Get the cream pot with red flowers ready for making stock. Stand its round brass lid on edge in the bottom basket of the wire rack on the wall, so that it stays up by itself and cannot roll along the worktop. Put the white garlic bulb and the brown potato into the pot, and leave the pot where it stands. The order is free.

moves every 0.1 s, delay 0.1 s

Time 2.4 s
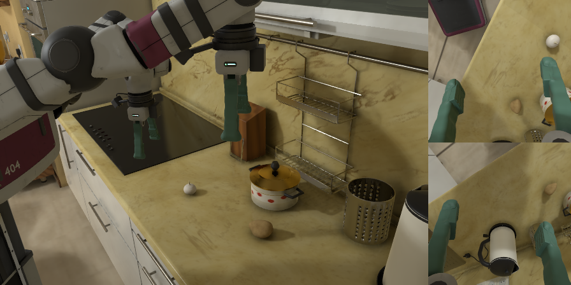C526 R510565396500600500521500598100e457529375 L451617482500600500521500598100e429544534

hold
R500502500 L500502500
R500507500e500507500 L500507500e500507500
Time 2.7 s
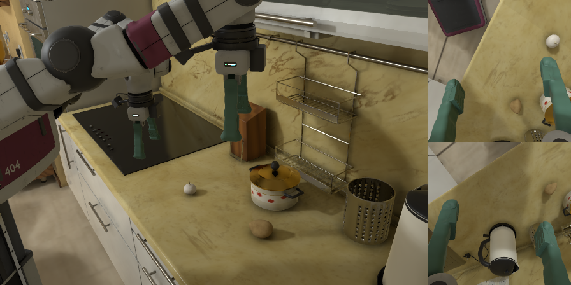C526 R510565396500600500521500598100e457529375 L451617482500600500521500598100e429544534

R500514500e499514500 L500514500e500513499
R499520500e501521499 L500520499e500522501
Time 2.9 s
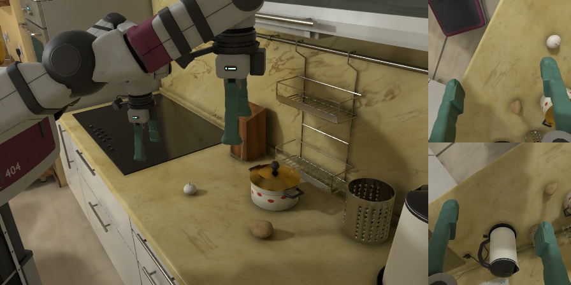C526 R510567396500600500521500598100e457530375 L451620482500600500521500598100e428545534

R500525500e503529498 L500525499e499533503
R500526500e503528498 L500526500e499535504
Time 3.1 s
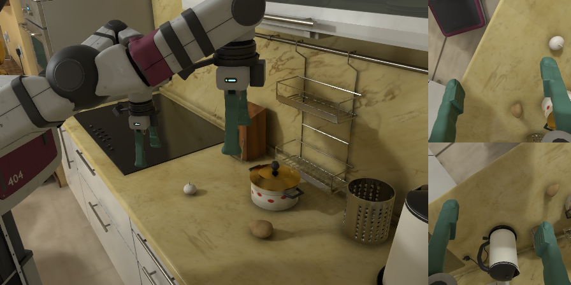C526 R510572396500600500521500598100e457535375 L451625482500600500521500598100e428550534

R500524500e501524499 L501524500e499529502
R499522500e500522500 L500522499e500524501
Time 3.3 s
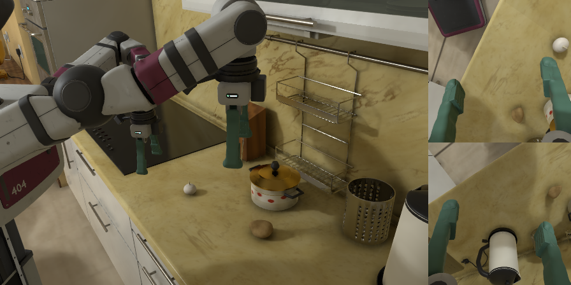C526 R510578396500600500521500598100e458542374 L451631482500600500521500598100e428558535

R498522499e500522500 L499522499e500523500
R498522499e500521500 L500521499e500521500
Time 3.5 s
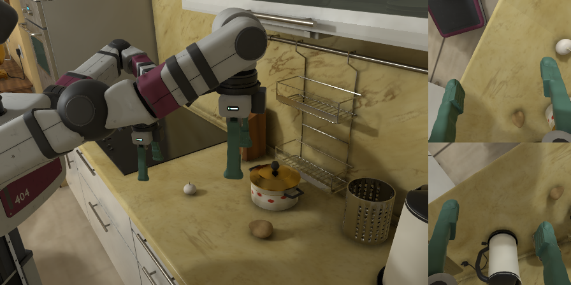C526 R510583396500600500521500598100e458547374 L451635482500600499521500598100e428564535

R499522500e500522500 L500522499e500521500
R500522500e500522500 L500523499e500522500
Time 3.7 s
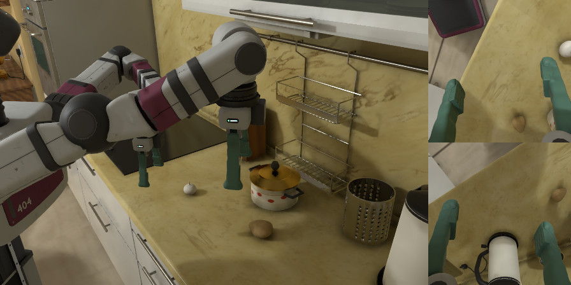C526 R510588396499600500521500598100e458552374 L451640482500600500521500598100e428569535

R500521500e500521500 L500522499e500519499
R499517500e497515501 L500517499e501507496
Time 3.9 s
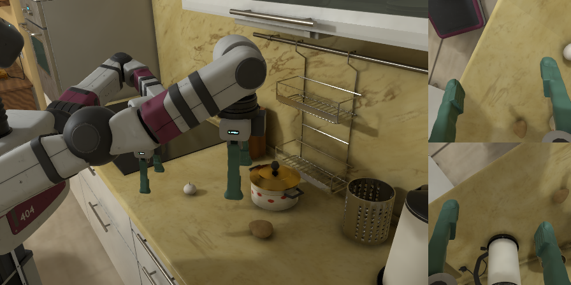C526 R510593396500600500521500598100e458557374 L451646482500600499521501598100e428574535

R499511499e496508502 L500510500e501500495
Re498503501 L500504499e501500498
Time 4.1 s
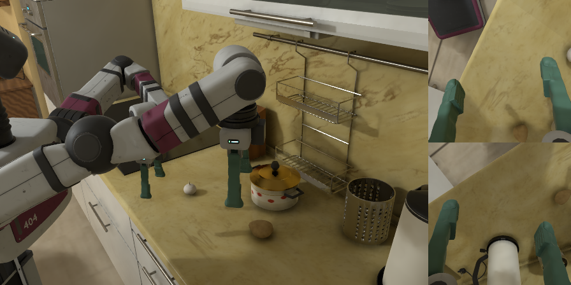C526 R510596396500600500521500598100e457560374 L452649482500600500521500598100e428576534

hold
hold
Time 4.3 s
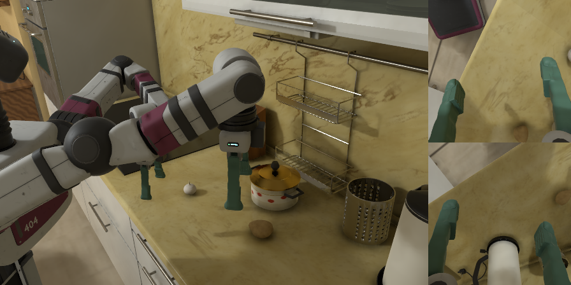C526 R510597395500600500521500598100e457561375 L452649482500600500521500598100e429576534

R500501501
hold
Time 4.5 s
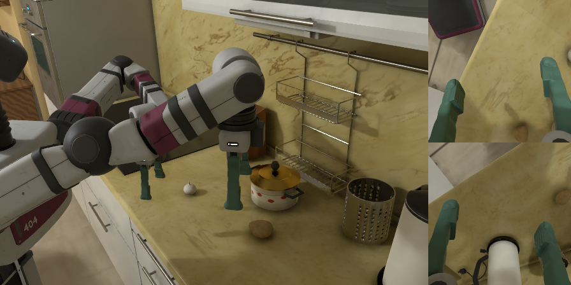C526 R510597395500600500521500598100e457561375 L451649482500600500521500598100e429576534

hold
L500500498499499500500
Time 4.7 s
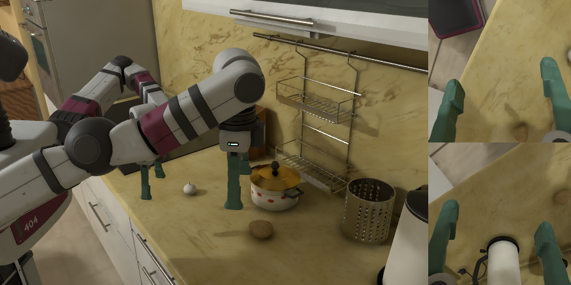C526 R510597396500600500521500598100e457561375 L452649482500600500521500598100e429576534

L501500494497496501500
L504499489494493501500e500507502
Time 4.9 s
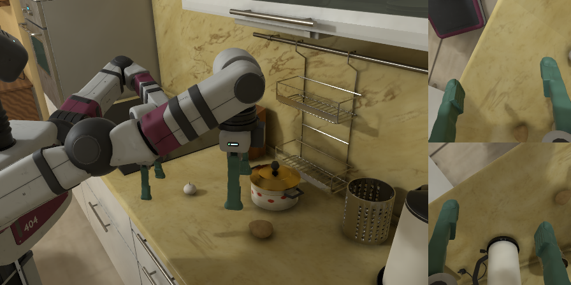C526 R510597396500600500521500598100e457561375 L452649481500600498519501598100e429576534

L507498485490490501500e500508501
Re499498501 L510497479486486503500e499513503
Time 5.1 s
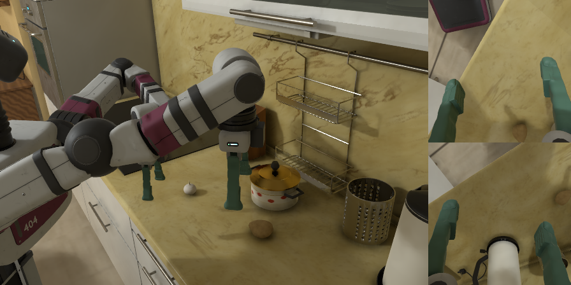C526 R510597396500600500521500598100e457561374 L453649479500600493513507599100e428578534

L513494474483483504500
L517490470480479505500
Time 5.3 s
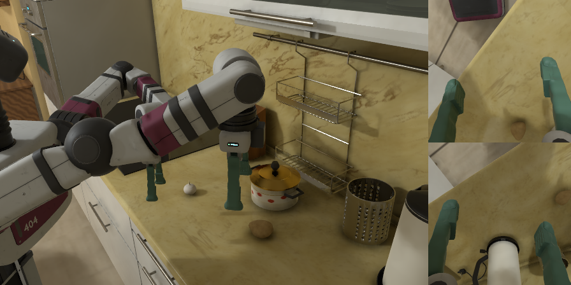C526 R510597396500600500521500598100e457561375 L455648474499598481501519598100e428580535

L523486467476476506500
L529480467473473507500
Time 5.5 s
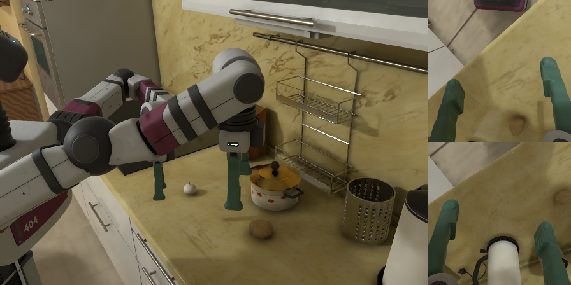C526 R510597396500600500521500598100e457561375 L460645467500594465484535592100e428587536

L536474469469470510500
L543468473465467513500
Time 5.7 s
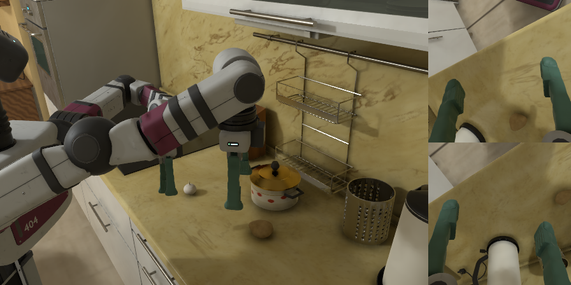C526 R510597396500600500521500598100e457561375 L467640460504584446462551577100e428592537

L551463480462465515500
L559459491459464519500
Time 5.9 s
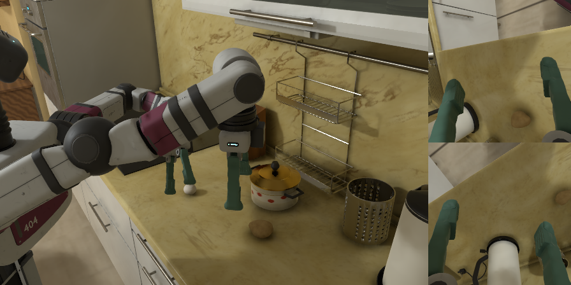C526 R510597396500600500521500598100e457561375 L477632455512567427440564548100e427598537

L557457502457465526500
L543459508457471533500
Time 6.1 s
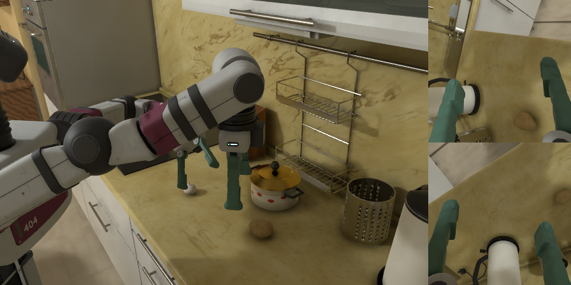C526 R510597396500600500521500598100e457561375 L490623454525544414422562509100e428608536

L528462511459479537500
L521463514459486540500
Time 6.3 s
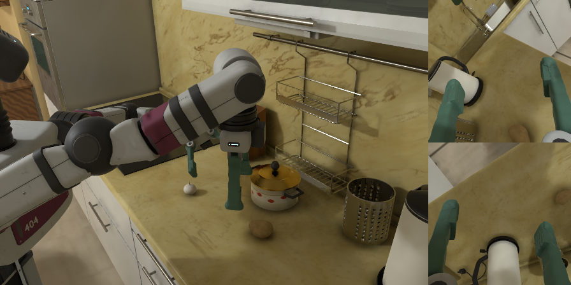C526 R510597396500600500521500598100e457561375 L498614457533522408410536476100e427614534

L520465519458490542500
L522468525456493544500
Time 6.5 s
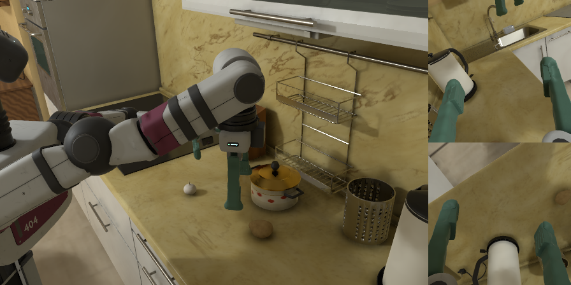C526 R510597396500600500521500598100e457561375 L502606461538504407407498462100e427617534

L523473531455496545500
L524478535454499545500
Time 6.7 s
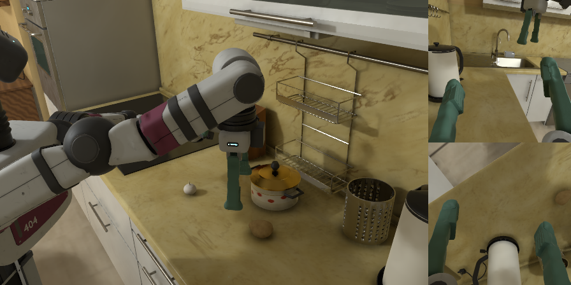C526 R510597396500600500521500598100e457561375 L507599467543486411417455467100e426619533

L525483539452502545500
L524489541450505544500
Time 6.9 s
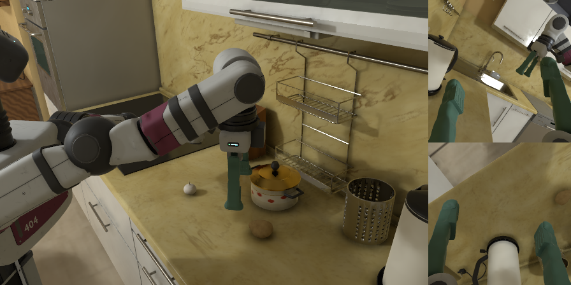C526 R510597396500600500521500598100e457561375 L512594475550471419438422490100e426621532

L520493539449510543500
L514493533450515540500
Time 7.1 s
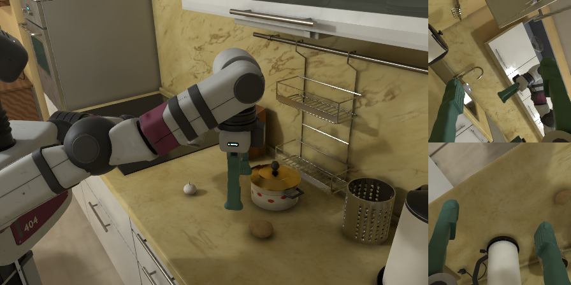C526 R510597396500600500521500598100e457561375 L517592485558458430467409527100e425623532

L510493528450519537500
L509496525450521535500
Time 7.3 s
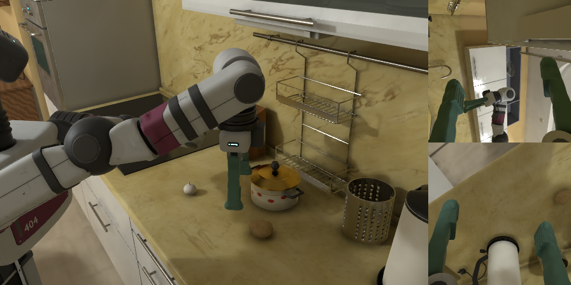C526 R510597396500600500521500598100e457561375 L520591492562450440498422563100e424623532

L509500524450521533500
L510505523450521531500
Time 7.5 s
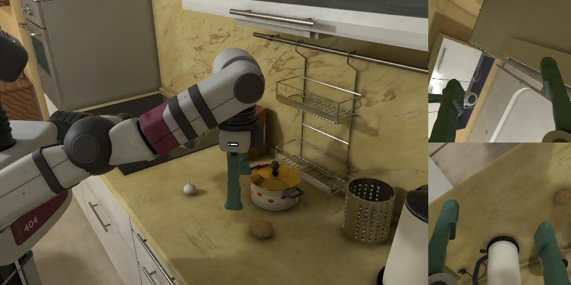C526 R510597396500600500521500598100e457561375 L521590498566444450527455585100e423622533

L510510522450521530500
L510515520450520529500
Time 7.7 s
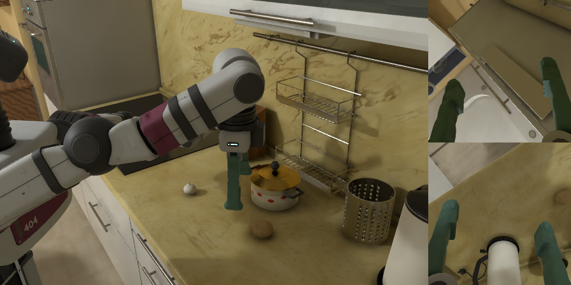C526 R510597396500600500521500598100e457561375 L523591503571442461547499588100e422620533

L510520518451519527500
L509523515452518525500
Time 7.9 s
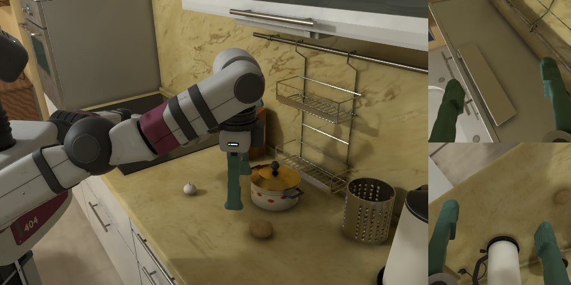C526 R510597396500600500521500598100e457561375 L526595507578444471556541572100e422618534

L507525512452516523500
L505527510454514522500
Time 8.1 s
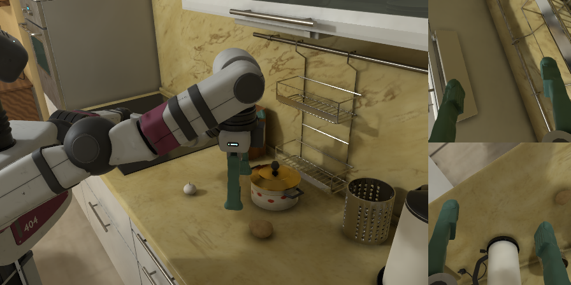C526 R510597396500600500521500598100e457561375 L527601510584449480554573542100e421618535

L503528507456512521500
L501528504457510519500
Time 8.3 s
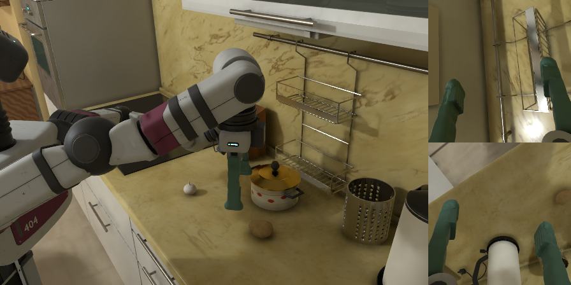C526 R510597396500600500521500598100e457561375 L528607512589457488544589507100e420616535

L499529502459508518500
L498528500462507517500
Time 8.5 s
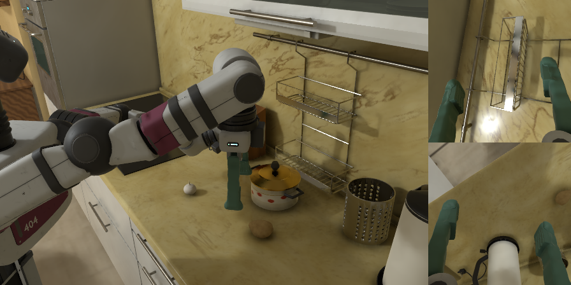C526 R510597396500600500521500598100e457561375 L528613513594466494532591473100e420615536

L497526499465506515500
L496525498467504514500
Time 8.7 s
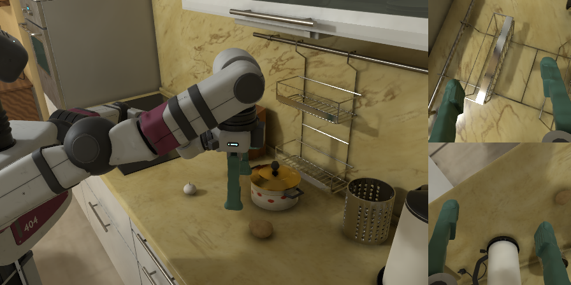C526 R510597396500600500521500598100e457561375 L528619513597475498520582446100e420613536

L495523496470502513500
L494520496474501511500
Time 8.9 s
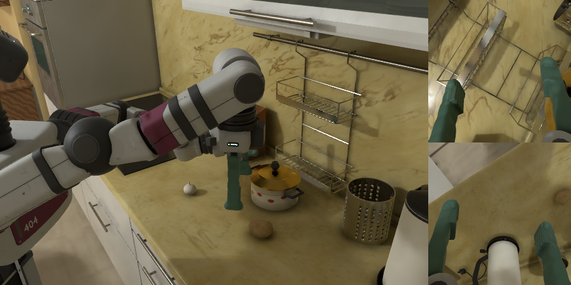C526 R510597396500600500521500598100e457561375 L527625512599485500511567427100e419612537

L494518496477501510500
L494516496481501509500
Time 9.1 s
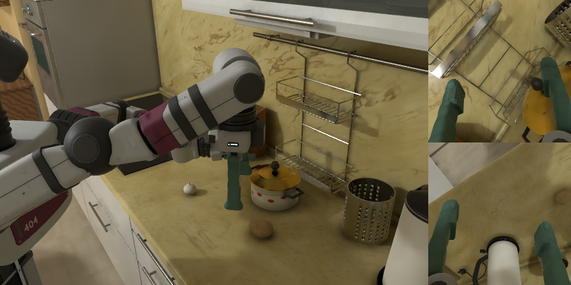C526 R510597396500600500521500598100e457561375 L525629511600492502506552415100e419612537

L495513496484500507500
L496510496487500506500
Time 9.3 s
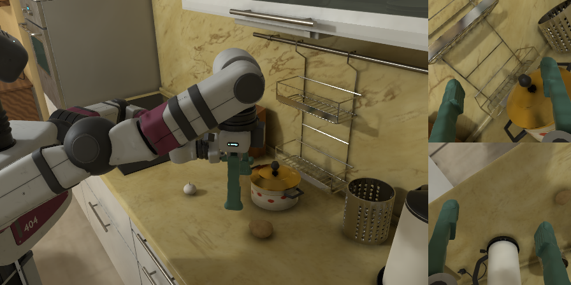C526 R510597396500600500521500598100e457561375 L524633510600498502503540408100e419611537

L497507497491500504500
L498504499495500503500
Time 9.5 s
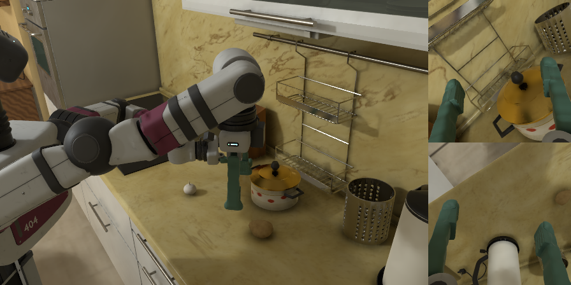C526 R510597396500600500521500598100e457561375 L523635509600502502501531405100e419610537

hold
L499500500
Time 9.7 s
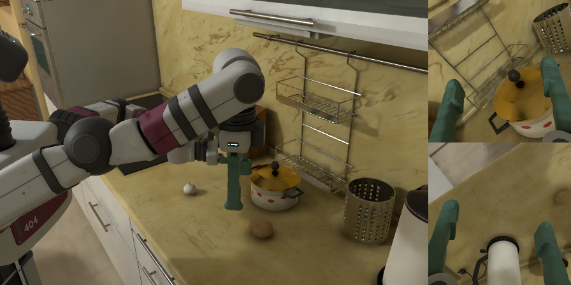C526 R510597396500600500521500598100e457561375 L523636509600504502501528404100e419610537

L499500500500500500500
hold
hold
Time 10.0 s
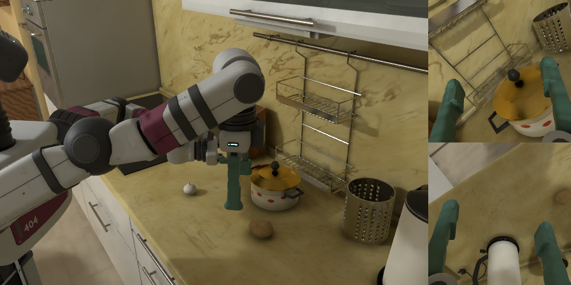C526 R510597396500600500521500598100e457561375 L523636509600504502501528404100e419609537

L501499499
L502497498502501499500
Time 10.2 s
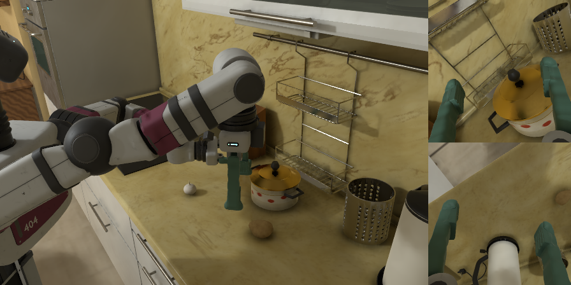C526 R510597396500600500521500598100e457561375 L523636509600504502501528404100e419609537

L504495496506502497500
L506492494510504496500
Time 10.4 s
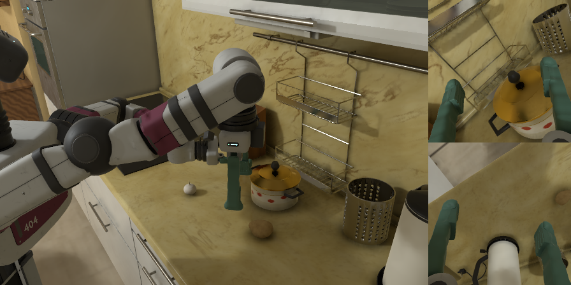C526 R510597396500600500521500598100e457561375 L524635509600503501500530405100e419610537

L508488492513505494500
L509485490517506492500
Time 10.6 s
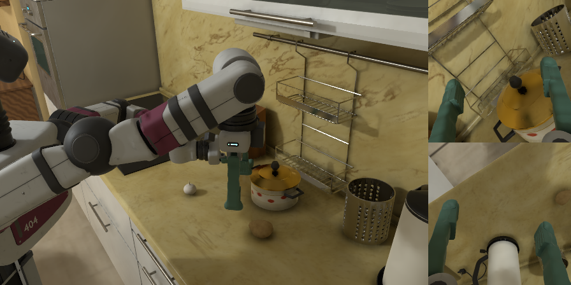C526 R510597396500600500521500598100e457561375 L525633507600500498498539408100e420611537

L510483487522507490500
L511481485526508488500
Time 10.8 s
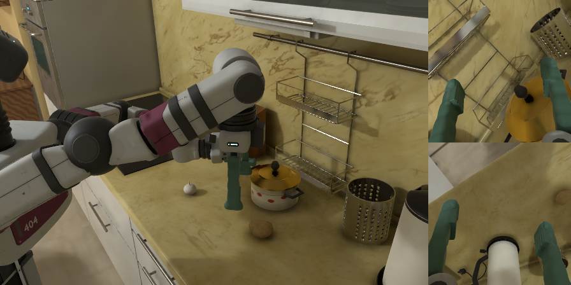C526 R510597396500600500521500598100e457561375 L528629505600494493497552415100e420612536

L512480483529508487500
L512480482533507485500
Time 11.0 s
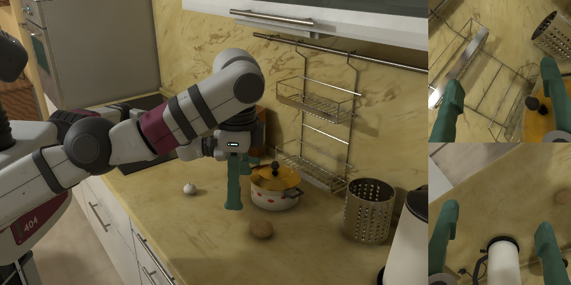C526 R510597396500600500521500598100e457561375 L530625502598487485498569428100e422614536

L511481480538506483500
L510483480541506481500
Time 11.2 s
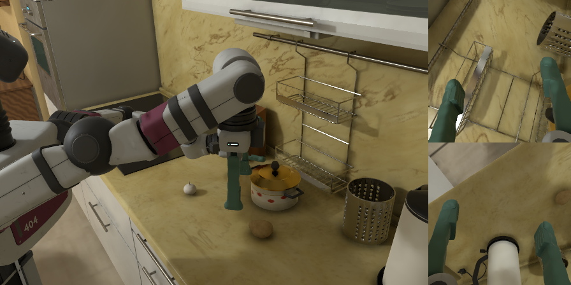C526 R510597396500600500521500598100e457561375 L533620498595482476504586450100e424616535

L511485479544505480500
L511488479546503478500
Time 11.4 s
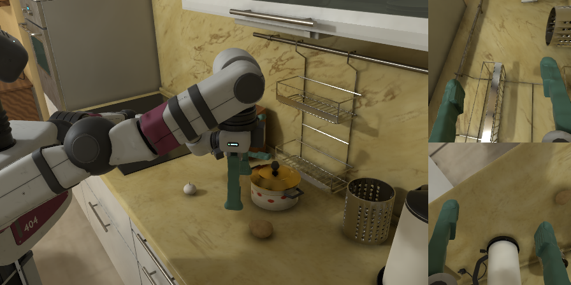C526 R510597396500600500521500598100e457561375 L536617493591479465515597480100e426619533

L512492480549502477500
L513497481552501476500
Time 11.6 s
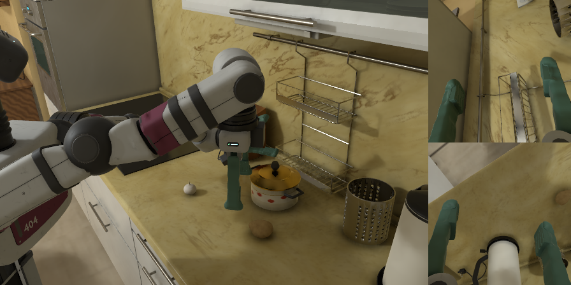C526 R510597396500600500521500598100e457561375 L538614488587479455531594516100e429622531

L514501484553500475500
L516506487554499475500
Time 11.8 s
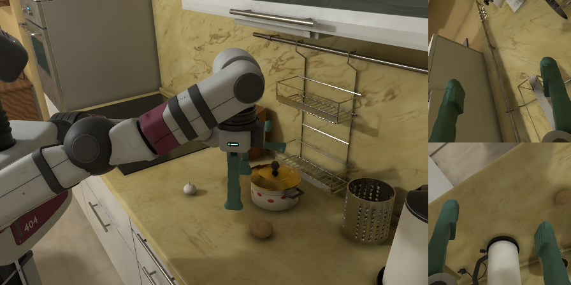C526 R510597396500600500521500598100e457561375 L542614484583484447546573551100e434624528

L518509491556499476500
L520512496557500477500
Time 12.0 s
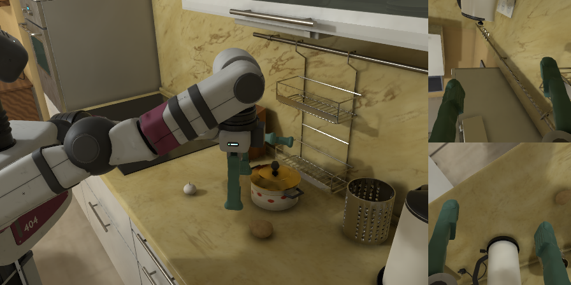C526 R510597396500600500521500598100e457561375 L546616482582493443556536575100e438627525

L521515500557500478500
L522516504557501480500
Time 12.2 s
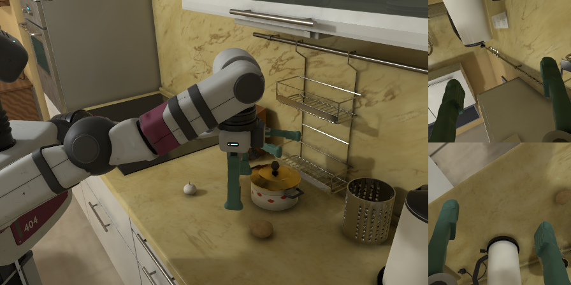C526 R510597396500600500521500598100e457561375 L550619481581505442558490581100e443628522

L522516508557501483500
L520515512557502486500
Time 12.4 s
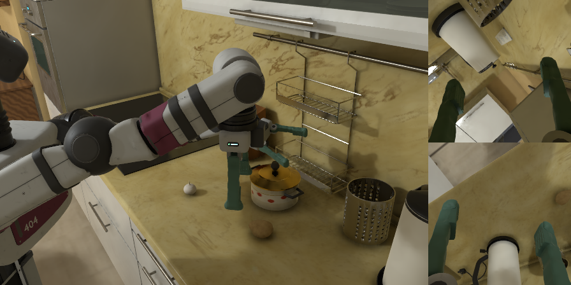C526 R510597396500600500521500598100e457561375 L555622482583518447554449567100e448629518

L518513515556503490500
L515511518554504494500
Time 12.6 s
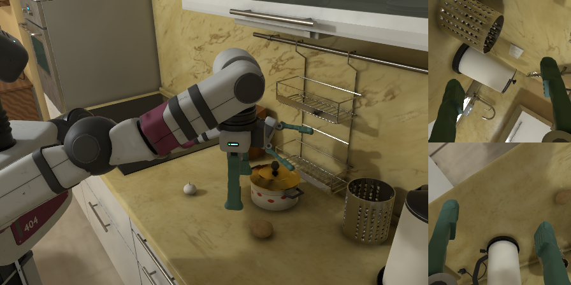C526 R510597396500600500521500598100e457561375 L560626485584533456550421537100e453630513

L511509520552505497500
L507506520549506500500
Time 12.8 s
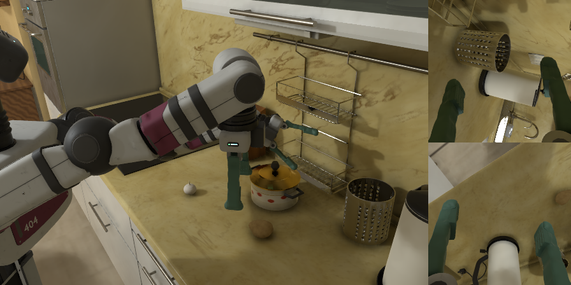C526 R510597396500600500521500598100e457561375 L563628490584546470548412500100e459629508

L504503519546506504500
L500501519543506507500
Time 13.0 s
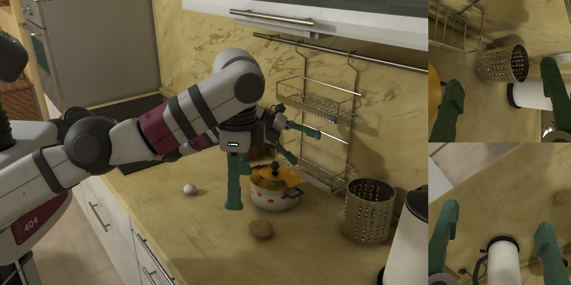C526 R510597396500600500521500598100e457561375 L564629494582556484549419466100e463628504

L496498518539507509500
L493495516536507511500
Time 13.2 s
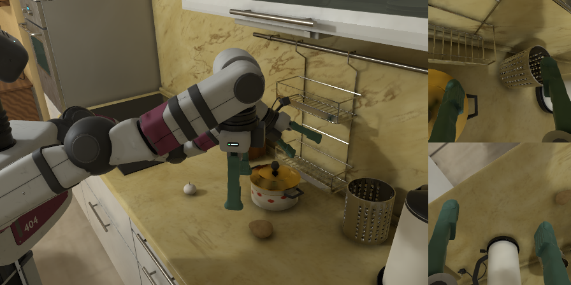C526 R510597396500600500521500598100e457561375 L564629499577564499551438441100e467627499

L491493513532506512500
L489492511528505512500
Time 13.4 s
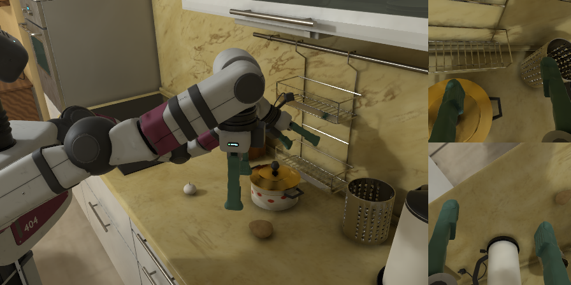C526 R510597396500600500521500598100e457561375 L562628502571569513552461424100e470625495

L488491509524505513500
L488491507521505513500
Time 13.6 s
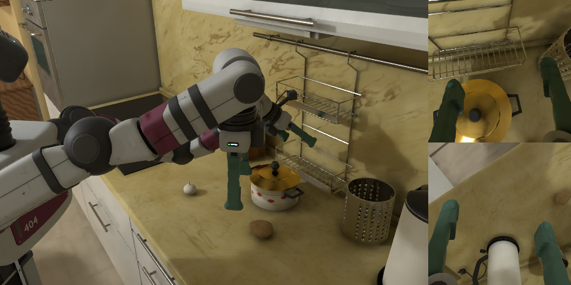C526 R510597396500600500521500598100e457561375 L559626504565572525552482416100e473623491

L488491505517504512500
L488492504514503510500
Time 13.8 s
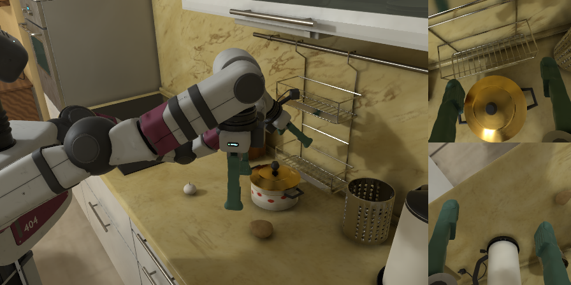C526 R510597396500600500521500598100e457561375 L556624506558574533550500413100e475621488

L490493502511502509500
L493494501508502507500
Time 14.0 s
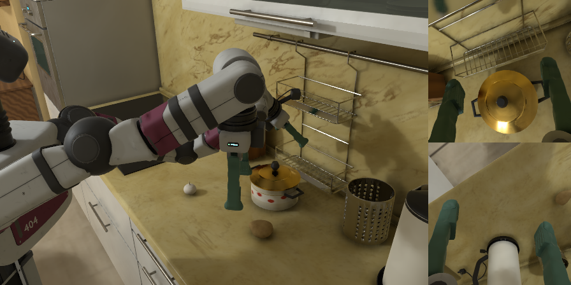C526 R510597396500600500521500598100e457561375 L554623506554575539547512413100e476620485

L495496501506501505500
L496498501503501503500
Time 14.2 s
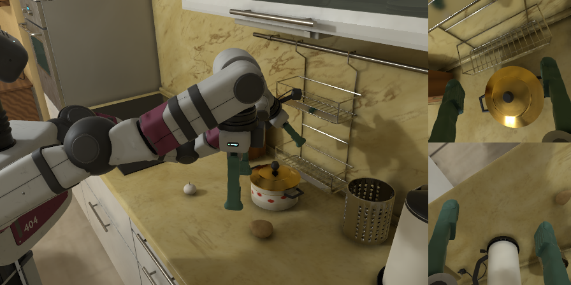C526 R510597396500600500521500598100e457561375 L552621506550575542545519413100e477619483

hold
L500499500
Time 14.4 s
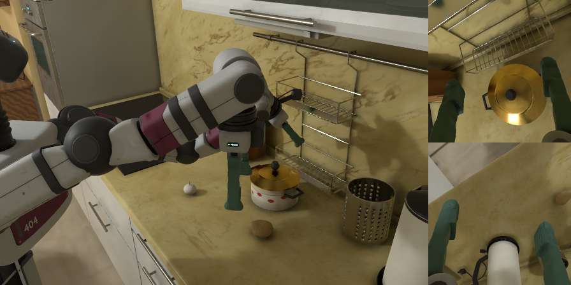C526 R510597396500600500521500598100e457561375 L552621507549576543544521413100e478618483

hold
hold
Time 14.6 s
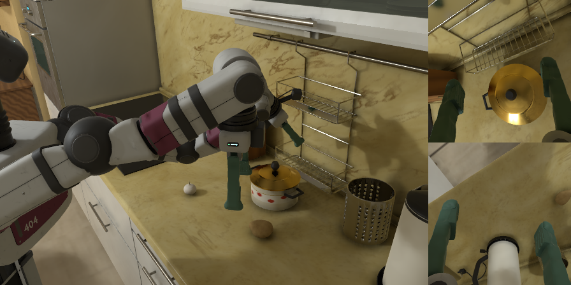C526 R510597396500600500521500598100e457561375 L552621507549576543544521413100e478618483

L498505500499500503460
L496511501497501506460
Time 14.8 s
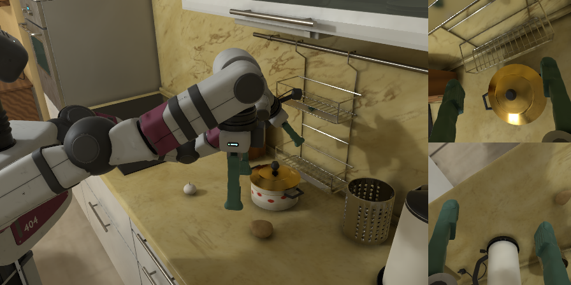C526 R510597396500600500521500598100e457561375 L552621506549576543544521413100e478618483

L494519503494503511460
L491527504491505516500
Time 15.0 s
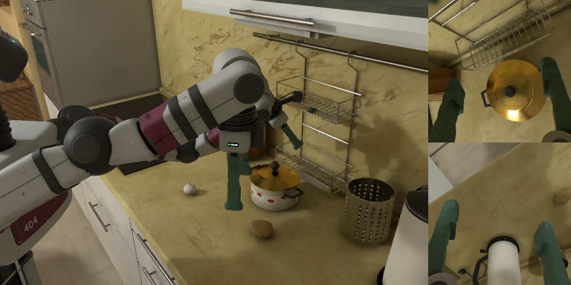C526 R510597396500600500521500598100e457561375 L551624507544580540542521412100e478618483

L488534504488507519500
L485538503486507520460
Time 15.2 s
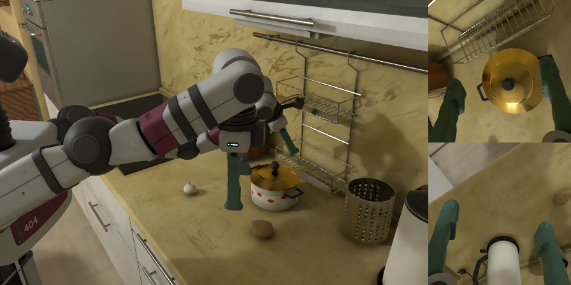C526 R510597396500600500521500598100e457561375 L549631508535588531535519408094e478616485

L484536503484503517466
L486531503483498512500
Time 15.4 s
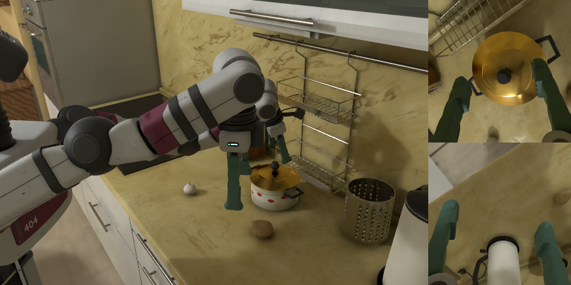C526 R510597396500600500521500598100e457561375 L545640508522596519528513405077e478614487

L492525503488496507500
L498520502494497503475
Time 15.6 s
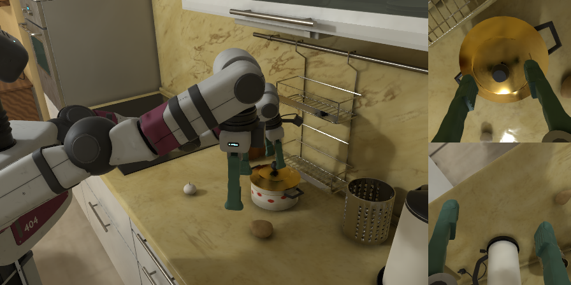C526 R510597396500600500521500598100e457561375 L543647509514599508530503405059e478612489

L501516500
L502511500500500500460
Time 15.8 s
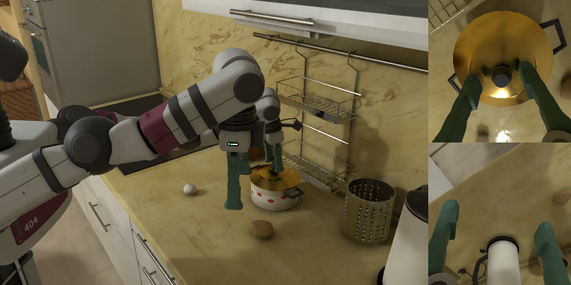C526 R510597396500600500521500598100e457561375 L542651509513599504532500405047e478611489

L501506500500500500460
L500501500500500499466
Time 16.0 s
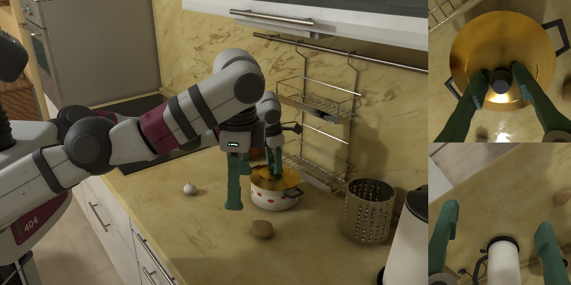C526 R510597396500600500521500598100e457561375 L543653509512599504531500405030e478611488

hold
L500500501
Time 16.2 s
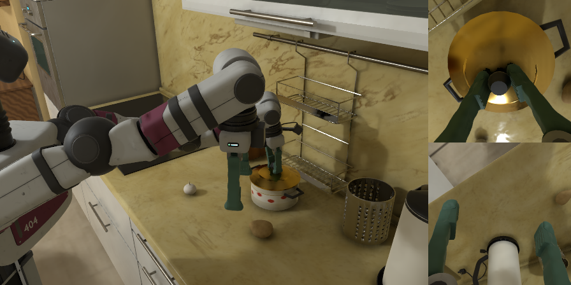C526 R510597396500600500521500598100e457561375 L543653509513599504531500405021e478612489

hold
L500499500
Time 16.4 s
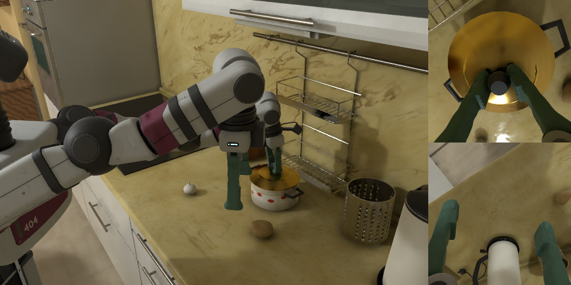C526 R510597396500600500521500598100e457561375 L543653509513599504531500405021e478612489

L500493500
L501486500502500500500
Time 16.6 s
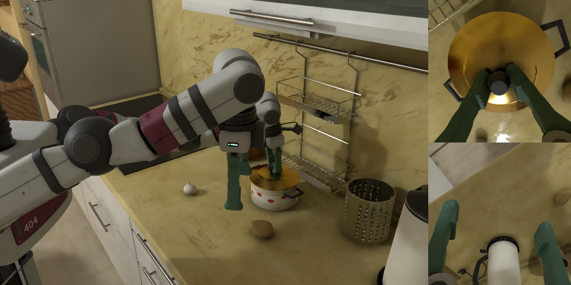C526 R510597396500600500521500598100e457561375 L543653509513599504531500405021e478612489

L503482499507503497500
L505482498512505492500
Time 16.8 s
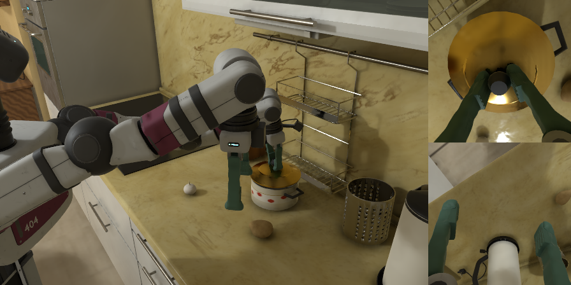C526 R510597396500600500521500598100e457561375 L544650510514599507531502405021e479611489

L507483499514501487500
L509482501513495482500
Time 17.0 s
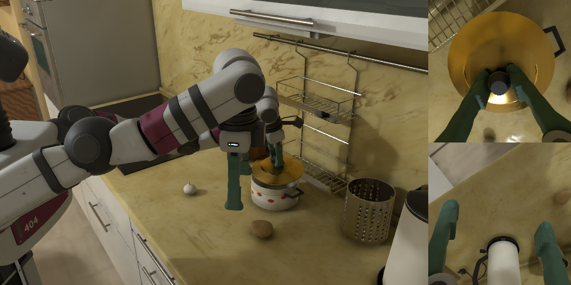C526 R510597396500600500521500598100e457561375 L545646509522596517528510405021e477614489

L510481502511491478500
L509481503509490476500
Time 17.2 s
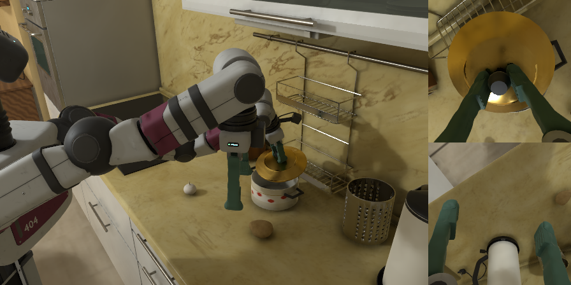C526 R510597396500600500521500598100e457561375 L547642510535590528535515408021e475620489

L506482502508492476500
L503481501508495476500
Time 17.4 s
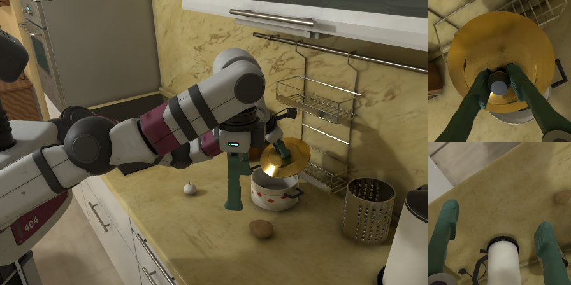C526 R510597396500600500521500598100e457561375 L549637510548580537545514412021e472626490

L502481500506496475500
L501481500504496475500
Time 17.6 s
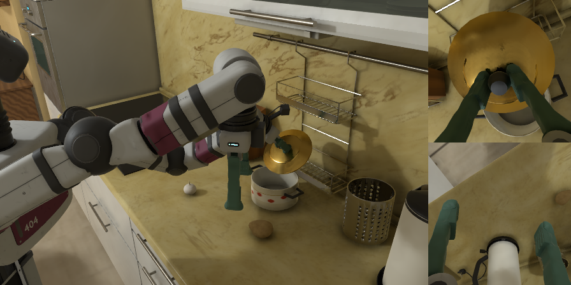C526 R510597396500600500521500598100e457561375 L549633510560567543550510414021e468632490

L499484501503497481500
L499489500503499487500
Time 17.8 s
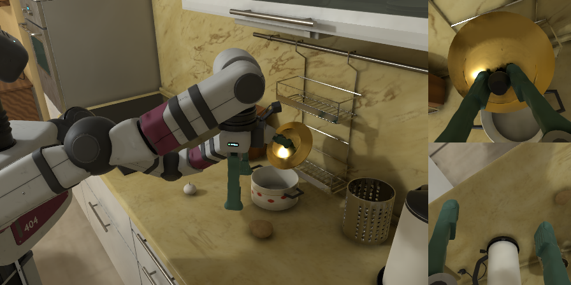C526 R510597396500600500521500598100e457561375 L549629511570554547554503416021e464637491

L499495499502500493500
hold
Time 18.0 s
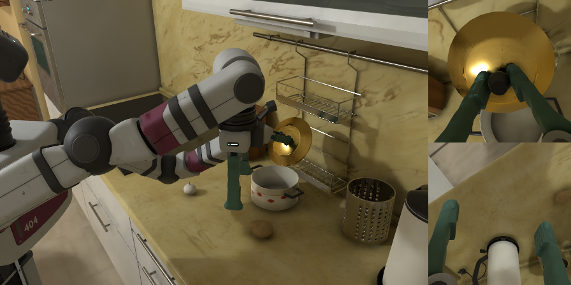C526 R510597396500600500521500598100e457561375 L549627510574547548554501416021e462639491

L500499500
hold
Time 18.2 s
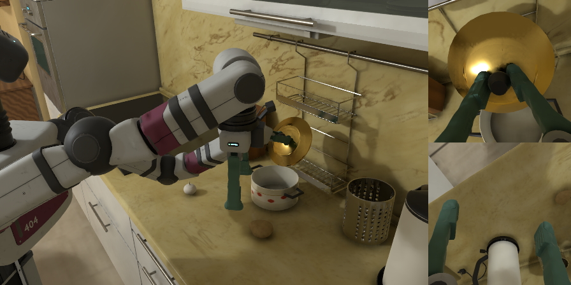C526 R510597396500600500521500598100e457561375 L549627510574547548554500416021e461640491

hold
hold
L505500504501500499500
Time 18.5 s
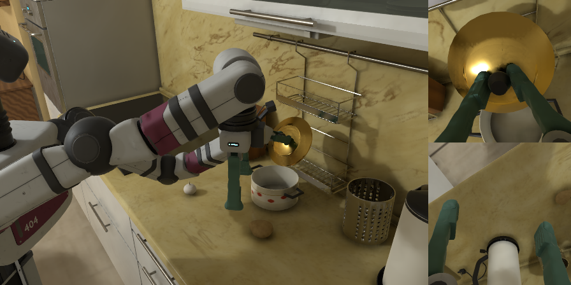C526 R510597396500600500521500598100e457561375 L549627510574547548554501416021e462640491

L513500508502500497500
L524500514502500495500
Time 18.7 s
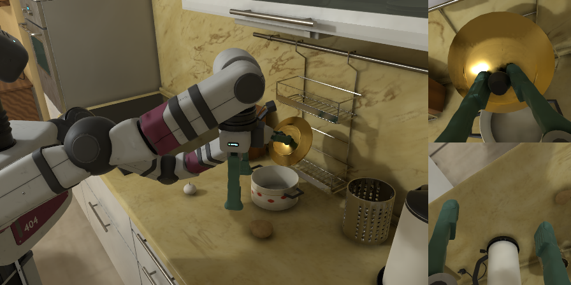C526 R510597396500600500521500598100e457561375 L550627511574546548554501416021e462639492

L533500519503500494500
L534500519503500495500
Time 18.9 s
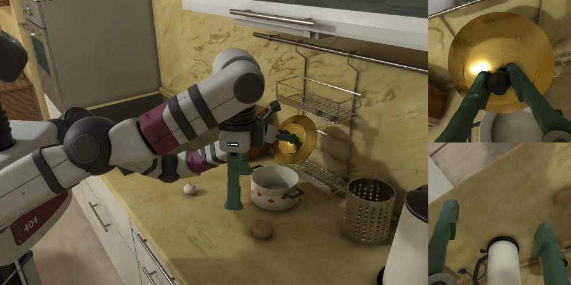C526 R510597396500600500521500598100e457561375 L555628514575543549555500416021e463638492

L530501517503500495500
L524503514503500495500
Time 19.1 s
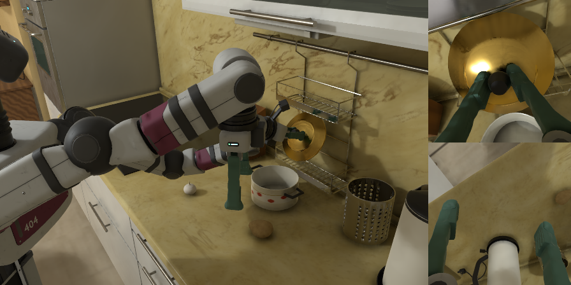C526 R510597396500600500521500598100e457561375 L563628519577539551555500416021e467634491

L517507511503500495500
L509516506503499494500
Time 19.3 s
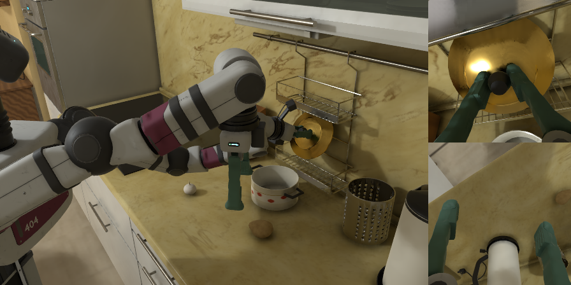C526 R511597396500600500521500598100e457561375 L569629523578536552555500417021e469631489

L504524503503499493500
L502526501503501494500
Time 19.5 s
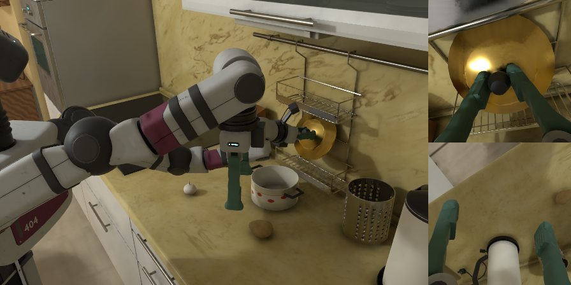C526 R510597396500600500521500598100e457561375 L571632525579531553556500417021e470631488

L501523500503502496500
L501519500502501498500
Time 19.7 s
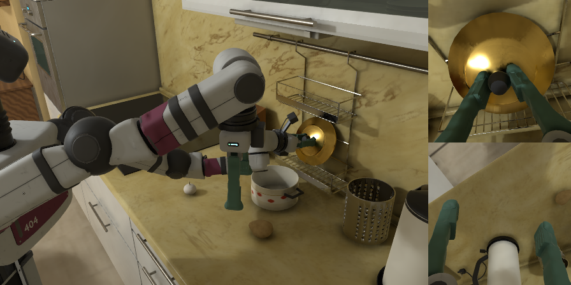C526 R510597396500600500521500598100e457561375 L572638525580526554556500417021e469633487

L501514500501501498500
L501510501501500498500
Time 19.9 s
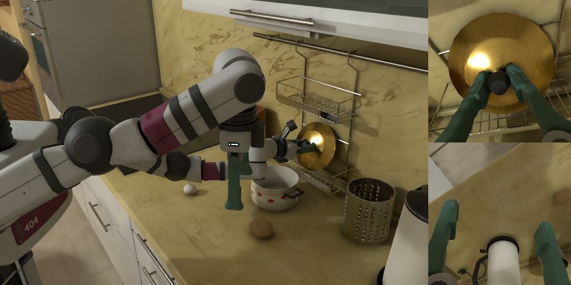C526 R510597396500600500521500598100e457561375 L572643525581524553555500416021e468634487

L500510501501500499525
L500506500
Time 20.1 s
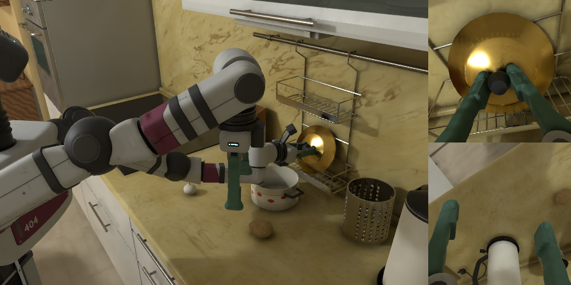C526 R510597396500600500521500598100e457561375 L573645525581523553555500416021e468634487

hold
hold
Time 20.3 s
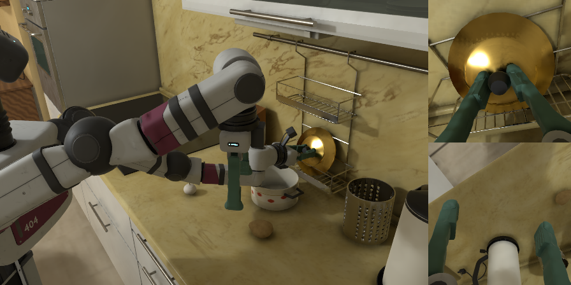C526 R510597396500600500521500598100e457561375 L573647525582522553555500416021e468634486

hold
hold
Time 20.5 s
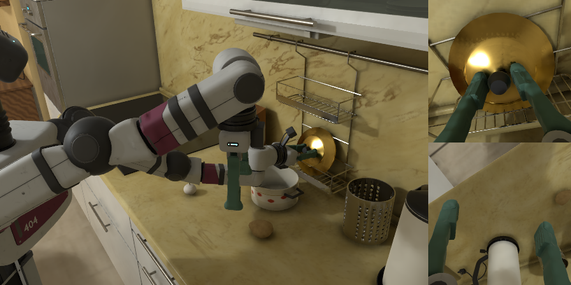C526 R510597396500600500521500598100e457561375 L573647525582522553555500416034e468634486

hold
hold
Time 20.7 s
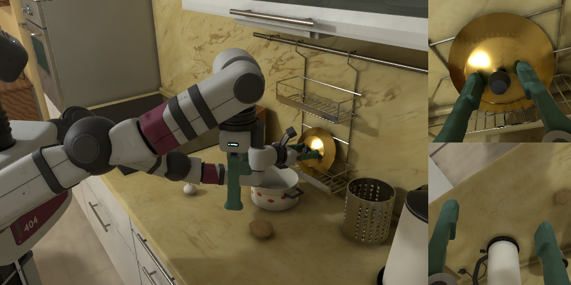C526 R510597396500600500521500598100e457561375 L573647525582522553555500416046e468634486

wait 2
L495497497
L490494493500500499540
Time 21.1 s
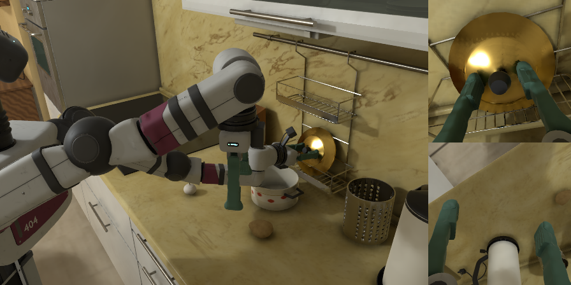C526 R510597396500600500521500598100e457561375 L573647525582522553555500416046e468634486

L484492489499500499540
L481492487494498499540
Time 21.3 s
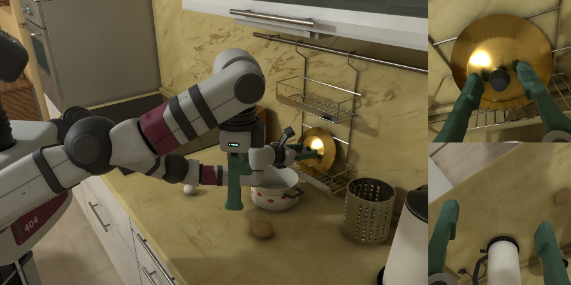C526 R510597396500600500521500598100e457561375 L571646524582522553554500416046e466637487

L482495485479494496540
L484499483464490492540
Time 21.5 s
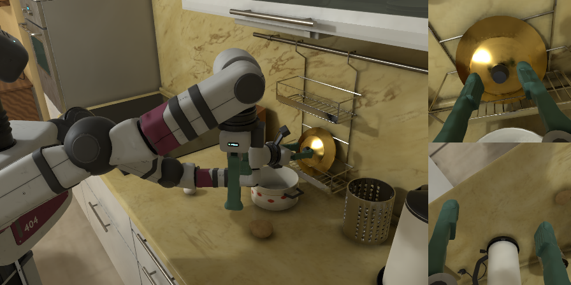C526 R510597396500600500521500598100e457561375 L566644521582523553555496417047e462641488

L486502481457487491540
L487503480454484493538
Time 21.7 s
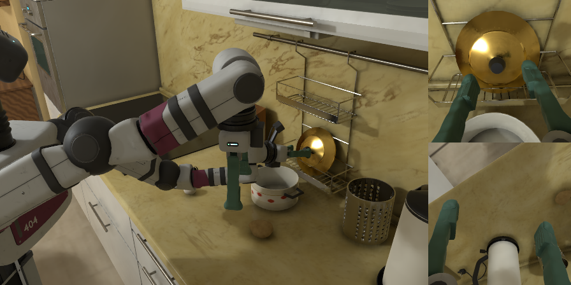C526 R510597396500600500521500598100e457561375 L563643517580532551560471425062e461643488

L484502477452483496500
L480501474451482500500
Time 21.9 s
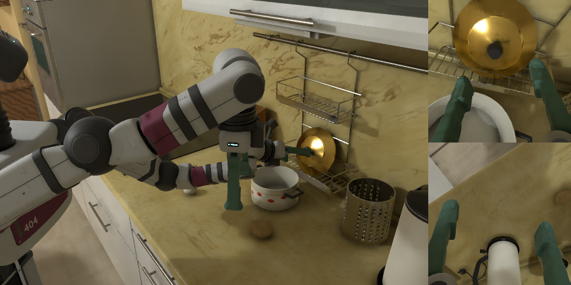C526 R510597396500600500521500598100e457561375 L560644513577543547564445447080e461642487

L475502470453481505500
L470504467455481510500
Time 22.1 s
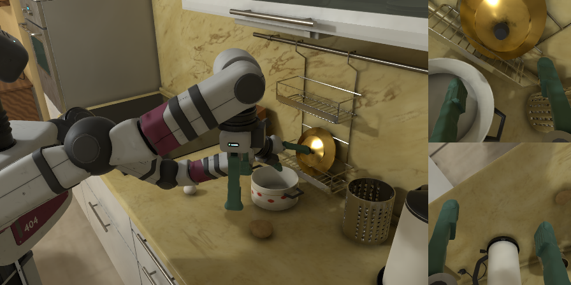C526 R510597396500600500521500598100e457561375 L556645507572558538568429479098e462641489

L466509464458481514500
L463513461461482517500
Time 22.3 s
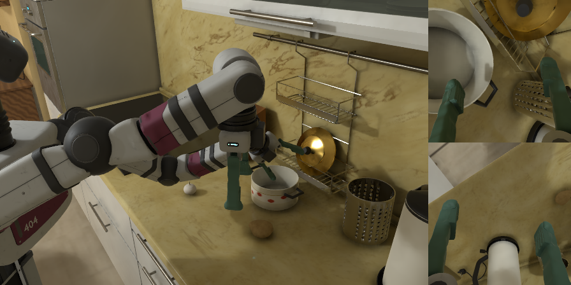C526 R510597396500600500521500598100e457561375 L549646499564572525572432513100e463639490

L461518459464481520500
L460522459468481522500
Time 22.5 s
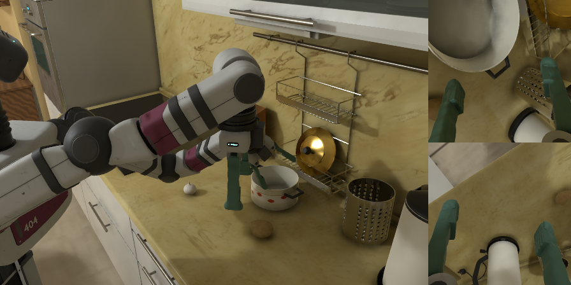C526 R510597396500600500521500598100e457561375 L542648491554584509575448541100e462638493

L462521464473483522500
L468518470479486520500
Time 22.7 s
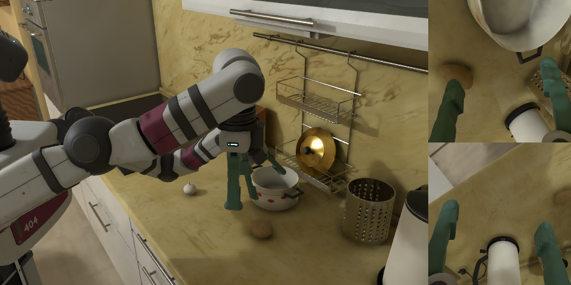C526 R510597396500600500521500598100e457561375 L533653481540591494574472562100e461639494

L477512479485489515500
L486507487491493509500
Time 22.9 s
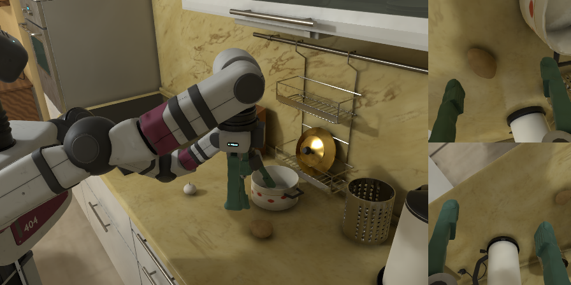C526 R510597396500600500521500598100e457561375 L526658474528594482569493572100e459640495

L494503494496497505500
hold
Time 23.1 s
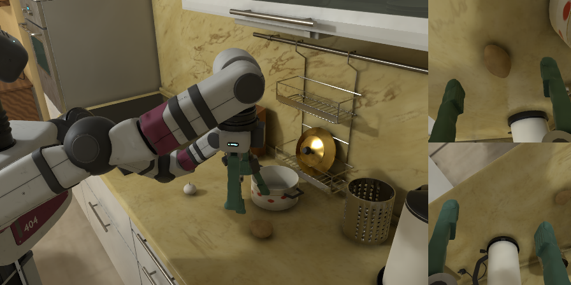C526 R510597396500600500521500598100e457561375 L523659471523594477565503576100e459641495

L500500500
hold
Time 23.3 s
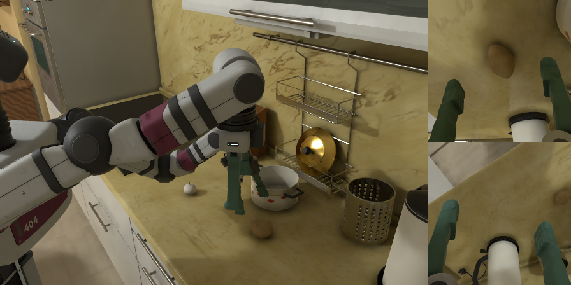C526 R510597396500600500521500598100e457561375 L522659471522595476564505576100e459640495

L500501500499499500481
L502506498500498500500
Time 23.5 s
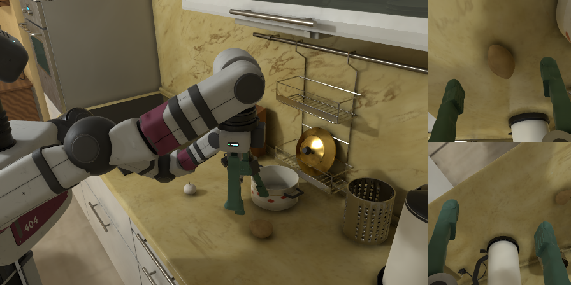C526 R510597396500600500521500598100e457561375 L522659471521595476564505576100e459640495

L504513495501497500500
L507520491502496500500
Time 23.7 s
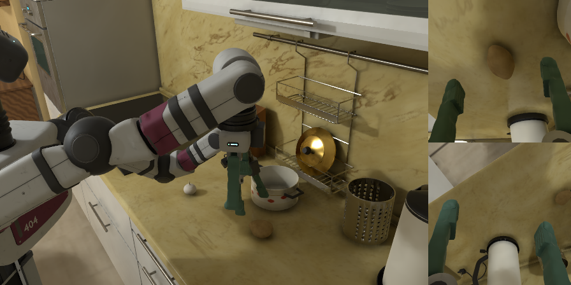C526 R510597396500600500521500598100e457561375 L523661471522595476563505577100e459641495

L508526490503495500500
L509526490503495500500
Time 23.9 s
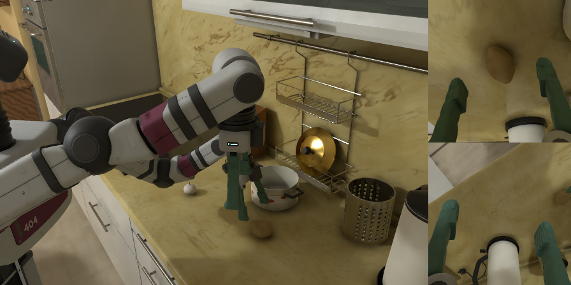C526 R510597396500600500521500598100e457561375 L524665469522595477561505579087e459643490

L508524491503496501480
L506520493
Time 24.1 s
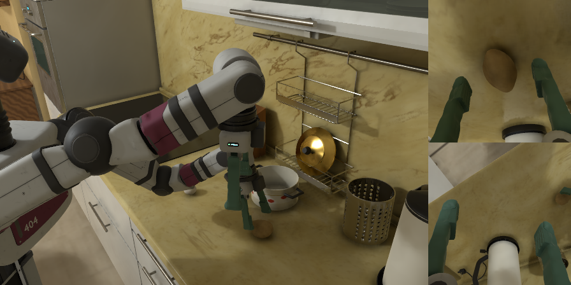C526 R510597396500600500521500598100e457561375 L526671467522595480558503581081e459646484

L505515495502499500500
L503507497
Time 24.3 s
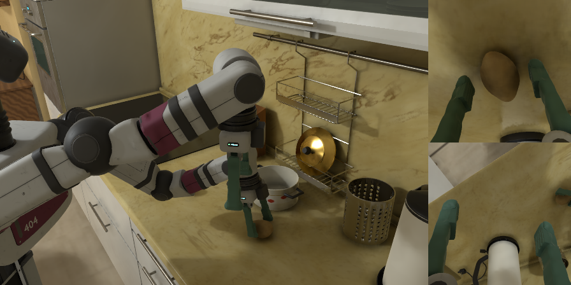C526 R510597396500600500521500598100e457561375 L528676465522596482557503582069e459647480

hold
L499500500
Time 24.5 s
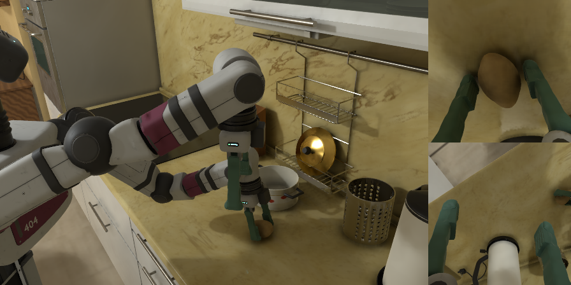C526 R510597396500600500521500598100e457561375 L529678464522596483556502583061e459647479

L499500501500500500460
L500500500500500500460
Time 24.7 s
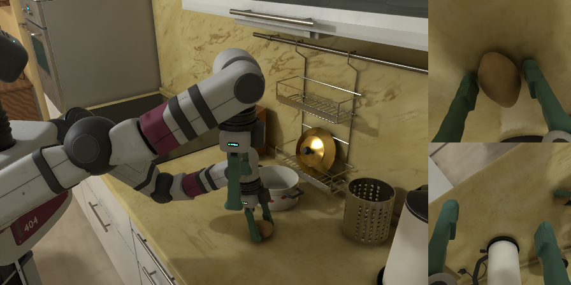C526 R510597396500600500521500598100e457561375 L529678464522596483556502583061e459647479

L500500500500500500460
hold
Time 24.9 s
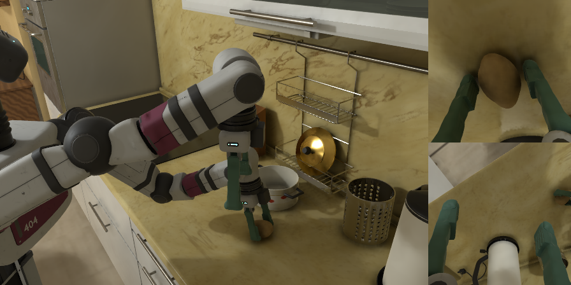C526 R510597396500600500521500598100e457561375 L529678464522596483556502583060e459647479

L500500500500500500460
L500500500500500500490
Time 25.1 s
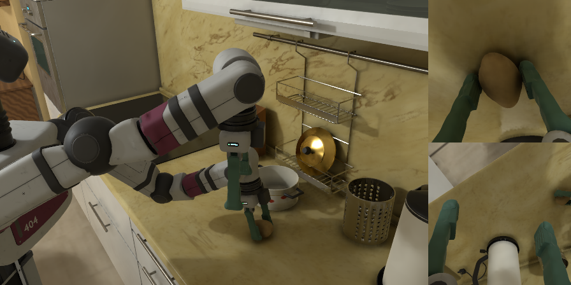C526 R510597396500600500521500598100e457561375 L529678464522596483556502583052e459647479

L500500500500500500490
L500500500500500500490
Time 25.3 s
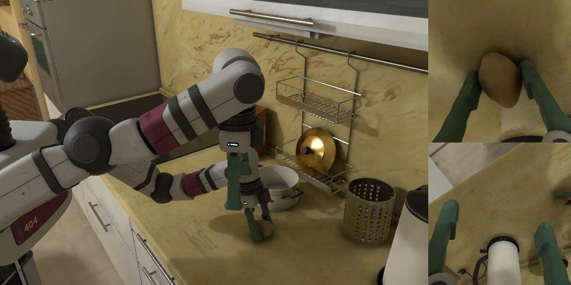C526 R510597396500600500521500598100e457561375 L529678464522596483556502583052e459647479

L499499501
L498494502500500499500
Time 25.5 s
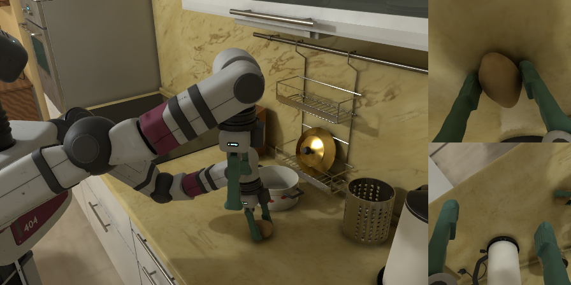C526 R510597396500600500521500598100e457561375 L529678464522596483556502583051e459647479

L496487504499500499500
L492477507497501499500
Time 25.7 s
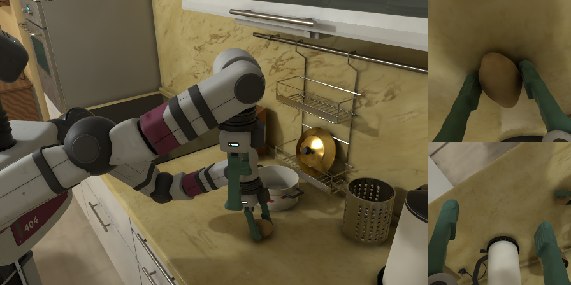C526 R510597396500600500521500598100e457561375 L528677465522596483556502583051e459647479

L489470510
L490474509
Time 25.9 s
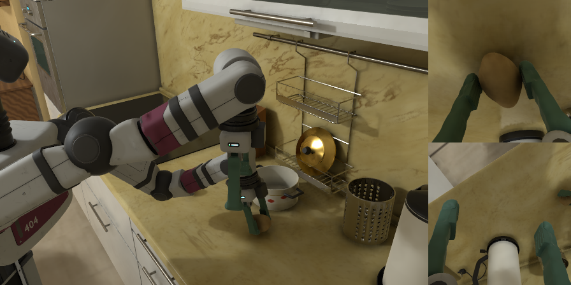C526 R510597396500600500521500598100e457561375 L527672466523595481556502582051e458647483

L494483506499501501500
L498492502
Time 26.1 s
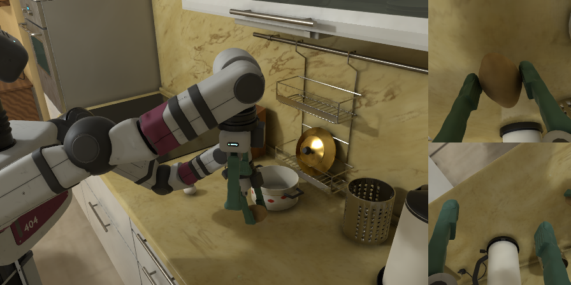C526 R510597396500600500521500598100e457561375 L524666468523595481557503582051e458645487

L500497500
hold
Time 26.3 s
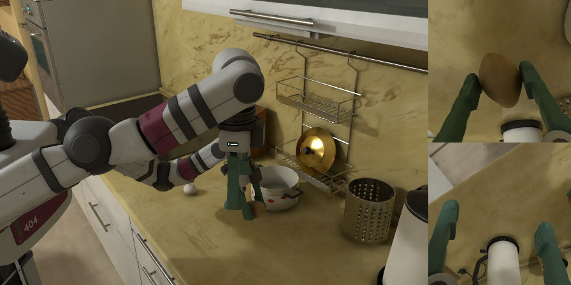C526 R510597396500600500521500598100e457561375 L524664469523595480557504582051e459644489

L499499500
L499499501
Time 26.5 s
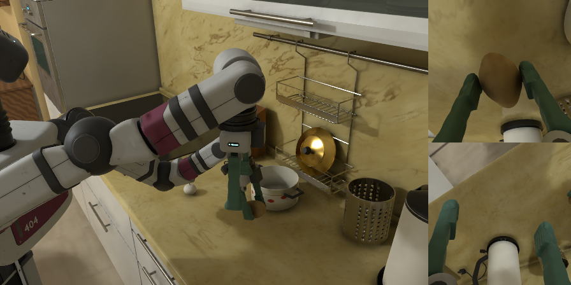C526 R510597396500600500521500598100e457561375 L524664469522595480557504582051e459644489

L503496505500498500500
L508492509501497500500
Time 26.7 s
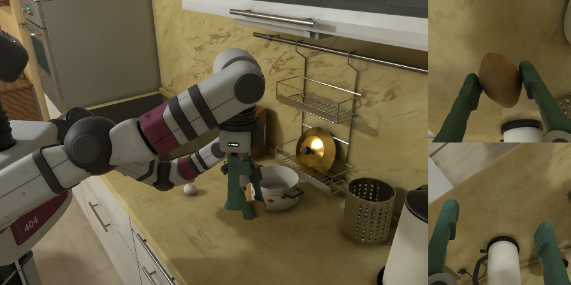C526 R510597396500600500521500598100e457561375 L524664469523595480557504582051e459644490

L514485518502494501500
L520478528503491501500
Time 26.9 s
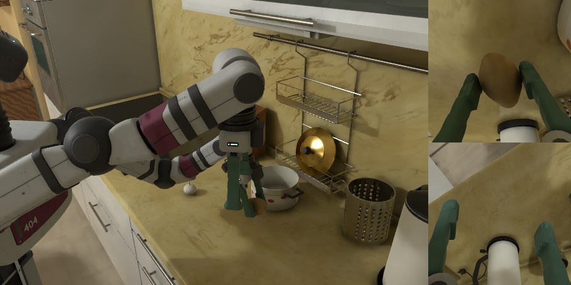C526 R510597396500600500521500598100e457561375 L525663471523595481556504583051e460642490

L523475538504486502500
L523477545504480503500
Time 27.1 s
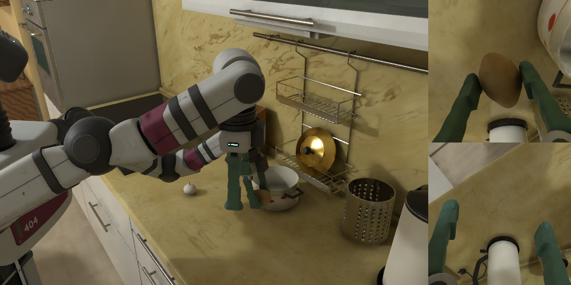C526 R510597396500600500521500598100e457561375 L530658477523596484550503587051e464636493

L519486548504476505500
L514497547504475505500
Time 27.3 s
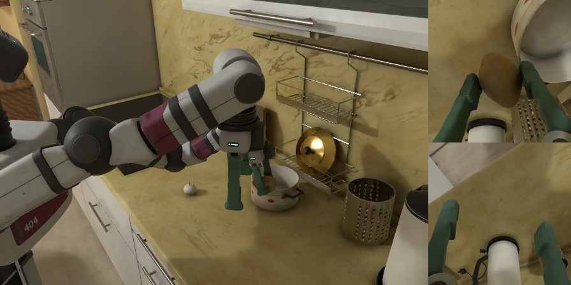C526 R510597396500600500521500598100e457561375 L534653487521597489536502593051e468629495

L510504542503476504500
L507509535503479503500
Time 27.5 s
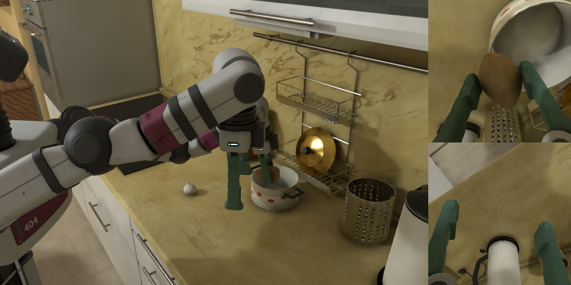C526 R510597396500600500521500598100e457561375 L538652498518598495518501598051e471623495

L504514523503488501500
L500520511503496498500
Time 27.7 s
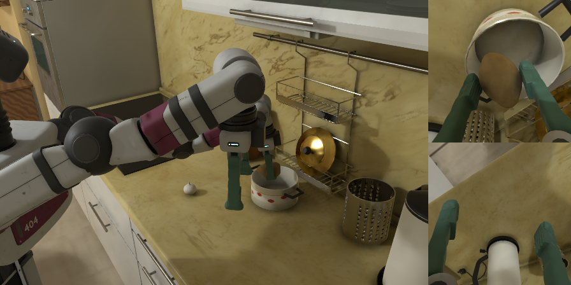C526 R510597396500600500521500598100e457561375 L539654506516599499502501600051e473620495

L497529503
L496535500
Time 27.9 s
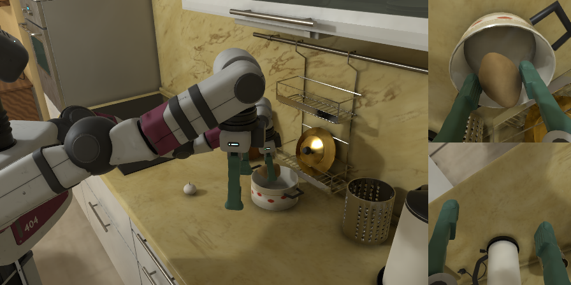C526 R510597396500600500521500598100e457561375 L539659509517599502499499600051e472622495

L497532500500500501500
L497525500499499502500
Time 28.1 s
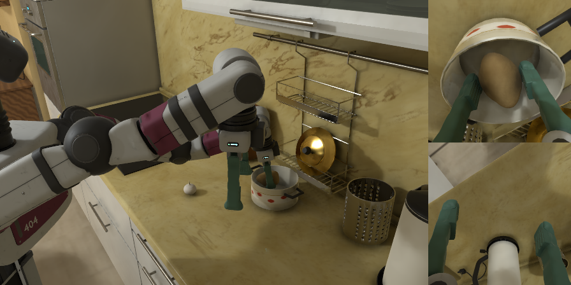C526 R510597396500600500521500598100e457561375 L538666509517599502498498600051e470626494

L498518499499499502500
L498513499500499501514
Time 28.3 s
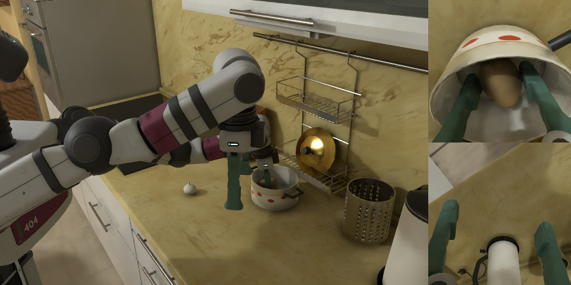C526 R510597396500600500521500598100e457561375 L538672509515599501498499600051e470627493

L498506499
hold
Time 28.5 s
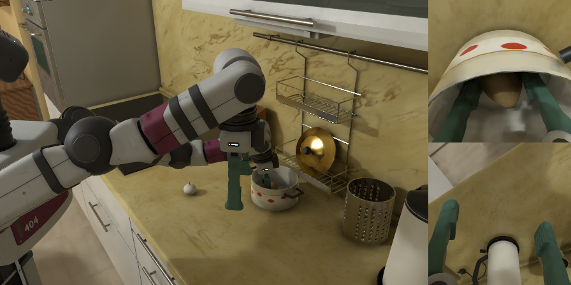C526 R510597396500600500521500598100e457561375 L538676509514599501497499600051e470627492

hold
L500500500
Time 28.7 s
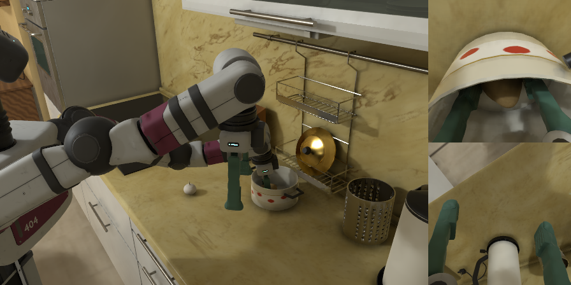C526 R510597396500600500521500598100e457561375 L537676508514599501497499600052e470628492

hold
hold
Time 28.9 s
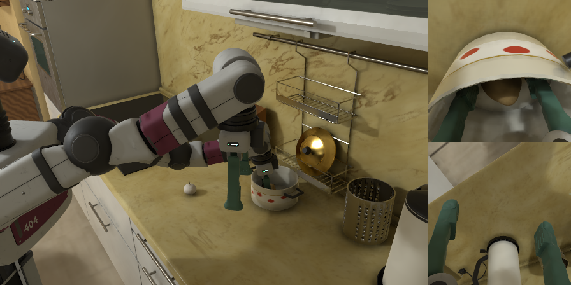C526 R510597396500600500521500598100e457561375 L537676508515599501497499600065e470628492

hold
hold
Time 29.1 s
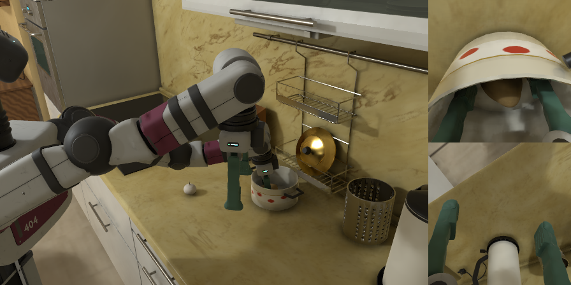C526 R510597396500600500521500598100e457561375 L538676508515599501497499600065e470628492

hold
hold
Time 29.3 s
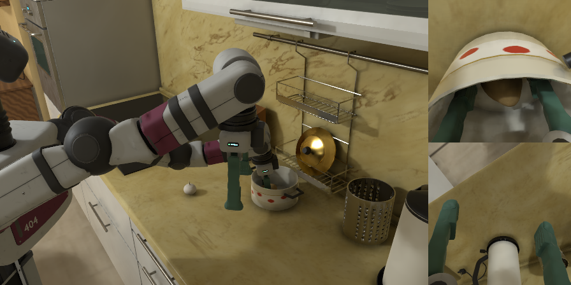C526 R510597396500600500521500598100e457561375 L538676508515599501497499600065e470628492

hold
hold
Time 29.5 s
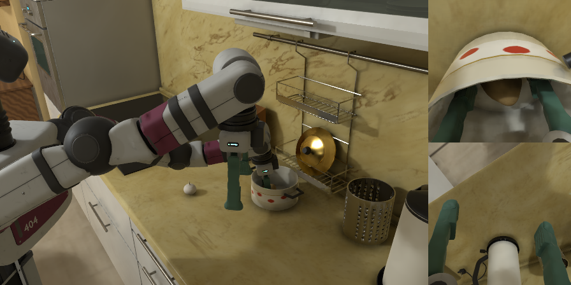C526 R510597396500600500521500598100e457561375 L538676508515599501497499600065e470628492

L500493500501501499500
L501484500502503497500
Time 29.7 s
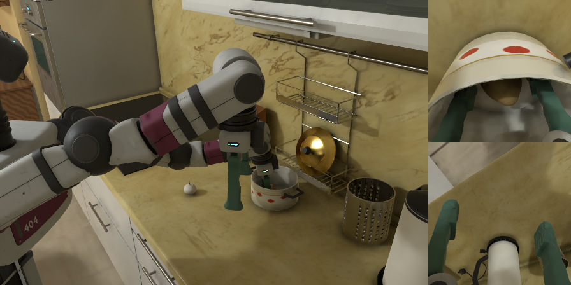C526 R510597396500600500521500598100e457561375 L538676508514599501497499600065e470628492

L503472501
L504463501500500499500
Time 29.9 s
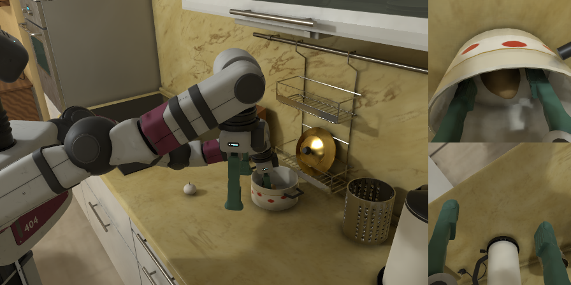C526 R510597396500600500521500598100e457561375 L538673508517599503499497600065e469629493

L502464500498497501500
L497471502496495504534
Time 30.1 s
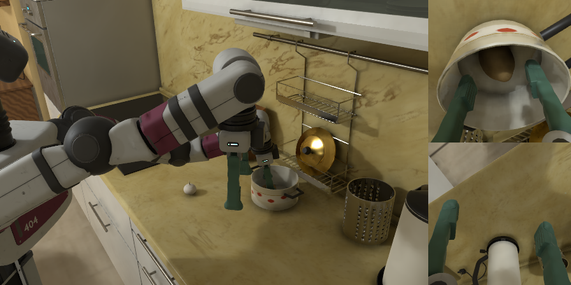C526 R510597396500600500521500598100e457561375 L539665509518598503499497600065e470625495

L485480507494495505500
L471487513492495506500
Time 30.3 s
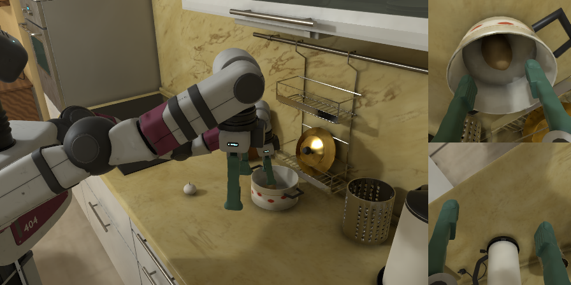C526 R510597396500600500521500598100e457561375 L538658509515599501496500600065e472621495

L456495517490495508500
L445501519489495510500
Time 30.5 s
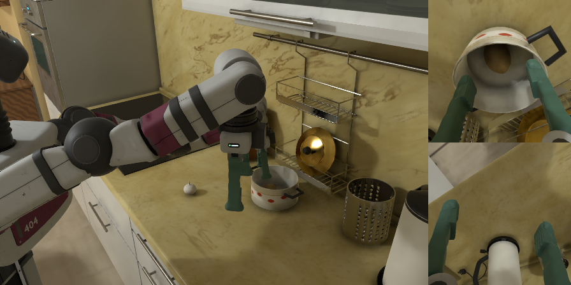C526 R510597395500600500521500598100e457561375 L532655511511599496492505600071e468621502

L440505518491493513500
L438506516492491516500
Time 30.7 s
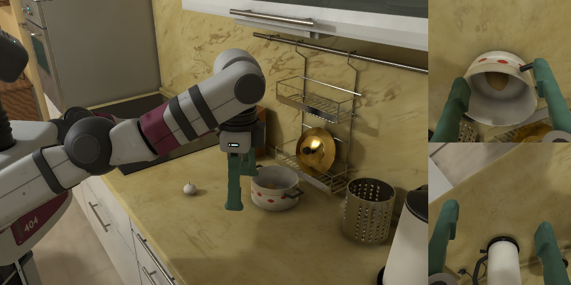C526 R510597396500600500521500598100e457561375 L521655515505599488487512598088e459621513

L438505514495490518500
L438503512498490520500
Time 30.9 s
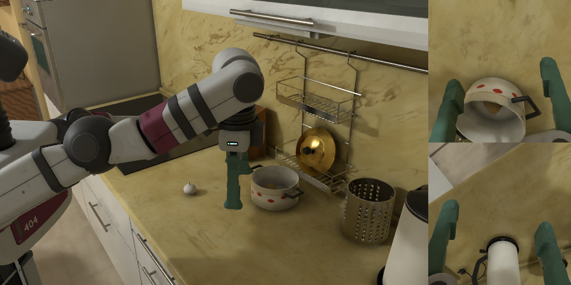C526 R510597396500600500521500598100e457561375 L507657519495598483479516596099e449619523

L443502510500490520500
L451501508501491517500
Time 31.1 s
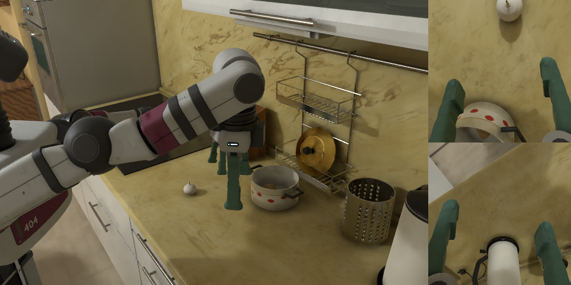C526 R510597396500600500521500598100e457561375 L493658521483597480469514594099e441614529

L465501506501493513500
L479501503501495509500
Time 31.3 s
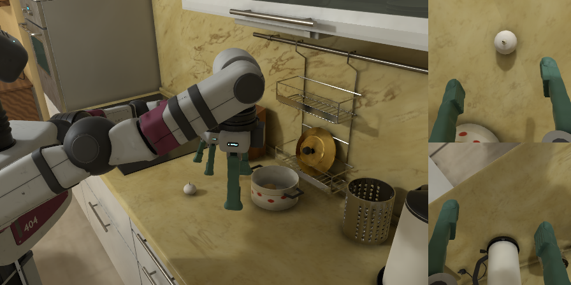C526 R510597396500600500521500598100e457561375 L483658522472594480461509592099e435610533

L490500501
hold
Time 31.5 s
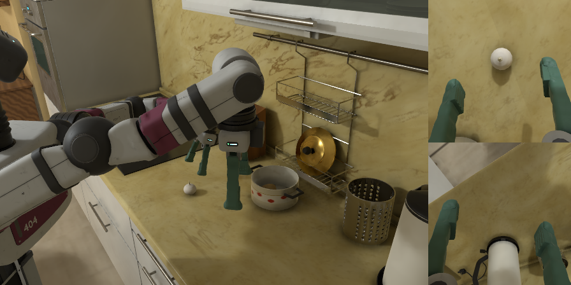C526 R510597396500600500521500598100e457561375 L478658523467592479457505590099e433608534

hold
hold
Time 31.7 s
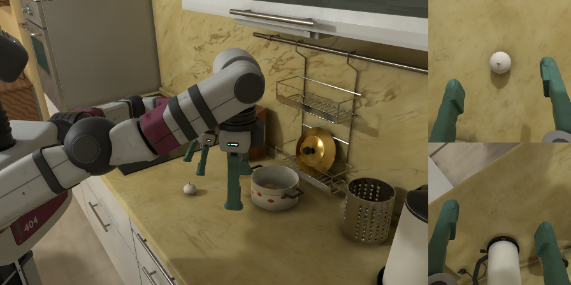C526 R510597396500600500521500598100e457561375 L477658523466592479457505590099e433607534

L498507498500499500475
L496514497
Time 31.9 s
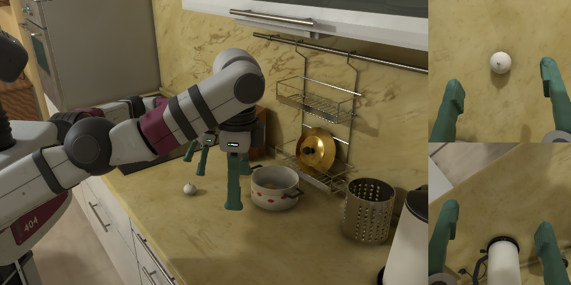C526 R510597396500600500521500598100e457561375 L477658523466592479457505590099e433608534

L493521495501498500500
L492526493501496500500
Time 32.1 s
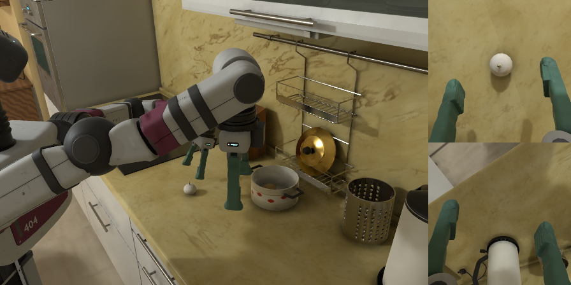C526 R510597396500600500521500598100e457561375 L476662522466592479456504590099e432609534

L492527493500496499500
L493524494500498499460
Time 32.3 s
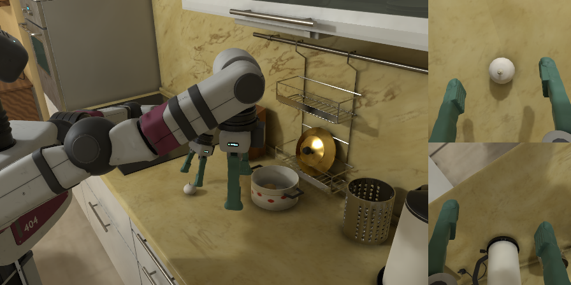C526 R510597396500600500521500598100e457561375 L474669520467592478453504588094e430613534

L494520496501499499465
L496515497
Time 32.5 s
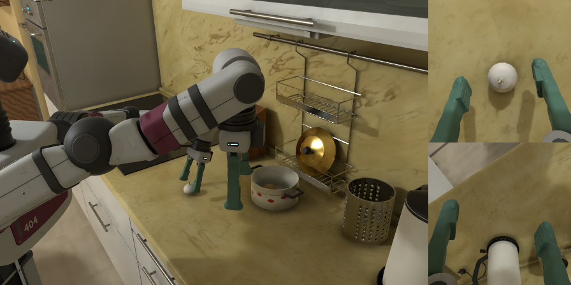C526 R510597396500600500521500598100e457561375 L473674519468592478452504587077e428616533

L498508498
hold
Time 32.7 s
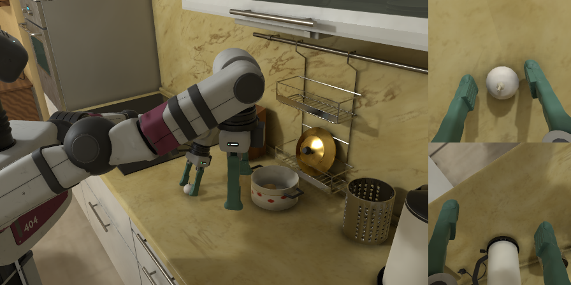C526 R510597396500600500521500598100e457561375 L472677519468592478451504587059e427619533

hold
L500500500500500500460
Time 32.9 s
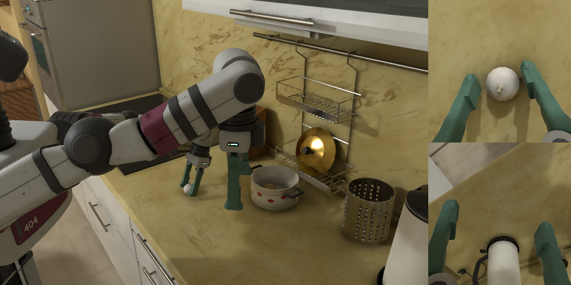C526 R510597396500600500521500598100e457561375 L472677519468592478451504587055e427620533

L500500500500500500460
L500499500500500500460
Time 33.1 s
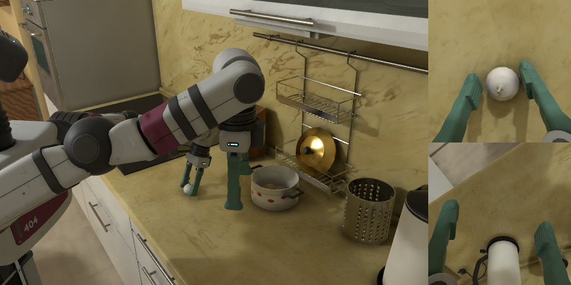C526 R510597396500600500521500598100e457561375 L472677519468592478451504587047e427620533

L500499500500500500460
L499500500500500500490
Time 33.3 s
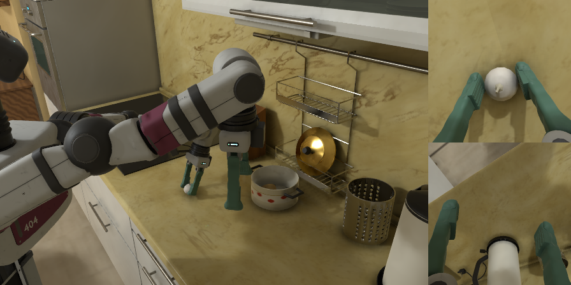C526 R510597396500600500521500598100e457561375 L472677519468592478451504587042e427620533

L499500500500500500490
L500499500500500500490
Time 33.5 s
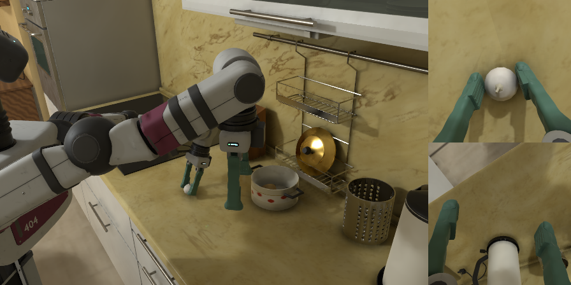C526 R510597396500600500521500598100e457561375 L472677519468592478451504587041e427620533

L502494501
L504486502500501500500
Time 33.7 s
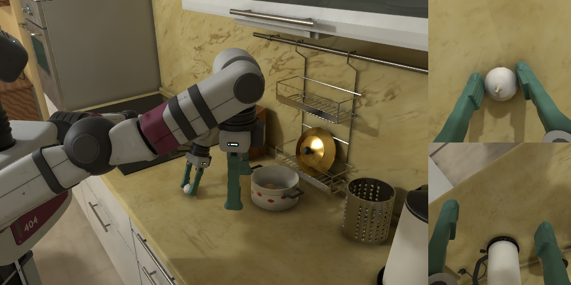C526 R510597396500600500521500598100e457561375 L472676519468592478451504587041e427619533

L506476504500501501500
L508470505
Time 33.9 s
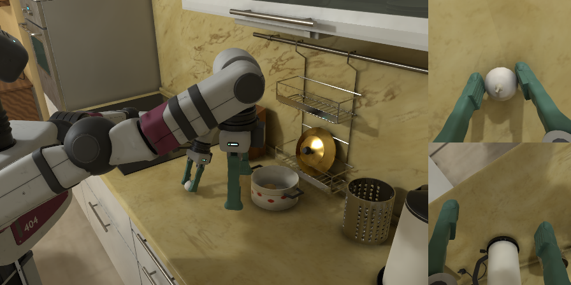C526 R510597396500600500521500598100e457561375 L473673520468592478452504588041e428617533

L507475504
L505483503499499501500
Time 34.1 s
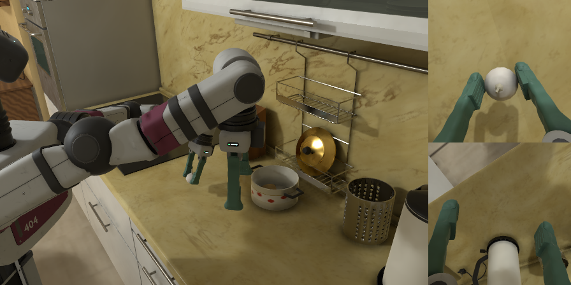C526 R510597396500600500521500598100e457561375 L475666521467592479452503588041e430613534

L502491502
hold
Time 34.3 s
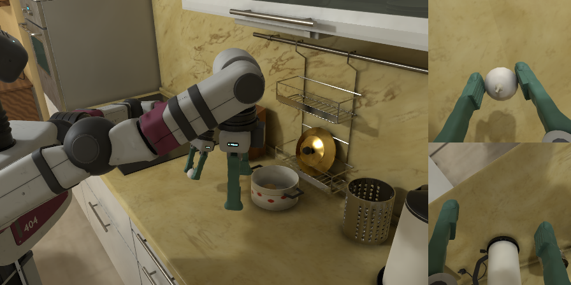C526 R510597396500600500521500598100e457561375 L476663521467592477451504587041e431610534

hold
hold
L507499499502499498500
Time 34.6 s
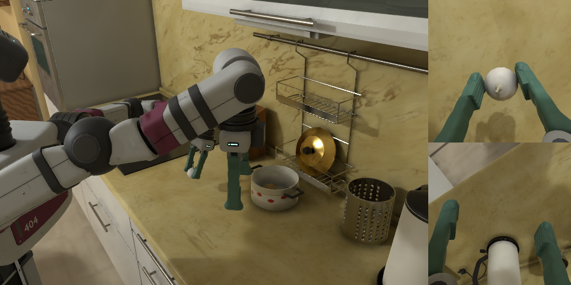C526 R510597396500600500521500598100e457561375 L476663522467591477451504587041e431610534

L516497498503497496500
L530494497503493493500
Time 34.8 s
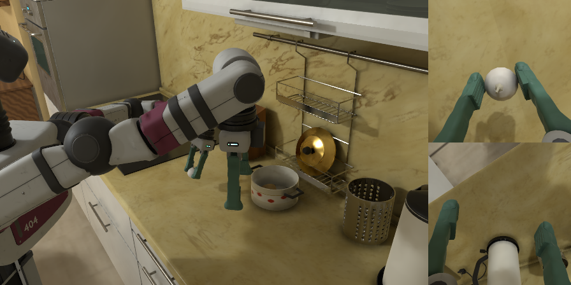C526 R510597396500600500521500598100e457561375 L477663522468592478451503587041e432610534

L543491497505490490500
L554488496507486488500
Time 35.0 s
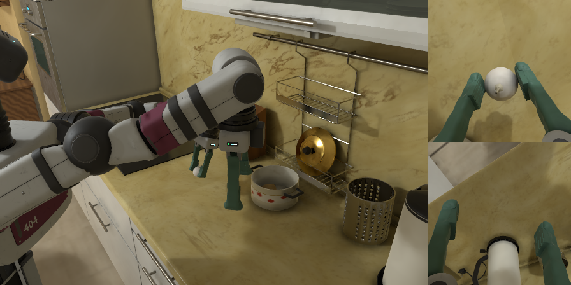C526 R510597396500600500521500598100e457561375 L483661521473594479447504585041e435612532

L561487494508482486500
L563485493508479485500
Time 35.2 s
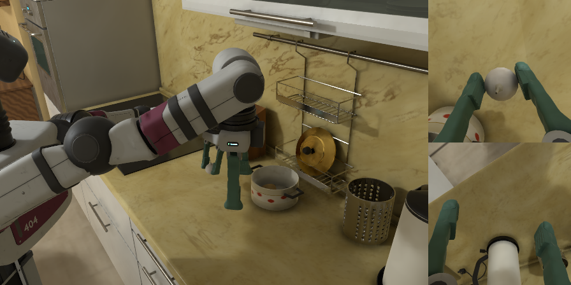C526 R510597396500600500521500598100e457561375 L494659521483597481439504579041e442616528

L563484492508476485500
L563487491509472486500
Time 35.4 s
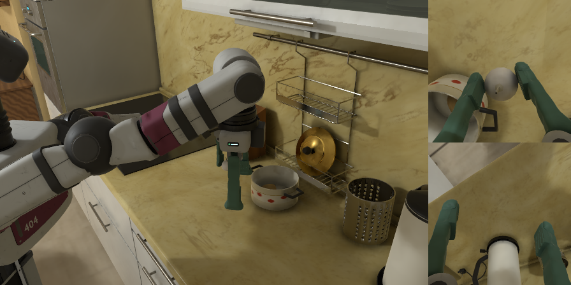C526 R510597396500600500521500598100e457561375 L508656520496599485428507569041e451618522

L562493490509470487500
L556501489510472488500
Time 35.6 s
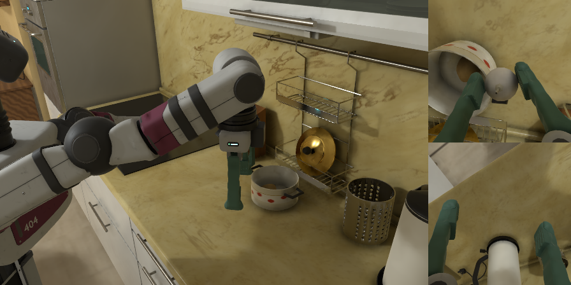C526 R510597396500600500521500598100e457561375 L522652518508599491416511553041e460619513

L547508490511475489500
L531513494508481493500
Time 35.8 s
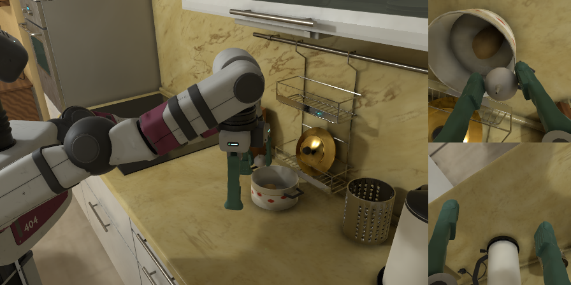C526 R510597396500600500521500598100e457561375 L535653516516599500407515534041e469619502

L517517499503487498500
L507526504501493500500
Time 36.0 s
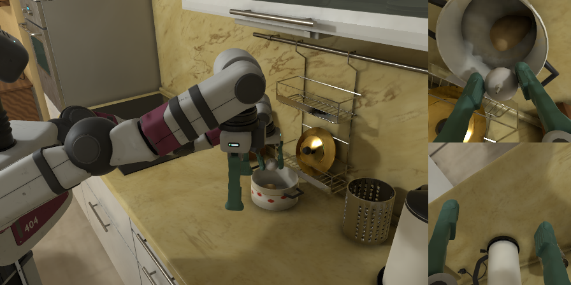C526 R511597395500600500521500598100e457561375 L542655515520598509404518521041e474619494

L502534506501498500500
L501534506
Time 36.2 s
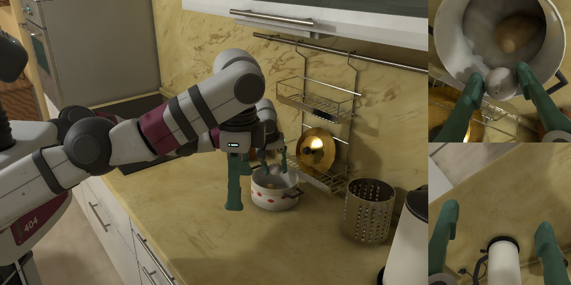C526 R510597395500600500521500598100e457561375 L544661515519598511403517515041e476617491

L501528506502501499500
L502521504
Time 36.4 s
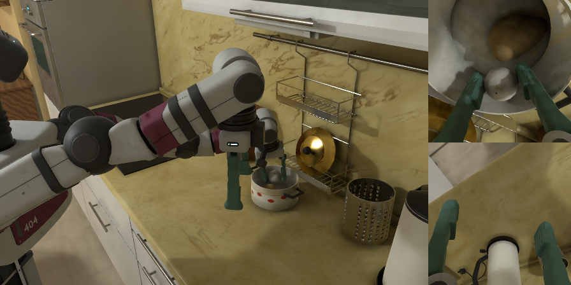C526 R510597396500600500521500598100e457561375 L544668517519598511403517515041e476618489

L501516503501501499515
L500508501
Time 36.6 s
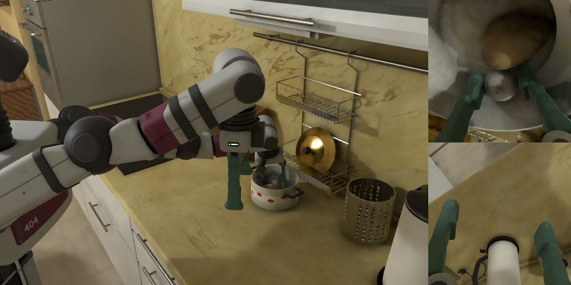C526 R510597396500600500521500598100e457561375 L545673518519597512403517516041e477617487

hold
hold
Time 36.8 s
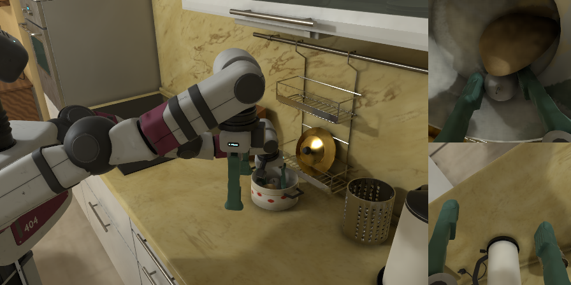C526 R510597396500600500521500598100e457561375 L545676518520597512403518517041e477616486

hold
hold
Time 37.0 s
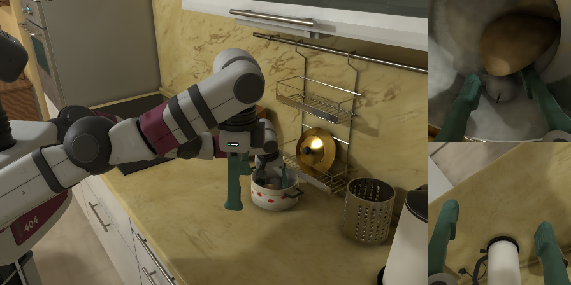C526 R510597396500600500521500598100e457561375 L545676518520597512403518517055e477617486

L500500500
hold
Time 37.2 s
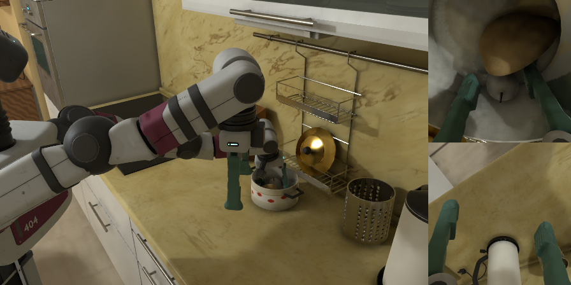C526 R510597396500600500521500598100e457561375 L545676518520597512403518517056e477617486

hold
L499493499499499501500
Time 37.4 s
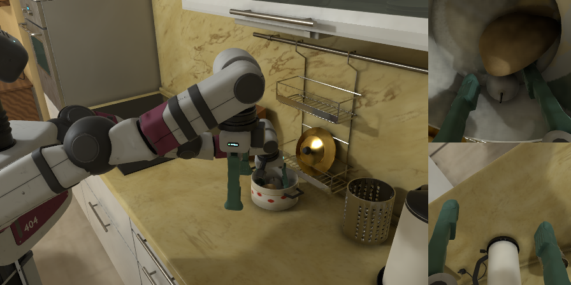C526 R510597396500600500521500598100e457561375 L545676518520597512403518517056e477616486

L499485497499498501500
L499473495498498501500
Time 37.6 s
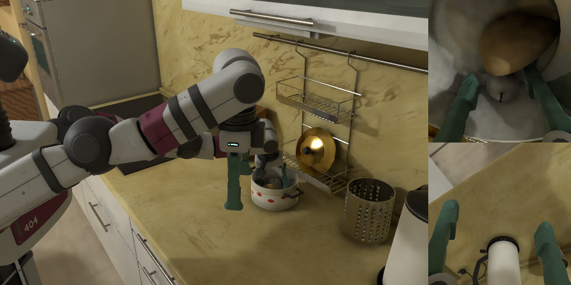C526 R510597396500600500521500598100e457561375 L545675518519597512403517516056e478616486

L497465494
L498467495500501499500
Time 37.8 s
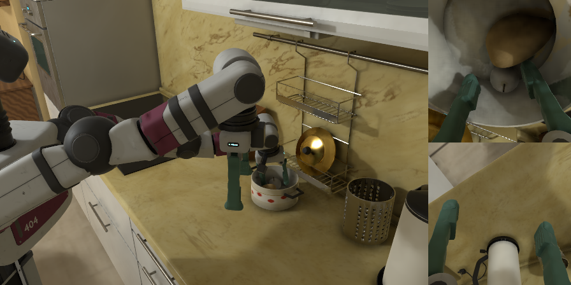C526 R510597396500600500521500598100e457561375 L545669517519598511403517515056e477617488

L498474495501503497540
L496476492499501495540
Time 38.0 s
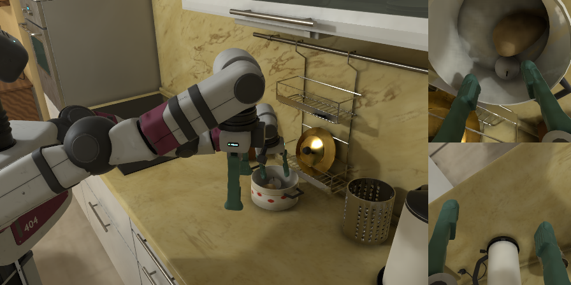C526 R510597396500600500521500598100e457561375 L544662515519597511403518515056e475618491

L493476487495498495540
L488476485494500496540
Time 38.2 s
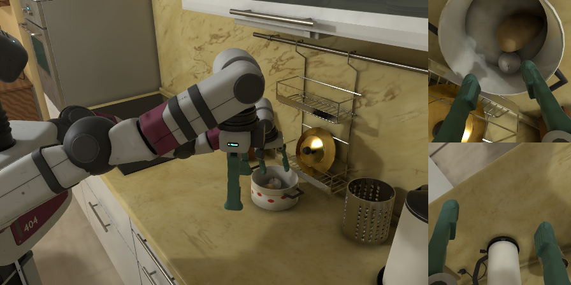C526 R510597396500600500521500598100e457561375 L544656514523597511404522516056e473620494

L484476484495502496540
L482475483495503495536
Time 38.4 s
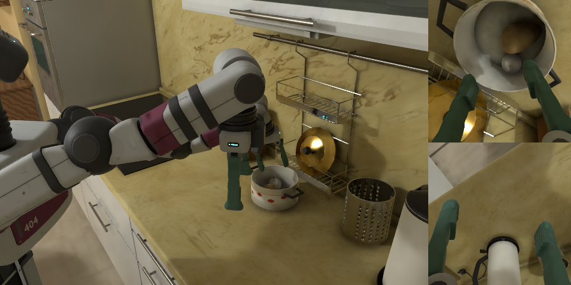C526 R510597396500600500521500598100e457561375 L541651510527596507405526515064e470622498

L481474482496503495500
L483480485497503496500
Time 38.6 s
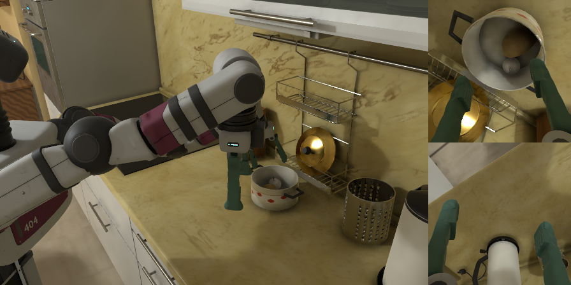C526 R510597396500600500521500598100e457561375 L537645507531595504406531516081e466624503

L489488490498503498500
L495495495
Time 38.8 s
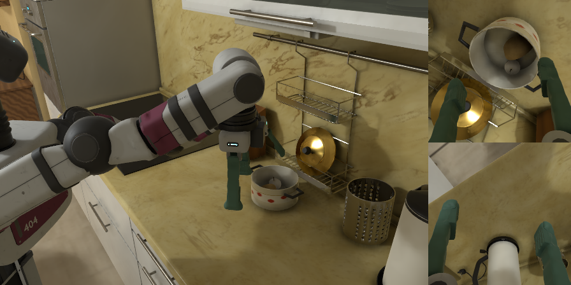C526 R510597396500600500521500598100e457561375 L534640503535594502408534517099e463624507

hold
hold
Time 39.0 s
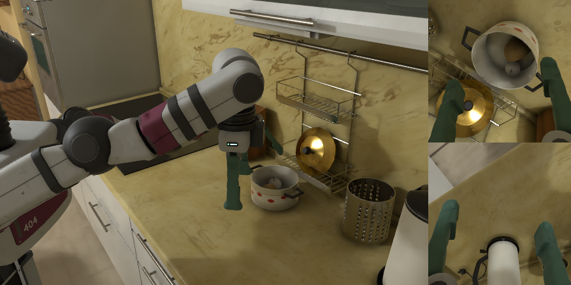C526 R510597396500600500521500598100e457561375 L532639502536593501408535519100e462624508

hold
hold
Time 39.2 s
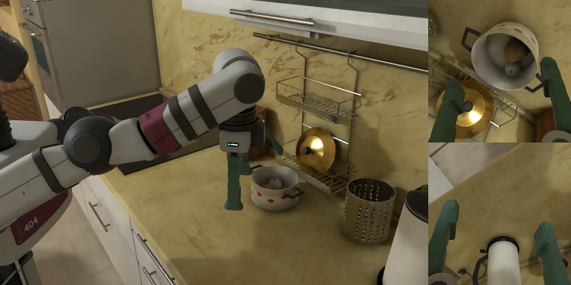C526 R510597396500600500521500598100e457561375 L532639502535594500408535519100e462623508

hold
hold
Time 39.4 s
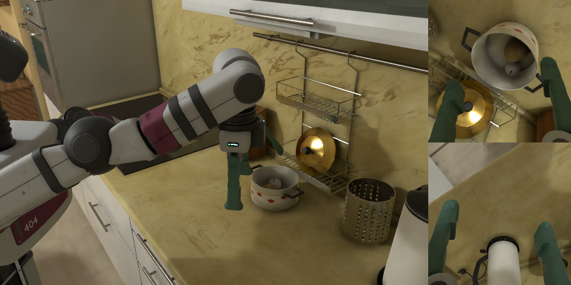C526 R510597396500600500521500598100e457561375 L532639502535594500408535519100e462623508

hold
hold
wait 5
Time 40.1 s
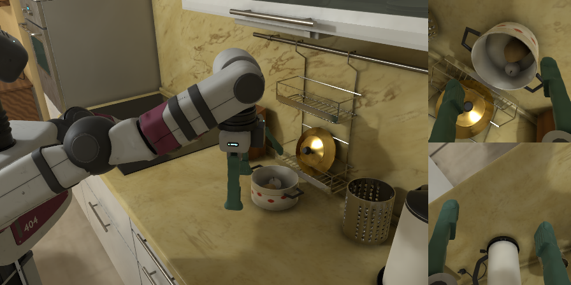C526 R510597396500600500521500598100e457561375 L532639502535594500408535518100e462623508

hold
hold
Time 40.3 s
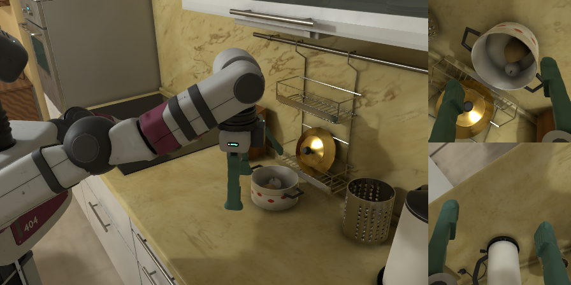C526 R510597396500600500521500598100e457561375 L532639502535594500408535518100e462623508

hold
hold
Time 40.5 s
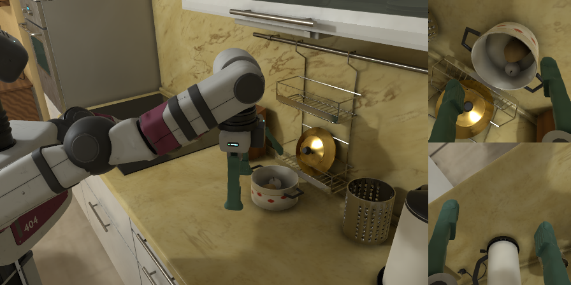C526 R510597396500600500521500598100e457561375 L532639502535594500408535518100e462623508

hold
hold
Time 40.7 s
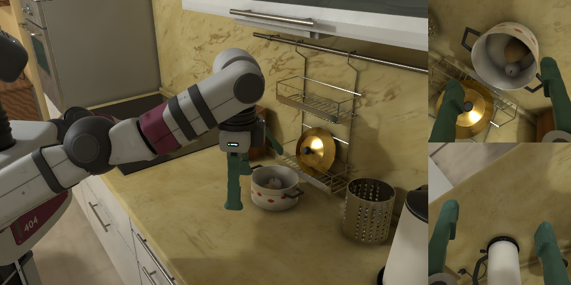C526 R510597396500600500521500598100e457561375 L532639502535594500408535518100e462623508

done
